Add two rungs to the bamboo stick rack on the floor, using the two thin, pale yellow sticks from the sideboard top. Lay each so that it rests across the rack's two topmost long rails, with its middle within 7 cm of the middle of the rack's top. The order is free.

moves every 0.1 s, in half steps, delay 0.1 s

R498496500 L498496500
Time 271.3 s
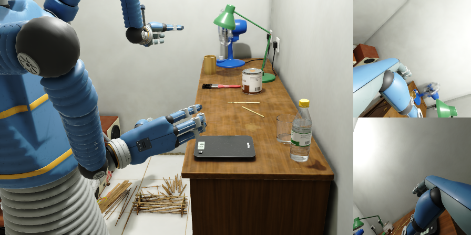C523 R486609501537510592590471467153t526483696i537667699m507668700r478668694e434526399 L482565691582510557557479421153t526517696i537333699m507332700r478331694e434456600

Li499500500m500503500
Li496500500m500531498r500517502
L496498500i493500499m501569477r500566490
Li492500499m503583440r502592454
Li494499499m503557434r504574417
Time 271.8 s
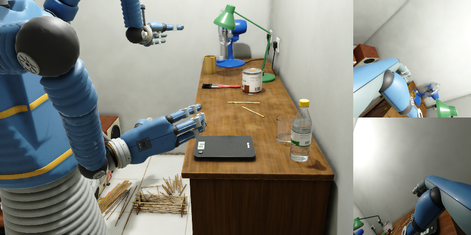C523 R486609501537510592590471467153t526483696i537667699m507668700r478668694e434526399 L482565691582510556557479421129t526517696i531334698m508391684r478383689e434456600

R496498500 Lm502522456r504532430
Li499500500m501505484
Lm501501490r500500491
Lt500499500i500501500
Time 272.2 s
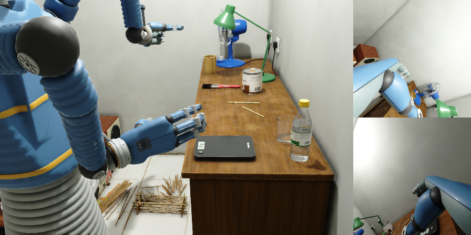C523 R486609501537510592590471467153t526483696i537667699m507668700r478668694e434526399 L482565691582510557557479421110t527518696i527332697m510430626r482436608e434456600

L514500488502506504500t500491502i500509503m500500496
L539504473504514508500t500485502i500513502
L567510455506522514500t500487501i500517501
L585514444506528520500i500511500
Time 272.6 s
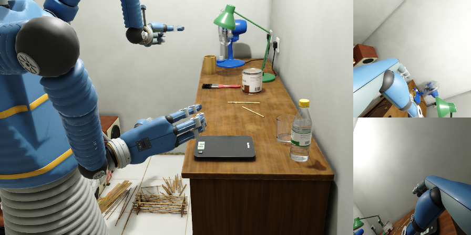C523 R486609501537510592590471467153t526483696i537667699m507668700r478668694e434526399 L489566687585513551552484416090t526505698i527348700m511430620r482436607e435457598

L595518438506532524500i500511500
L599520434506536524500i500512500
L597526434506536524500t500496498i500511500e513516474
L595530434507538526500t500490500i500511500
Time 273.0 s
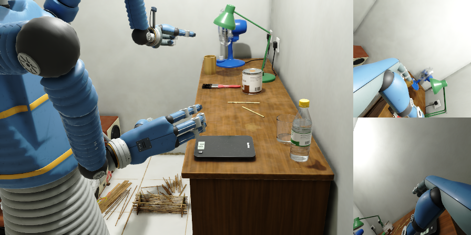C523 R486609501537510592590471467153t526483696i537667699m507668700r478668694e434526399 L506571676591523535538493408080t527501698i527362700m511430620r482436607e436459593

L593534434507538526500t500488500i500512500
L593538434507538526500t500488500i500512497
L591542434505538526500t500489500i501512489
L589546434505538526500t500489500i503512480
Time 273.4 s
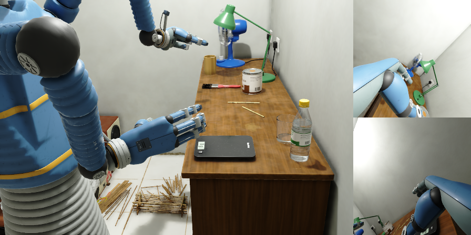C523 R486609501537510592590471467153t526483696i537667699m507668700r478668694e434526399 L524579662592537516516502401057t527487698i527378697m511430620r482436607e439462590

L585548434505538526500t500489500i503510484e524526498
L583552436507538526500t500490495i502509491
L581556436507538526500t501490489i501510498
L577558436507536526500t502489483i501506500
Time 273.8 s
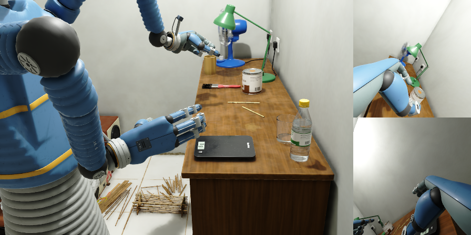C523 R486609501537510592590471467153t526483696i537667699m507668700r478668694e434526399 L542591647585553494488508401032t528470693i531394679m511430620r482436607e443467591

L575562438507536526500t502489483i501505500
L573566437507536526500t501490489
L571570437507538526500t500492496
L569574437505536526500t500493499
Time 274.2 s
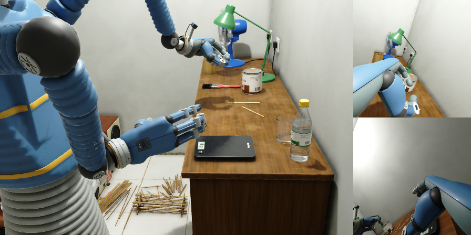C523 R486609501537510592590471467153t526483696i537667699m507668700r478668694e434526399 L557605634571567479464508407016t529457676i532399679m511430620r482436607e449473594

L565578439507536526500t500495500
L563578439507536526500t501496499i500501499m500500499r500500499
L557574443508532522500t500496499i500504499m500500496r500499496
L549568451506528520500t500501500i500501500m500501500r500500499
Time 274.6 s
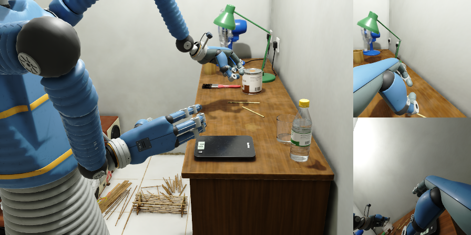C523 R486609501537510592590471467153t526483696i537667699m507668700r478668694e434526399 L568621622553579467443504418009t530451675i532400678m511430618r481435605e455482600

L537558459506524516500t500499500i500502500m500500499r500500499
L529544469504518512500t500500501i499498501m500500502r500500502
L516526480502512506500
L506510492i500498500
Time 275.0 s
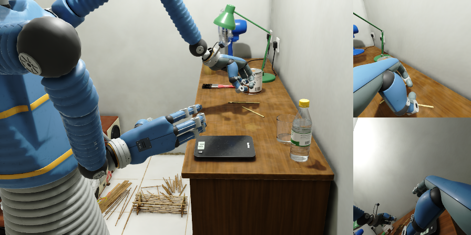C523 R486609501537510592590471467153t526483696i537667699m507668700r478668694e434526399 L574630615541584464433501426009t529451676i532400679m511430619r481435606e460489604

hold
hold
hold
hold
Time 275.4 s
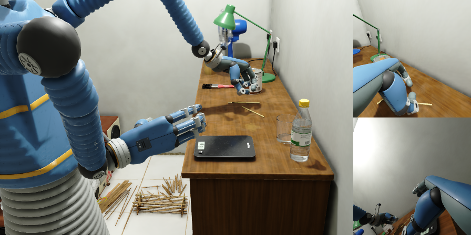C523 R486609501537510592590471467153t526483696i537667699m507668700r478668694e434526399 L574631614540584463432500427010t529450676i532399678m511430620r481435606e460489604

L498498500
hold
L496494498
hold
hold
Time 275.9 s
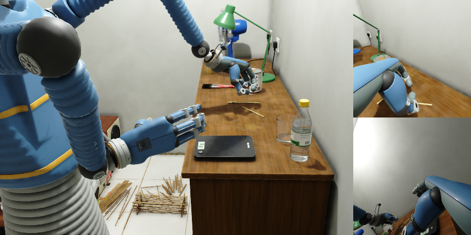C523 R486609501537510592590471467153t526483696i537667699m507668700r478668694e434526399 L574631614540584463432501427010t529450676i532399678m511430620r481435606e460489604

hold
hold
L504518494
L510540488e525556474
L516564482e533578467
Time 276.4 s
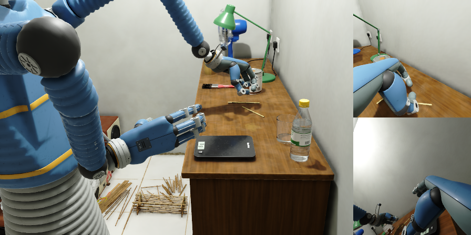C523 R486609501537510592590471467153t526483696i537667699m507668700r478668694e434526399 L575634613540584463432500427010t530450676i532399678m511430620r481435606e461492603

L518568480e533584467
L514564484500498500500e529580475
L508556488e524572478
L502546494e518560484
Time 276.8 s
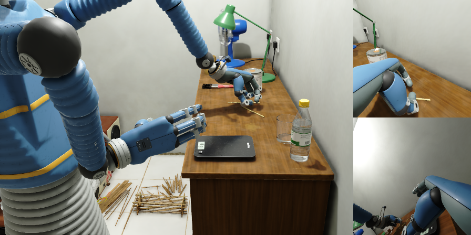C523 R486609501537510592590471467153t526483696i537667699m507668700r478668694e434526399 L578647610539584463432499427010t529450676i532399678m511430620r481435606e466504599

L498534498e516552488
L498520500e510538490
Le506526492
hold
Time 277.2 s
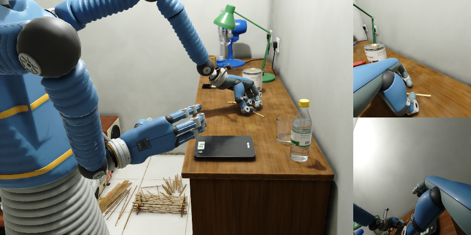C523 R486609501537510592590471467153t526483696i537667699m507668700r478668694e434526399 L579652610540584463432500427010t529450676i532399678m511430620r481435606e467509598

hold
hold
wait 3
L498496502
hold
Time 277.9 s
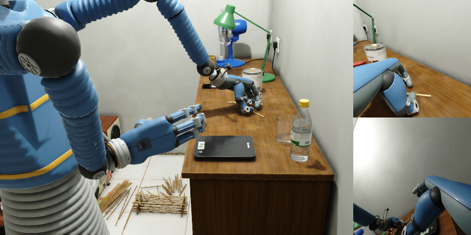C523 R486609501537510592590471467153t526483696i537667699m507668700r478668694e434526399 L579652610540584463432500427010t529450676i532399678m511430620r481435606e467509598

hold
L496498502
L492500500
L490504500502500498500
L492508500
L496510500
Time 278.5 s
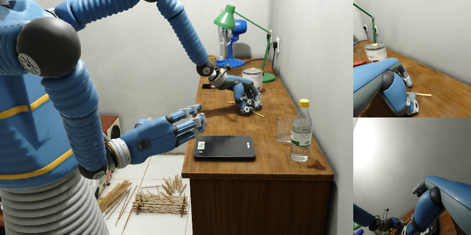C523 R486609501537510592590471467153t526483696i537667699m507668700r478668694e434526399 L578653610540584464432501427010t529450676i532399678m511430620r481435606e467509597

L498510500
L498496500
Lt500501500
hold
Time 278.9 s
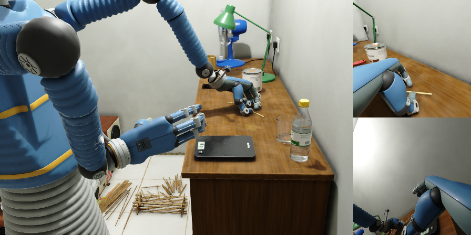C523 R486609501537510592590471467153t526483696i537667699m507668700r478668694e434526399 L578654610541584464432501427009t530450676i532399678m511430620r481435606e467510597

hold
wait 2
Lt500498500i500501500
Lt499495500i500505500
hold
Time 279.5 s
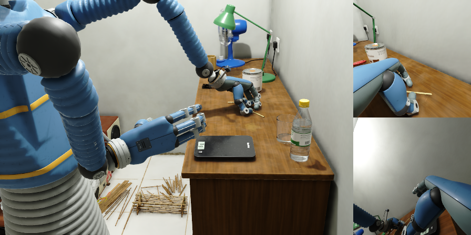C523 R486609501537510592590471467153t526483696i537667699m507668700r478668694e434526399 L578654610541584464432501427009t530450676i532400678m511430620r481435606e467510597

Lt500497500i501505500
Lt500498500i500505500
Lt500498500i500505500
Lt500497500i500505500
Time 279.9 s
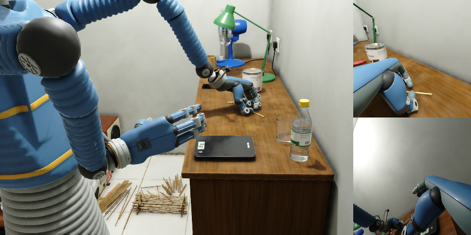C523 R486609501537510592590471467153t526483696i537667699m507668700r478668694e434526399 L578654610541584464432501427001t529445676i532406679m511430619r481435606e467510597

Lt500497500i501505500
Lt500496500i501505500
Lt500496500i501505500
Lt500496500i500504500
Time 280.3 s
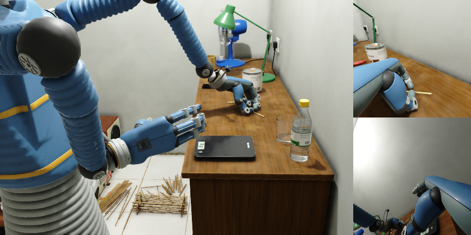C523 R486609501537510592590471467153t526483696i537667699m507668700r478668694e434526399 L578654610541584464432501427000t529441676i534412679m511430619r481435606e467510597

Lt500496500
Lt500496500
Lt500499499i500502499
Lt501497498i501505497m500500496r500500496
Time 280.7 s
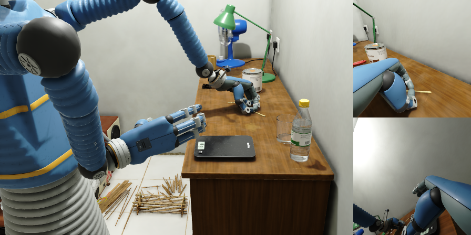C523 R486609501537510592590471467153t526483696i537667699m507668700r478668694e434526399 L578654610541584464432501427000t529438677i533414680m511430619r481435606e467510597

Lt501495497i502508496m500501495r500500495
Lt501496498i501505497m500501495r500500495
Lt500498499i500503499m500500495r500500495
Li500502499m500500495r500499495
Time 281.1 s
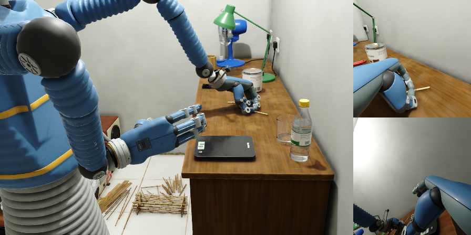C523 R486609501537510592590471467153t526483696i537667699m507668700r478668694e434526399 L578654610541584464432501427000t530439676i534416679m511431614r481435601e467510597

L496490500m500500495r500499496
L496484500t500497499i500503499m500500495r500499496
L496474500m500499496r500499497
L494466500
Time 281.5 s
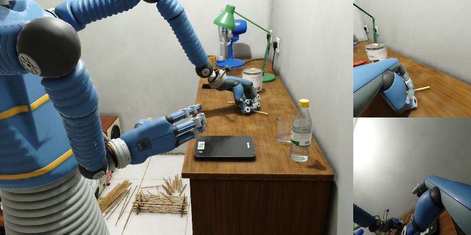C523 R486609501537510592590471467153t526483696i537667699m507668700r478668694e434526399 L577652610541584464432501427000t529439676i534416679m511430607r481434595e467508597

L490458502
L486450502
L482450500t501496498i501504498r500499500
L482452500t501495498m500499499r500499499
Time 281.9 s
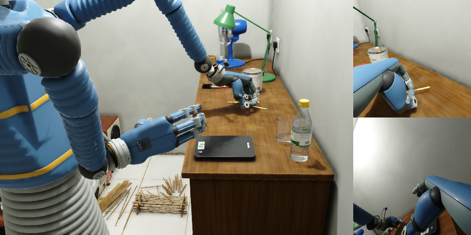C523 R486609501537510592590471467153t526483696i537667699m507668700r478668694e434526399 L576645610541584464432502426000t529439676i534416679m511430606r481433594e464501597

L486466498i501505498m500499497r500499498
L492482500t501494497i501505497m500499497r500499497
Lt501493497i501506496m500499497
Lt501495497i501505497
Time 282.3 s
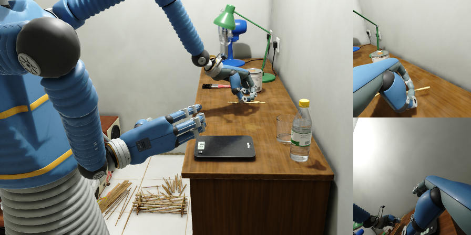C523 R486609501537510592590471467153t526483696i537667699m507668700r478668694e434526399 L574640610541584464432501426000t530439676i534416679m511428603r481432591e463497597

L498498500498500500500t500496498i500503498
Lm500501502r500500501
L496496502r500501502
L478492512504502500500m500501503
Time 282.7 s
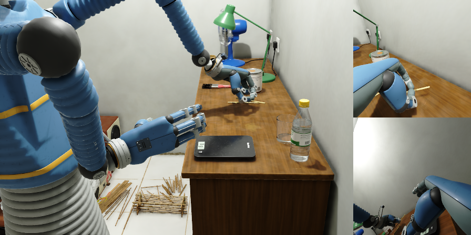C523 R486609501537510592590471467153t526483696i537667699m507668700r478668694e434526399 L574640610541584463432501426000t529439676i534416679m511428603r481431591e463497598

L453490529512502498500
L423486546518504498500
L405484558522504496500i501504498e489484464
L395482566524506496500t501495498i501505498m500499499
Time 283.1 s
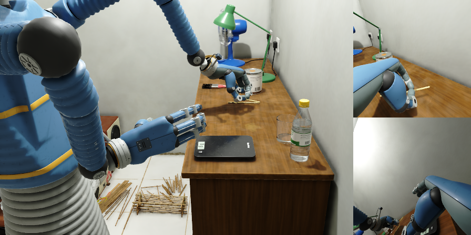C523 R486609501537510592590471467153t526483696i537667699m507668700r478668694e434526399 L565639616541586470431507428000t529439676i534416679m511429605r481432593e460492594

L391486568526506497500t501494498m500499498r500499499
L391486570528506499500i501506497m500499497r500499498
L391488568528506499500t501493497
L391486568526506499500i501507496e499510470
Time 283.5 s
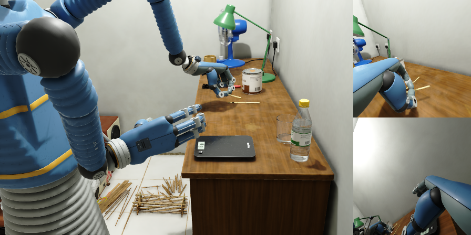C523 R486609501537510592590471467153t526483696i537667699m507668700r478668694e434526399 L545636629543589483429522433000t529438676i534416679m511428602r481431591e458489588

L389488568526506499500
L389488570526506499500
L389488570526506499500
L391490570526506499500e518538490
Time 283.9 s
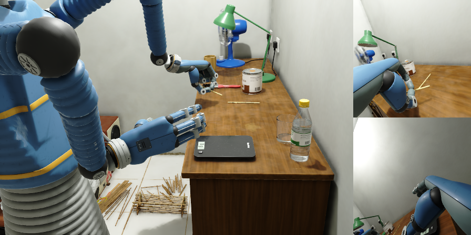C523 R486609501537510592590471467153t526483696i537667699m507668700r478668694e434526399 L522633644545589499427536442000t529438676i534416679m511428602r481431591e459492584

L391492570526506499500
L391500570528506499500
L391508572530506497500
L393522572530506497500e542612521
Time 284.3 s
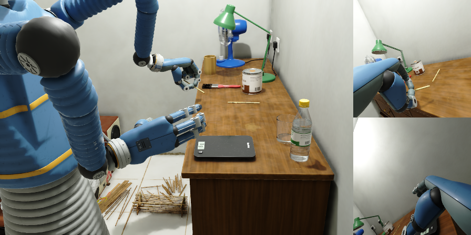C523 R486609501537510592590471467153t526483696i537667699m507668700r478668694e434526399 L505632656546588511425545451000t529438676i534416679m511428602r481431591e463503585

L395534572530506497500e541636531
L401548572526508501500e537644547
L405558572522510504500e531642557
L415568570514512510500
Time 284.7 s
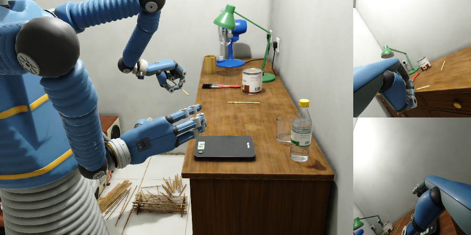C523 R486609501537510592590471467153t526483696i537667699m507668700r478668694e434526399 L485640671548584525423554465000t529438676i534416679m511428602r481431591e471528593

L421580568510512514500
L429590565508512516500
L437596559508512516500e493620554
L445600553506512514500e487616546
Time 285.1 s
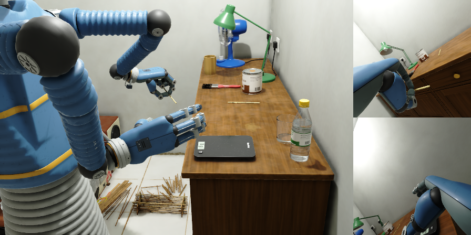C523 R486609501537510592590471467153t526483696i537667699m507668700r478668694e434526399 L471657684542587526416548475000t529438676i534416679m511428602r481431591e471552607

L451604549506510514500e479612538
L453606547506510514500
L455608543508510516500
L457610543508510516500
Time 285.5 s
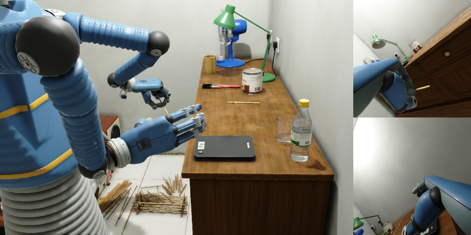C523 R486609502537510592590471467153t526483696i537667699m507668700r478668694e434526399 L463677693536590525410541484000t529438676i534416679m511428602r481431591e467573616

L459610543508510514500e466590521
L461610541508510514500e462588521
L465612537508510516500e458584517
L469614535506510516500e458576515
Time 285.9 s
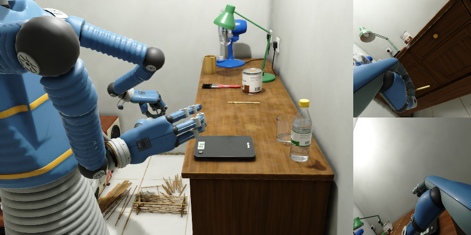C523 R486609502537510592590471467153t526483696i537667699m507668700r478668694e434526399 L455699701530592526406533492000t529438676i534416679m511428602r481431591e459591622

L475616532504510516500e456572515
L481618530498508516500e455564525
L487618528488506516500e453556539
L496620524480504518500e449552549
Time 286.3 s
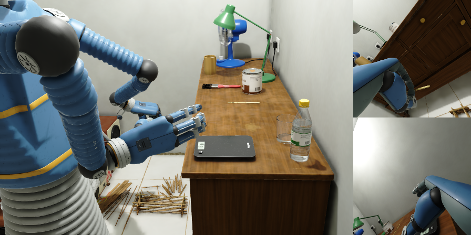C523 R486609501537510592590471467153t526483696i537667699m507668700r478668694e434526399 L451722707523595521403524498000t529438676i534416679m511428602r481431591e449604629

L500620522476504518500e443552555
L506620518476504516500
L508616514478504516500
L510604510480504514500
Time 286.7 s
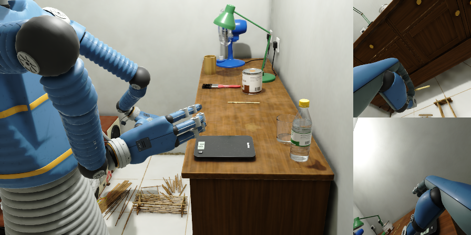C523 R486609502537510592590471467153t526483696i537667699m507668700r478668694e434526399 L451743711514599505401514498000t529438676i534416679m511428602r481431591e436614641

L510590508484504512500
L510568508490502508500
L508552504492500506500
L506530500
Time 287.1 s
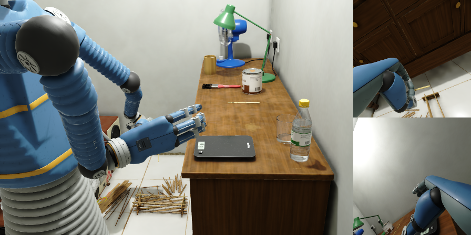C523 R486609502537510592590471467153t526483696i537667699m507668700r478668694e434526399 L452760712505600492400505501000t529438676i534416679m511428602r481431591e423621651

hold
hold
L502496496i501505497m500500499r500499499
Lt501496498i500503499
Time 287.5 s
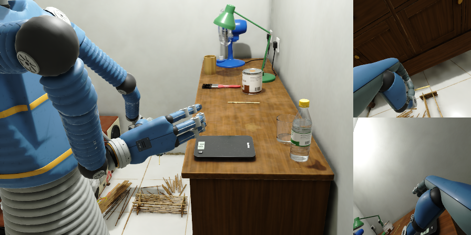C523 R486609501537510592590471467153t526483696i537667699m507668700r478668694e434526399 L452763712505600492400505500000t529438676i534416679m511428602r481431591e422622652

Lm500500501r500501501
L500496500m500501503r500501502
Lr500501503
R498496498 L500498500
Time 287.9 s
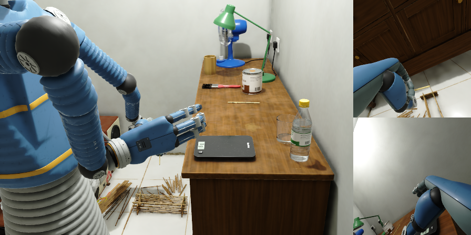C523 R486609502537510592590471467153t526483696i537667699m507668700r478668694e434526399 L452763712505600492400505500000t529438676i534416679m511429603r481432592e422622652

L500500498e496512498
L498504498r500500499e496514498
Re498502500 L498508498i501504498e498518498
Re498502500 L498512500m500499499e498518502
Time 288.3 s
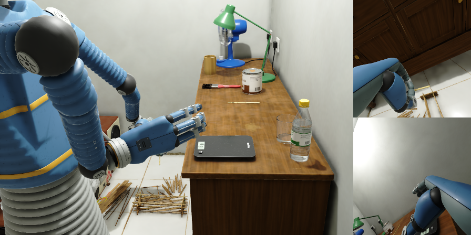C523 R486609502537510592590471467153t526483696i537667699m507668700r478668694e434526399 L452765712505600492400505500000t529438676i534416679m511429604r481432592e421624651

Re496502500 L498514500t502495498r500500499e498520502
Re496502500 L498518498m500499498r500499499e498524502
Re494502498 L500520498r500499499e498526502
Re492504498 L500524498t501495497e498530502
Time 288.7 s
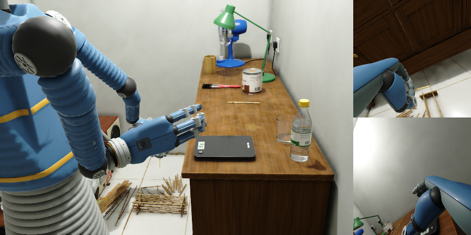C523 R486609502537510592590471467153t526483696i537667699m507668700r478668694e432527398 L452768712505600492400505500000t530438676i534416679m511428602r481431591e421628651

Re492504498 L500528498r500500499e498534502
R496496498e490504498 L498530500e498538500
Re488504498 L498534498e500540500
Re486504496 L498534500e500542500
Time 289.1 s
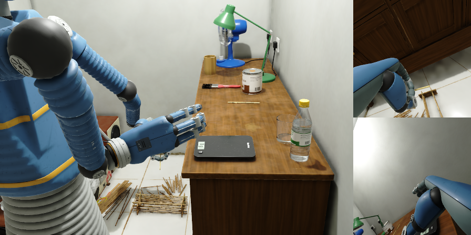C523 R486609501537510592590471467153t526483696i537667699m507668700r478668694e430527397 L452774712505600492400505500000t530439676i534416679m511428602r481431590e421634651

R498496498e486506498 L500538498e500544502
Re484506498 L500540500e498546502
Re482506498 L500542498t501494497e498548502
Re482508496 L498544500e496548502
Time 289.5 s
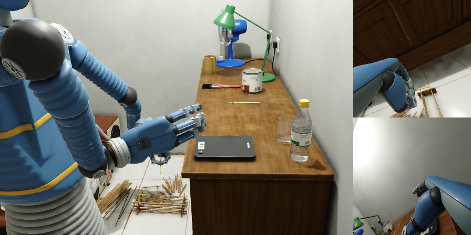C523 R486608501537510592590471467153t526483696i537667699m507668700r478668694e427527396 L453782712505600492400505500000t530439676i534416679m511428602r481431590e421642652

Re482508498 L498546498i500505497e494550502
Re480508498 L498548498e492550504
Re480508498 L500548498e492550504
Re480508498 L500546500i501505498e494550504
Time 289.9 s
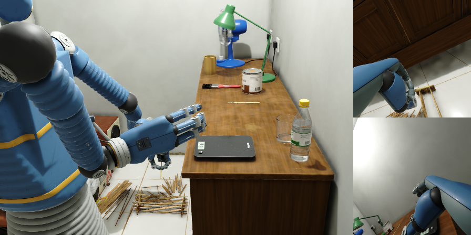C523 R486608501537510592590471467153t526483696i537667699m507668700r478668694e422528395 L452792712505600492400505500000t529439676i534416679m511428602r481431590e420651652

Re478508500 L500542500e496548502
Re478510500 L498540500t501496498i500503499e500548500
Re476510500 L498542500m500501501r500500501e500548500
Re474510499 L500544498m500501502r500501502e498550500
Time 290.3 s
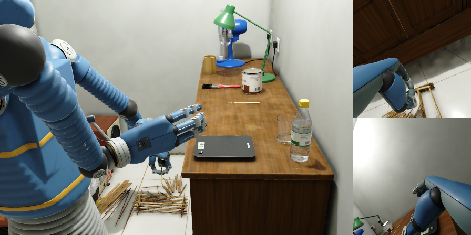C523 R486608502537510592590471467153t526483696i537667699m507668700r478668694e417529394 L452801712505600492400505500000t529439676i534416679m511428602r481431590e420660652

Re474510499 L500544498e498550500
Re474512499 L500542498e498548500
Re474512501 L498540500i501503498e500546500
Re474512501 L498540500t502495498e500548500
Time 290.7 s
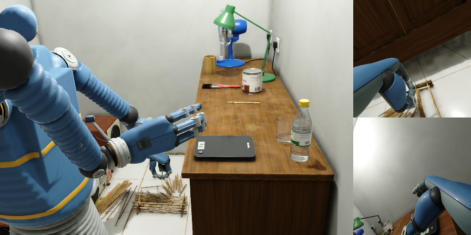C523 R486608502537510592590471467153t526483696i537667699m507668700r478668694e411530394 L452810712505600492400505500000t529439676i534416679m511429603r481432592e420669652

Re472512501 L498542500m500500499r500499499e500548500
Re470514501 L500544498e498550502
Re470514501 L500544498i500504498m500499499e498548502
Re470514503 L500542500r500500499e498548502
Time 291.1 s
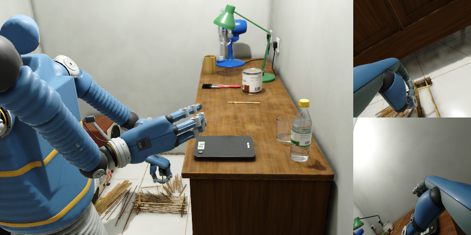C523 R486609502537510592590471467153t526483696i537667699m507668700r478668694e405532393 L452819712505600492400505500000t530438676i534416679m511428602r481431591e420678652

Re470516503 L500542500m500500499e498548500
Re470516503 L500540500e500548500
R498498498e470518503 L500538498e502546498
Re470518503 L498536498e504544498
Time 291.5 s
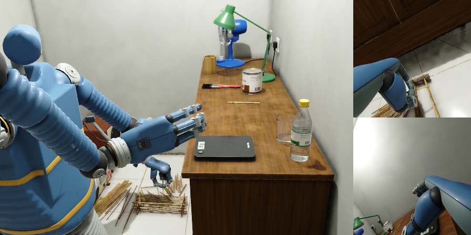C523 R486608501537510592590471467153t526483696i537667699m507668700r478668694e398534394 L452827712505600492400505500000t530438676i534416679m511428601r481431590e420686652

Re470518503 L500534498e506544498
Re470518505 L500530500e508542498
Re474516505 L500528500e504538498
Re480516506 L498524500e500532500
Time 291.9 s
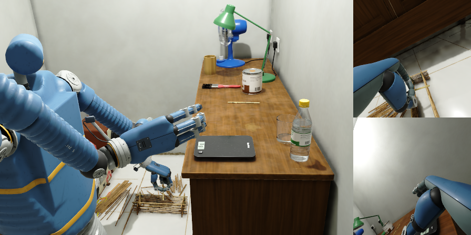C523 R486609502537510592590471467153t526483696i537667699m507668700r478668694e391537394 L453834712505600492400505500000t530438676i534416679m511428601r481431590e422693651

Re486514504 L498522500e496528502
Re490512504 L498518500e496524502
R498500498e492512504 L500516500e496520502
Re496510504 L500512500e498518502
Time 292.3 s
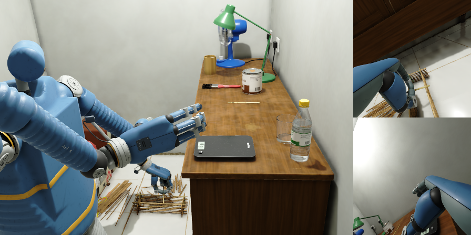C523 R486609502537510592590471467153t526483696i537667699m507668700r478668694e387539394 L452839712505600492400505500000t530438676i534416679m511428601r481431590e421698651

L500508500e498514502
L500504500e498510502
hold
hold
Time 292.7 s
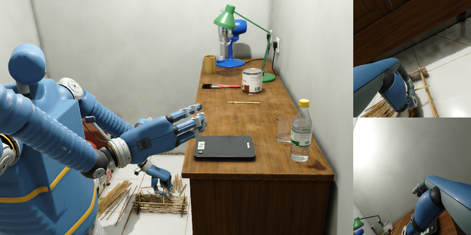C523 R486608502537510592590471467153t526483696i537667699m507668700r478668694e386540394 L452840712505600492400505500000t530438676i534416679m511428601r481431590e421699651

hold
L498498498
L500502496t501496498i501503499m500500501r500500501
L500504494m500500502
L502504494m500500503r500501502
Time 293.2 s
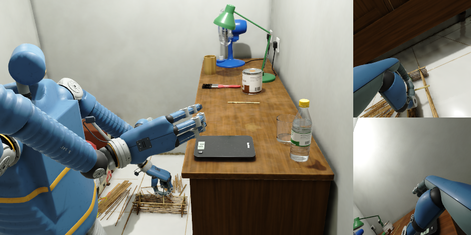C523 R486609502537510592590471467153t526483696i537667699m507668700r478668694e386540394 L453841711505600492400505500000t530438676i534416679m511428603r481431591e421700651

L502502494i500502499r500501502
L502504496m500501502r500501502
L500506498
L500508500
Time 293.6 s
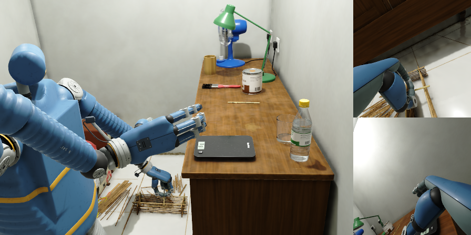C523 R486609502537510592590471467153t526483696i537667699m507668700r478668694e386540394 L453843711505600492400505500000t530438676i534416679m511429605r481433593e420700651

L500508500
L500508500
L498510500
L500510500
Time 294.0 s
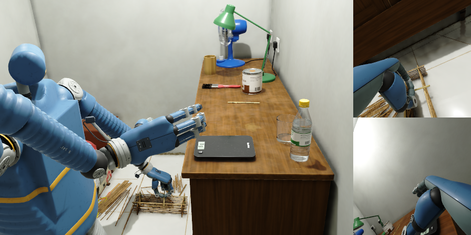C523 R486609502537510592590471467153t526483696i537667699m507668700r478668694e386540394 L453845711505600492400505500000t530438676i534416679m511429605r481433593e417702653

L500508498
L500508500
L498508500
L498510500
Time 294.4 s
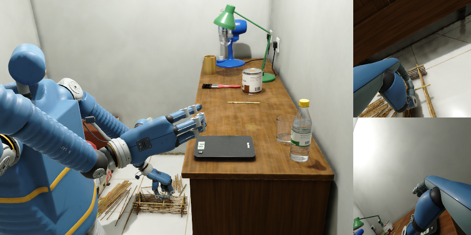C523 R486609502537510592590471467153t526483696i537667699m507668700r478668694e386540394 L453848711505600492400505500000t530438676i534416679m511429605r481433593e415703654

L500508500
L500508500
L500496500500500500500i501503499m500499499r500500499
L498494498r500499499
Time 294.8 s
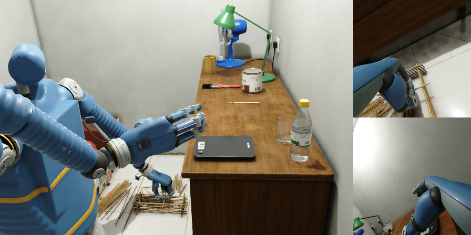C523 R486609501537510592590471467153t526483696i537667699m507668700r478668694e386540394 L453849711505600492400505500000t530438676i534416679m511429605r482433593e412704655

Lt500496498i500503499m500499498r500499498
hold
hold
hold
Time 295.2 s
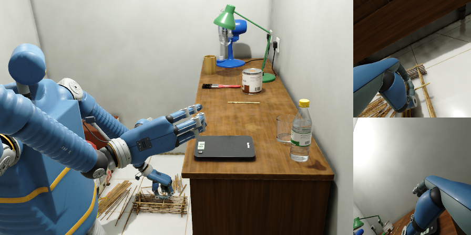C523 R486609502537510592590471467153t526483696i537667699m507668700r478668694e386540394 L453849711505600491400505500000t530438676i534416679m511428603r481432591e413703655

hold
Lm500500499
L500496500502500498500t500498499i500501499
L500494500t500501500i500499500m500500501
L500492500t500502500i500498500m500500501
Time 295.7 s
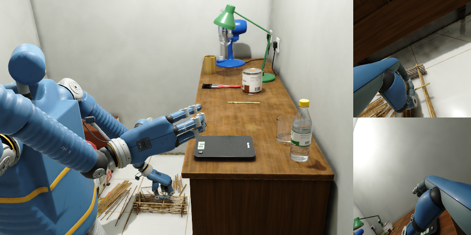C523 R486609502537510592590471467153t526483696i537667699m507668700r478668694e386540394 L453849711505600492400505500000t529439676i534415679m511428603r481432591e413703654

L500488500500500500500t500503500i500497500
L500484500t500509500i498489500m500500503r500502505
L500478498t500512501i498486500m500504507r500502508
L500464498t500507500m500504508r500501509
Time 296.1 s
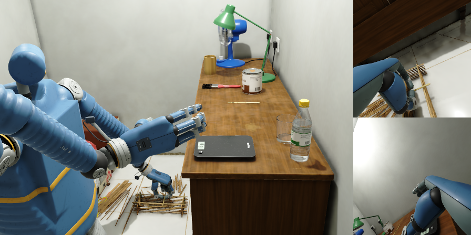C523 R486609502537510592590471467153t526483696i537667699m507668700r478668694e386540394 L453847711506600492400506500004t529448676i532404679m511430607r482434596e416702653

L500450498m499500510r500501508
L500434498m499498509r500502506
L500426498r500501504
L500424500
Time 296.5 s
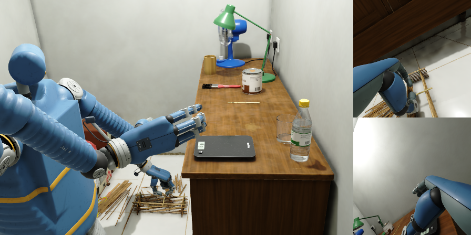C523 R486609502537510592590471467153t526483696i537667699m507668700r478668694e386540394 L453834711506600494400506500009t529450676i532400679m510430619r482435605e427697649

L500432500m500500501r500500501
L500456498
hold
hold
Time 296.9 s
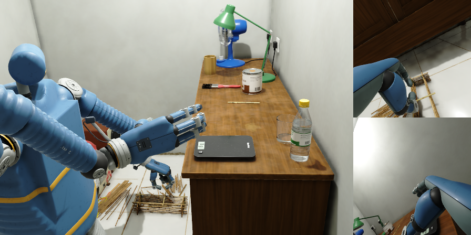C523 R486609502537510592590471467153t526483696i537667699m507668700r478668694e386540394 L453827710506600493400506500009t529450676i532400679m511430619r482435606e433692647

hold
hold
L500494500
hold
hold
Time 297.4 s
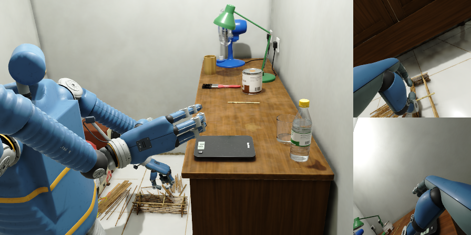C523 R486609502537510592590471467153t526483696i537667699m507668700r478668694e386540394 L453827711505600492400505500009t529450676i532400679m511430619r482435606e433692647

L502494498
hold
hold
hold
L496460494508496494500e529486471
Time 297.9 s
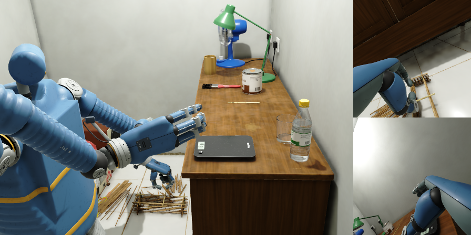C523 R486609502537510592590471467153t526483696i537667699m507668700r478668694e386540394 L453827710505600492400505500009t529450676i532400679m511430619r482435606e433691647

L492420490518492488500e557468447
L488384486526490483500e575450432
L488376484528488483500e569446435
L490376484526488483500e561444443
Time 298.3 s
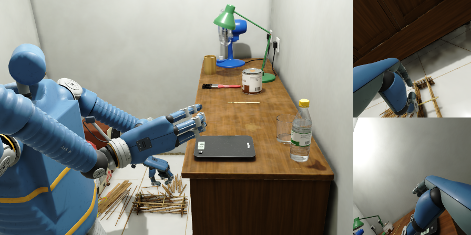C523 R486609501537510592590471467153t526483696i537667699m507668700r478668694e386540394 L452812709514599505401514496009t529450676i532400679m511430619r482435606e445684636

L494376484526488483500e553444449
L496376488526488481500e549444455
L500374488524488482500e545442461
L506374492512486486500e547430473
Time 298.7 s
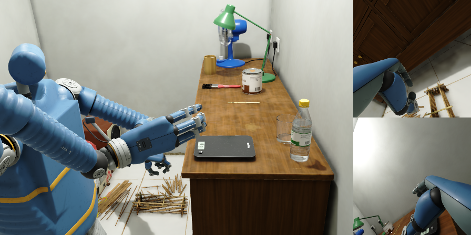C523 R486609502537510592590471467153t526483696i537667699m507668700r478668694e386540394 L452789708524594526404527491009t529450676i532400679m511430619r482435606e455673626

L512372496500482490500e548412483
L518370500492480492500e548398491
L522370500488480494500e546388489
L526370503490480494500
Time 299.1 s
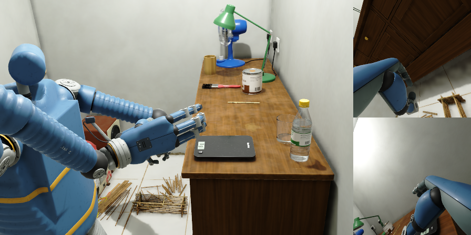C523 R486609502537510592590471467153t526483696i537667699m507668700r478668694e386540394 L454766707527591531408533481009t529450676i532400679m511430619r482435606e464655623

L528370501490480494500
L528370503490478494500
L528370503490478494500e525372472
L528370501492478494500e517370464
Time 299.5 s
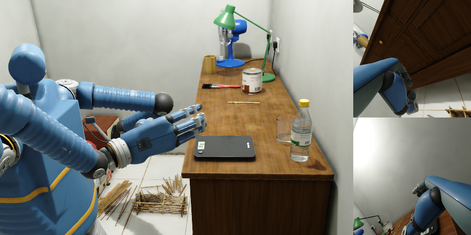C523 R486609502537510592590471467153t526483696i537667699m507668700r478668694e386540394 L460740708526593528413535464009t529450676i532400679m511430619r482435606e470631620

Re508500502 L528370501492480492500e511370458
L528370501492478492500e503362458
L528372501492478494500e493362452
L528370501492478494500e485362442
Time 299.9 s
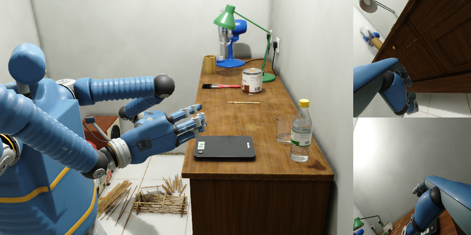C523 R486609502537510592590471467153t526483696i537667699m507668700r478668694e386540394 L465720708526593526420536452009t529450676i532400679m511430619r482435606e471606613

L528368501494480494500
L528370501494480494500
L526370501494478494500e455364431
L528370501494478492500e447368427
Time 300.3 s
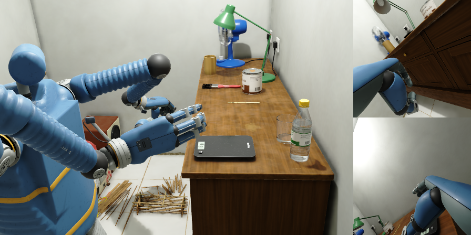C523 R486609502537510592590471467153t526483696i537667699m507668700r478668694e386540394 L470697708525593525428535440009t529450676i532400679m511430619r482435606e466580602

L526370501494478494500e438374425
L528370501494478494500e427380427
L530370501494478494500e419386428
L532370497494478494500e413394428
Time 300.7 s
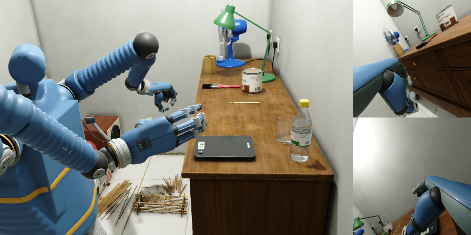C523 R486609502537510592590471467153t526483696i537667699m507668700r478668694e386540394 L475674708525594523439534429009t529450676i532400679m511430619r482435606e452556590

L538374491492478494500e405400432
L546378483492476492500
L555384475492476492500
L567392463492476492500
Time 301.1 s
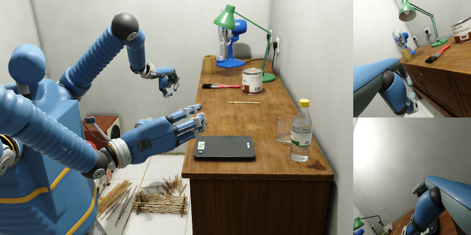C523 R486609501537510592590471467153t526483696i537667699m507668700r478668694e386540394 L483652706526594521453532418009t529450676i532400679m511430619r482435606e433536580

L575402456490480490500
L581418446488484488500
L585432442484490488500
L591450434484494486500
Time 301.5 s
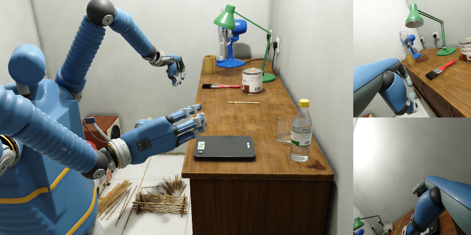C523 R486609501537510592590471467153t526483696i537667699m507668700r478668694e386540394 L497635697529594519467528410009t529450676i532400679m511430619r482435606e415523580

L593464430482496486500
L596482426484496486500
L596490424484496486500
L596496422484496486500
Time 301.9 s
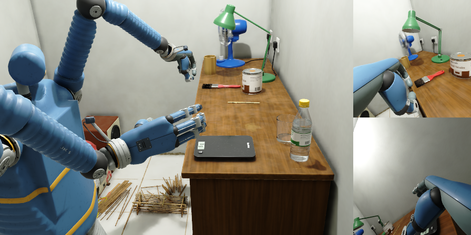C523 R486609501537510592590471467153t526483696i537667699m507668700r478668694e386540394 L515629684535593511473521406009t529450676i532400679m511430619r482435606e411521582

L594496422484496486500e526512507
L594498422484496488500
L594500422486496488500
L594500422484496488500
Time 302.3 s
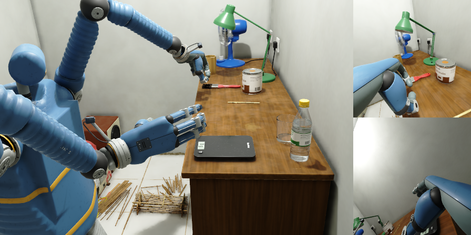C523 R486609501537510592590471467153t526483696i537667699m507668700r478668694e386540394 L533629669542591504479514403009t529450676i532400679m511430619r482435606e416523582

L594500422486496486500
L592500424486496486500
L590500426486496488500
L581500434486498488500e542530505
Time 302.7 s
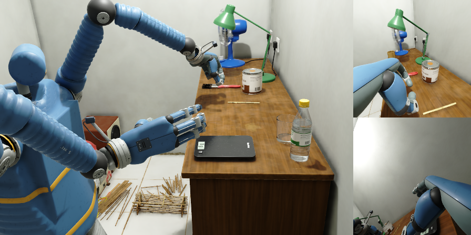C523 R486609501537510592590471467153t526483696i537667699m507668700r478668694e386540394 L551630654548588498484507402009t529450676i532400679m511430619r482435606e423529579

L571498441488498490500e540528505
L555498455492498490500e534526503
L541498465494498492500e530522501
L522498480e520516500
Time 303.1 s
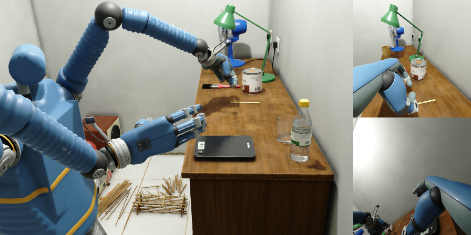C523 R486609501537510592590471467153t526483696i537667699m507668700r478668694e386540394 L564630643553585494487502401009t529450676i532400679m511430619r482435606e428532579

Le514510502
L500496500498502498500
L496496502
hold
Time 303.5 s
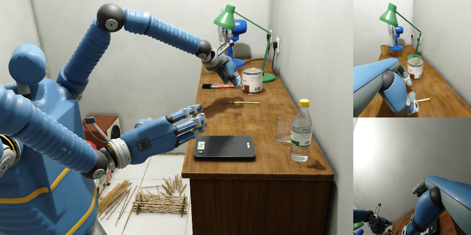C523 R486609501537510592590471467153t526483696i537667699m507668700r478668694e386540394 L567630641554584493487501401009t529450676i532400679m511430619r482435606e428532579

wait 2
L498498502
hold
L496498502
L496498502
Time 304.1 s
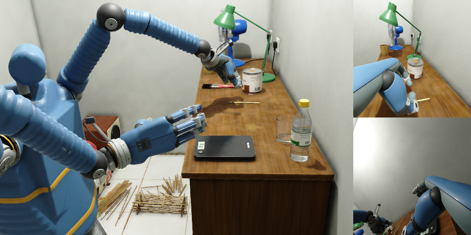C523 R486609501537510592590471467153t526483696i537667699m507668700r478668694e386540394 L567630641554584493486500401009t529450676i532400679m511430619r482435606e428532580

hold
hold
L506520500
L514544500
L522570500
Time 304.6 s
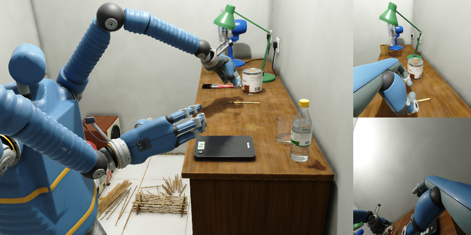C523 R486609501537510592590471467153t526483696i537667699m507668700r478668694e386540394 L567632642554584493486500401009t529450676i532400679m511430619r482435606e430534579

L524576500
L518570500
L510560502
L504546502
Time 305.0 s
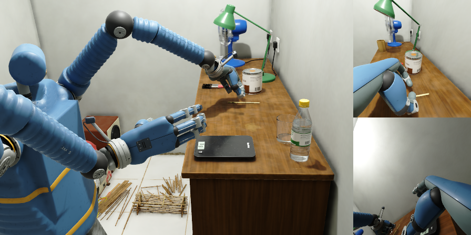C523 R486609501537510592590471467153t526483696i537667699m507668700r478668694e386540394 L571646642554584492486500401009t529450676i532400679m511430619r482435606e438542577

L500538500500498500500
hold
L498508500
hold
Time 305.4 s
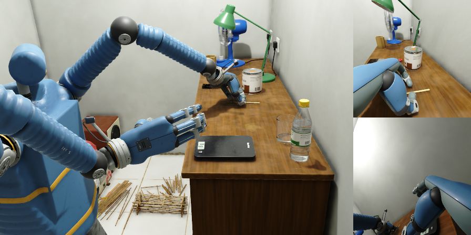C523 R486609501537510592590471467153t526483696i537667699m507668700r478668694e386540394 L572653641554584493487500401009t529450676i532400679m511430619r482435606e440546575

hold
hold
L496500502
L496504502502500500500
L496508502
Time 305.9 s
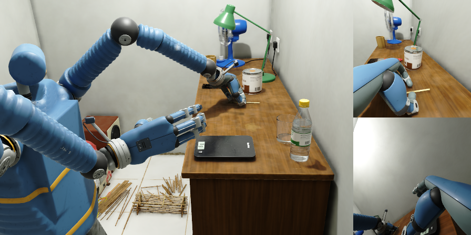C523 R486609501537510592590471467153t526483696i537667699m507668700r478668694e386540394 L572653642554584493487500401009t529450676i532400679m511430619r482435606e441546575

L498510500
L498512500
L498496502
L498496502
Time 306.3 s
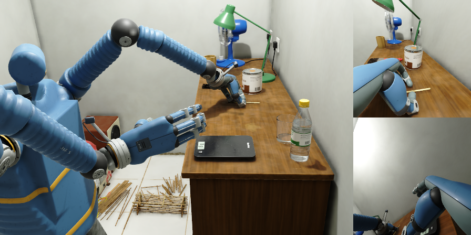C523 R486609501537510592590471467153t526483696i537667699m507668700r478668694e386540394 L572654642554584494487501401008t530450675i532400679m511430619r482435606e441547574

Lt499501501
hold
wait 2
Lt500495500i501505500
hold
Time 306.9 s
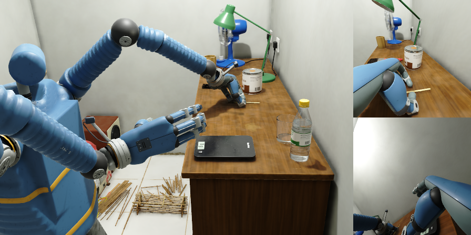C523 R486609501537510592590471467153t526483696i537667699m507668700r478668694e386540394 L572654642554584494487501401009t529450676i532400679m511430619r482435606e441547574

L498498500i501505500
Lt500497500i500505500
L498496500i500505500
Lt499497500i500505500
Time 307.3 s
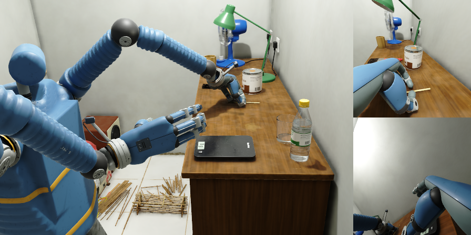C523 R486609501537510592590471467153t526483696i537667699m507668700r478668694e386540394 L572654642554584494487501401000t530445676i533407679m511430619r482435606e441547574

Lt500496500i501506500
Lt500496500i501506500
Lt500496500
Lt500496500
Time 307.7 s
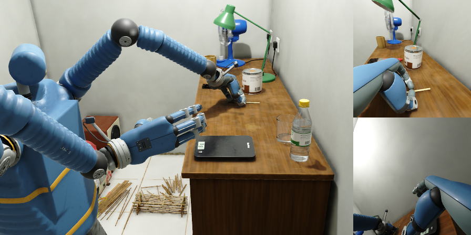C523 R486609501537510592590471467153t526483696i537667699m507668700r478668694e386540394 L572654642554584494487501401000t530440676i534414679m511430619r482435606e441547574

Lt500496500
Lt500500499i500501499
Lt500498498i500504498m500500499r500500499
Lt501496497i501507496m500500495r500500495
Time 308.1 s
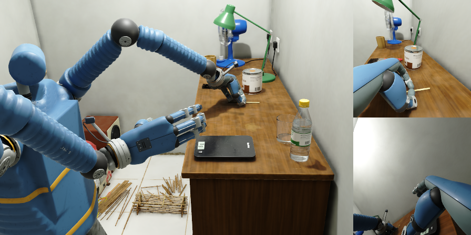C523 R486609501537510592590471467153t526483696i537667699m507668700r478668694e386540394 L572654642554584494487501401000t529439676i534414679m511430619r482435606e441547574

Lt501493497i501508496m500501495
Lm500500495r500500495
Lm500500495r500500495
L498488500m500500495r500499495
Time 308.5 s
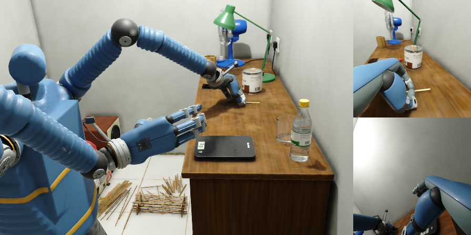C523 R486609501537510592590471467153t526483696i537667699m507668700r478668694e386540394 L572654642554584494487501401000t529439676i533415679m511430612r482435599e441547574

L498480500m500500495r500499496
L496470500m500500495r500499496
L492464500m500500495r500499496
L488454500m500499496r500499496
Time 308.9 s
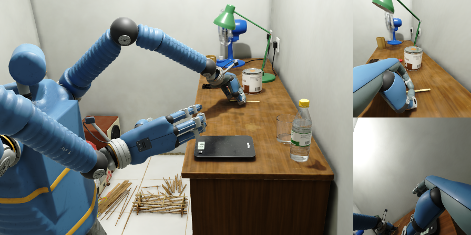C523 R486609501537510592590471467153t526483696i537667699m507668700r478668694e386540394 L572651642554584494487501401000t529439676i533415679m511430606r482434594e439545574

L484450500
L482450500m500498497r500498498
L482458500
L488472498
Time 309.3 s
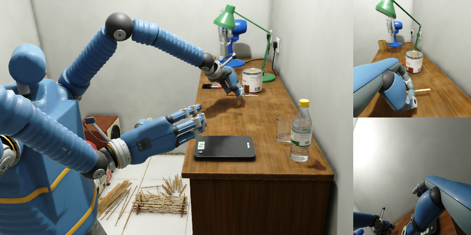C523 R486609501537510592590471467153t526483696i537667699m507668700r478668694e386540394 L569641641554584494487501401000t529439676i533415679m511428601r481432590e434539575

hold
hold
hold
hold
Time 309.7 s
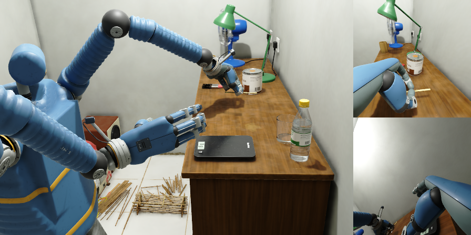C523 R486609501537510592590471467153t526483696i537667699m507668700r478668694e386540394 L568640641554584494487501401000t529439676i533415679m511428601r481431590e433538575

L474494521504502500500
L449492545510506502500
L423488568516510504500
L410486580520512506500
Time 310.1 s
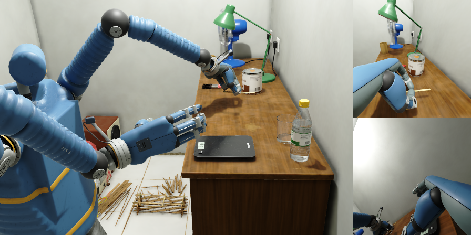C523 R486609501537510592590471467153t526483696i537667699m507668700r478668694e386540394 L563640646553585496485505401000t529439676i533415679m511428601r481431590e430536574

L402488584522512508500
L400490586522512510500
L402490586522510510500
L402488586524510510500
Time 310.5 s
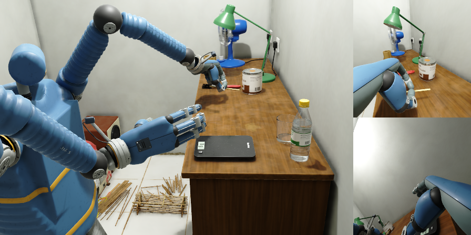C523 R486609501537510592590471467153t526483696i537667699m507668700r478668694e386540394 L545638662549587503475517405000t529439676i533415679m511428601r481431590e425532572

L402490586524510510500
L402490586524510508500e510518478
L402490586522510508500e520524480
L402490584522510508500e528532481
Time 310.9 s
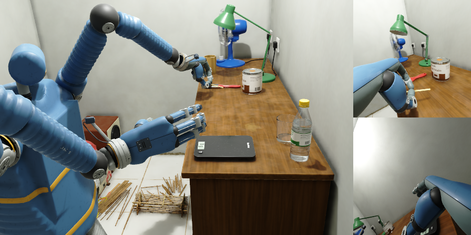C523 R486609501537510592590471467153t526483696i537667699m507668700r478668694e386540394 L527636678545589512466529411000t529439676i533415679m511428601r481431590e425534569

L402490584522512510500e534534489
L400490584524510510500e540536499
L400492586524510508500e546536509
L400496584524510508500e554538521
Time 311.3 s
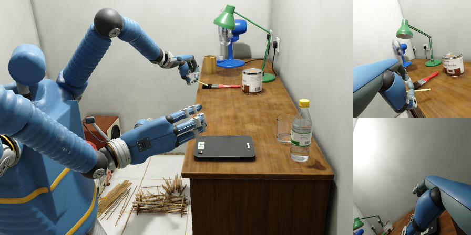C523 R486609501537510592590471467153t526483696i537667699m507668700r478668694e386540394 L509635694541589520456539419000t529439676i533415679m511428601r481431590e430538569

L400508582524512508500e563546533
L400520580526512511500e571554547
L400538574528514511500
L403552566528516511500
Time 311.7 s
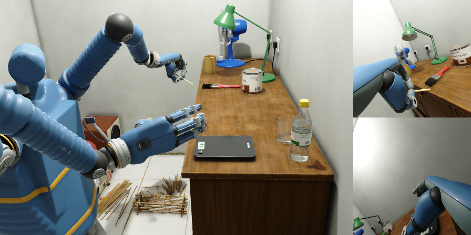C523 R486609501537510592590471467153t526483696i537667699m507668700r478668694e386540394 L491637709539587530447548430000t529439676i533415679m511428601r481431590e442546578

L409572556522516510500e580574598
L415588546514516510500e570570613
L427604535506516512500e562570619
L436614523502514512500e552574617
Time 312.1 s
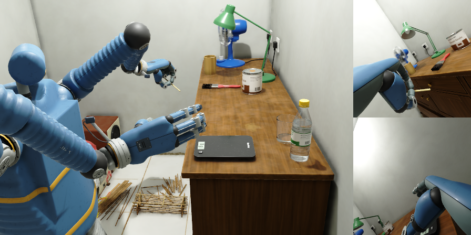C523 R486609501537510592590471467153t526483696i537667699m507668700r478668694e386540394 L474650719537585538436553444000t529439676i533415679m511428601r481431590e455558598

L450622509500514510500e548582605
L456624499500514510500e542592591
L464624491502514510500e536598579
L466624487502514510500e533600571
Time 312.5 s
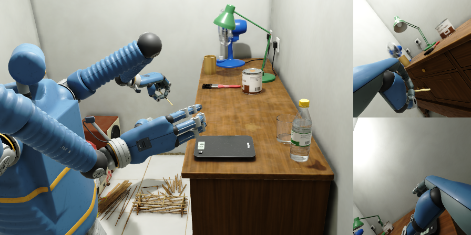C523 R486609502537510592590471467153t526483696i537667699m507668700r478668694e386540394 L465673721535587536427549451000t529439676i533415679m511428601r481431590e463574617

L468624485500514508500e529604567
L468624485500514508500
L468624485500514510500
L468624485500512510500e509608550
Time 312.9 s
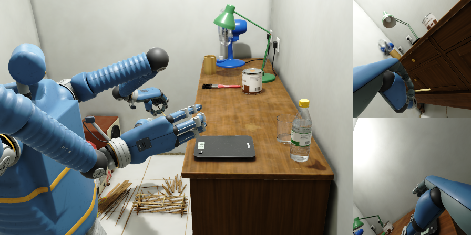C523 R486609502537510592590471467153t526483696i537667699m507668700r478668694e386540394 L459699718533588534420545460000t529439676i533415679m511428601r481431590e467594629

L468624485500512510500e505610544
L468624485500514510500e501612540
Re508502502 L468622485502514510500e495612534
L468622485502514510500e491612528
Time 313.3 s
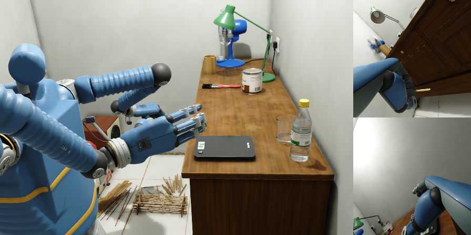C523 R486609501537510592590471467153t526483696i537667699m507668700r478668694e386540394 L454720716531589533415541467000t529439676i533415679m511428601r481431590e468615638

L468622485502514510500e488612522
L470622485500514510500e484608518
L468622485500512510500
L468622485502512510500
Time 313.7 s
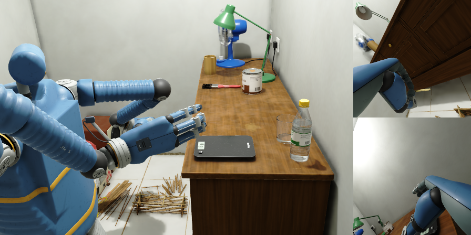C523 R486609501537510592590471467153t526483696i537667699m507668700r478668694e386540394 L448744714529590532411537475000t529439676i533415679m511428601r481431590e464636643

L468622485502514510500
L470622485502514510500e472600497
L474622485502514512500e468598491
L476622488502512512500e466594487
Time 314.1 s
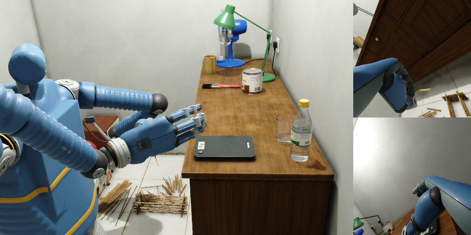C523 R486609502537510592590471467153t526483696i537667699m507668700r478668694e386540394 L443768711527591530407533484000t529439676i533415679m511428601r481431590e458656644

L480624492502512512500
L484624494498512512500
L490624498490512512500
L494622504482510514500
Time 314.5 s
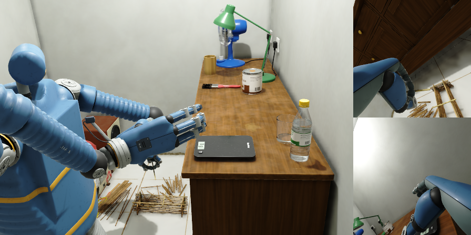C523 R486609501537510592590471467153t526483696i537667699m507668700r478668694e386540394 L439792710523593528404526492000t529439676i533415679m511428601r481431590e450672645

L498620510476510516500
L502620512474510517500e443562525
L506618514474508517500e435562527
L510614512476508516500e427564531
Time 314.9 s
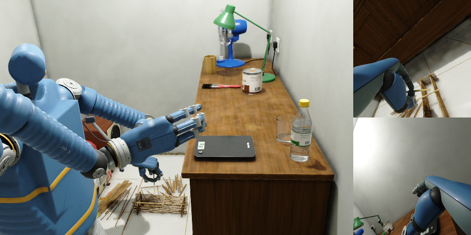C523 R486609502537510592590471467153t526483696i537667699m507668700r478668694e386540394 L439817711516598510401516496000t529439676i533415679m511428601r481431590e438684650

L510600514480506512500e425556532
L508584514484506510500e425552530
L508564510490504508500
L506546508494502506500
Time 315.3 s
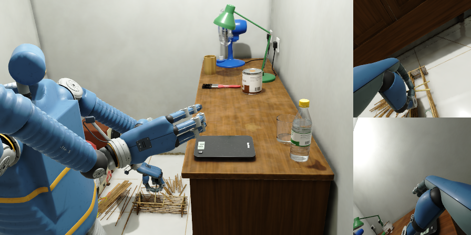C523 R486609502537510592590471467153t526483696i537667699m507668700r478668694e386540394 L440836712507600494400507500000t529439676i533415679m511428601r481431590e423695657

L504524502498500502500
L502506502
hold
hold
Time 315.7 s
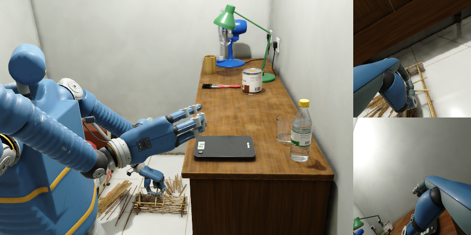C523 R486609502537510592590471467153t526483696i537667699m507668700r478668694e386540394 L440841713505599491400505500000t529439676i533415679m511428601r481431590e419697659

hold
hold
hold
hold
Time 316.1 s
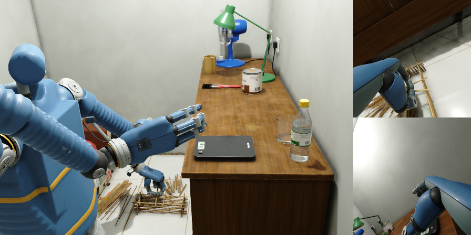C523 R486609502537510592590471467153t526483696i537667699m507668700r478668694e386540394 L440841713506600492400506500000t529439676i533415679m511428601r481431590e420697658

L502496500
hold
hold
hold
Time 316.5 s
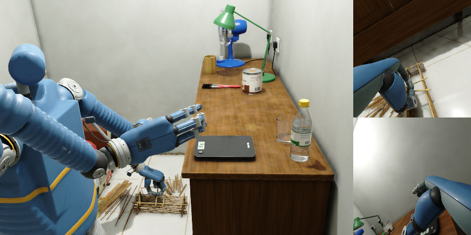C523 R486609502537510592590471467153t526483696i537667699m507668700r478668694e386540394 L441841713506600492400506500000t529439676i533415679m511428601r481431590e420697658

hold
L498498500t502493497i501506497
L496500500t502494497i501505497
L494502500
L494502502i501505498
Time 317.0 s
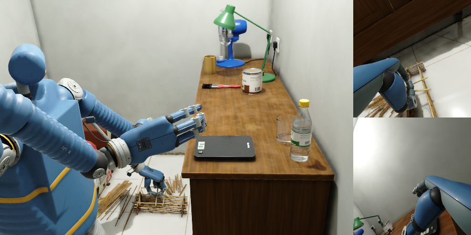C523 R486609502537510592590471467153t526483696i537667699m507668700r478668694e386540394 L440842713505600492400505500000t529439676i533415679m511428601r481431590e419697659

L496502502t501495498i501504498
L498504502
L498508500i501504498
L498510500
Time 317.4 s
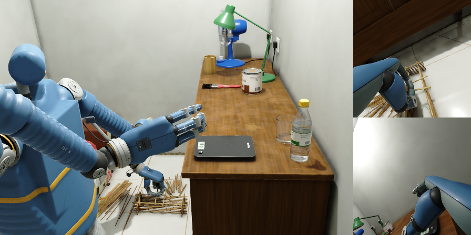C523 R486609502537510592590471467153t526483696i537667699m507668700r478668694e386540394 L440843713506600492400506500000t530438676i534415679m511428601r481431590e417698659

L500510500
L500508500
L500508498
L498508498
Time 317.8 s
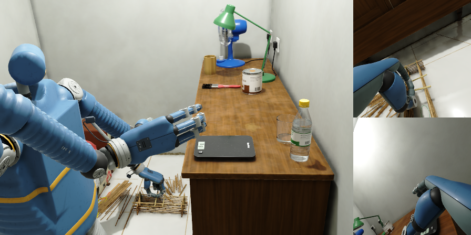C523 R486609502537510592590471467153t526483696i537667699m507668700r478668694e386540394 L440846713505600492400505500000t530438676i534415679m511428601r481431590e414700660

L498510498
L500510500
L500510500
L500508500
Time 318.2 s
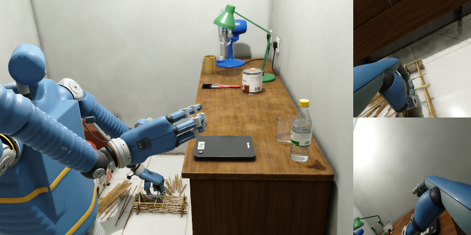C523 R486609502537510592590471467153t526483696i537667699m507668700r478668694e386540394 L440848713505599492400505500000t530439676i534415679m511428601r481431590e411701660

L500496500500500500500
hold
hold
hold
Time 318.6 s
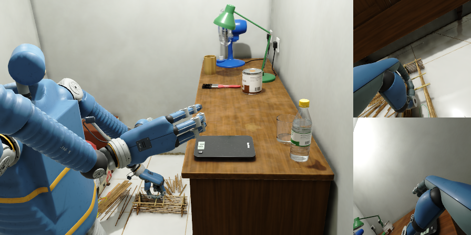C523 R486609502537510592590471467153t526483696i537667699m507668700r478668694e386540394 L440849713505599491400505500000t530438676i534416679m511428601r481431590e411701660

hold
hold
L498494500502500500500
Lt500498499i500502499
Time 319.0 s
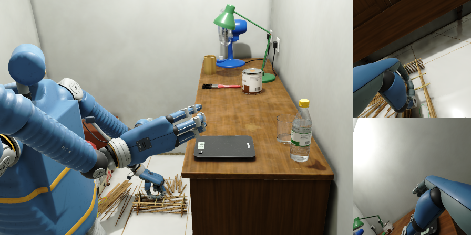C523 R486609502537510592590471467153t526483696i537667699m507668700r478668694e386540394 L440849713505599491400505500000t530438676i534416679m511428601r481431590e411701660

L500492500t500501500i500499500
L500490500t500502500i500498500
L500484500t500503500i500497500
L500476498t500511500i498487500m500502508r500503507
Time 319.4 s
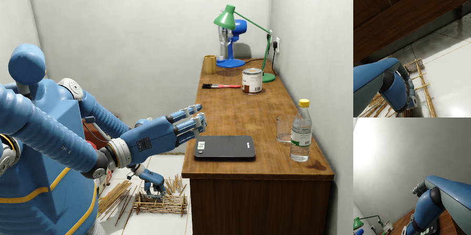C523 R486609502537510592590471467153t526483696i537667699m507668700r478668694e386540394 L440848713505600492400505500000t530440676i534414679m511428601r481431590e413701660

L500456498t500518502i497480500m500503512r500502508
L500436498t499520505i496476504m500502512r500502509
L498410496506500496500t499518515i495476519m500500509r500501509
L496394492510502492500t498524519i496477519m500499506r500501507
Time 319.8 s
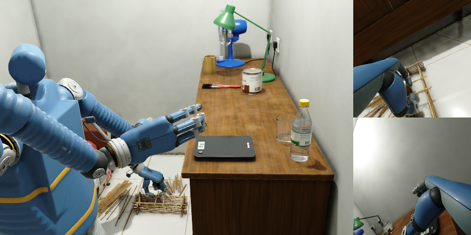C523 R486609502537510592590471467153t526483696i537667699m507668700r478668694e386540394 L440839713506600494400506500024t529460680i530389683m511431614r482434600e424694658

L490384486518502484500t501516513i498486511m500499504r500501505
L488382482524502480500t499507505e571450467
L486384480528502477500t499502501r500500501e557460465
L488388480528502477500t501502500e545468471
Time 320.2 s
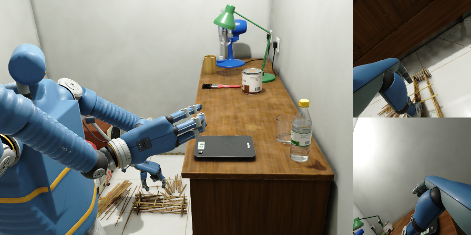C523 R486609502537510592590471467153t526483696i537667699m507668700r478668694e386540394 L438818711517598509401517501052t528478698i527370699m511430619r482436606e439683651

L488400484524502478500t499502500e530474481
L490416486520502482500
L494446492512502488500
hold
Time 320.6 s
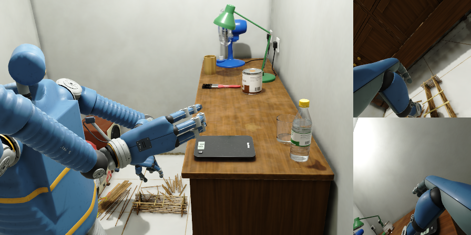C523 R486609502537510592590471467153t526483696i537667699m507668700r478668694e386540394 L437800709529592526404528506054t527481698i527370699m511430619r482435606e444679648

L500494500
hold
hold
hold
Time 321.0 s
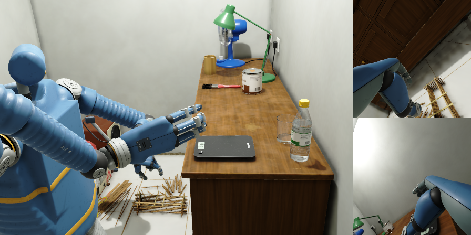C523 R486609502537510592590471467153t526483696i537667699m507668700r478668694e386540394 L437799709530592526405530506054t527481698i527370699m511430619r482435606e444679648

hold
hold
hold
hold
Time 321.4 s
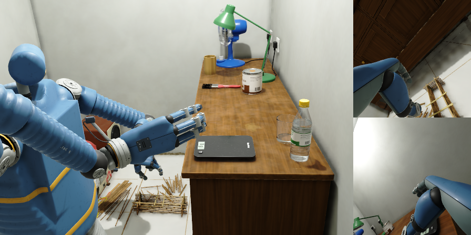C523 R486609502537510592590471467153t526483696i537667699m507668700r478668694e386540394 L437799709530592526405530507054t527481698i527370699m511430619r482435606e444679648

hold
hold
hold
hold
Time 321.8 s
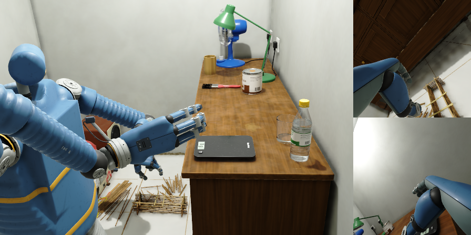C523 R486609502537510592590471467153t526483696i537667699m507668700r478668694e386540394 L437799709530592526405530507054t527481698i527370699m511430619r482435606e444679648

done
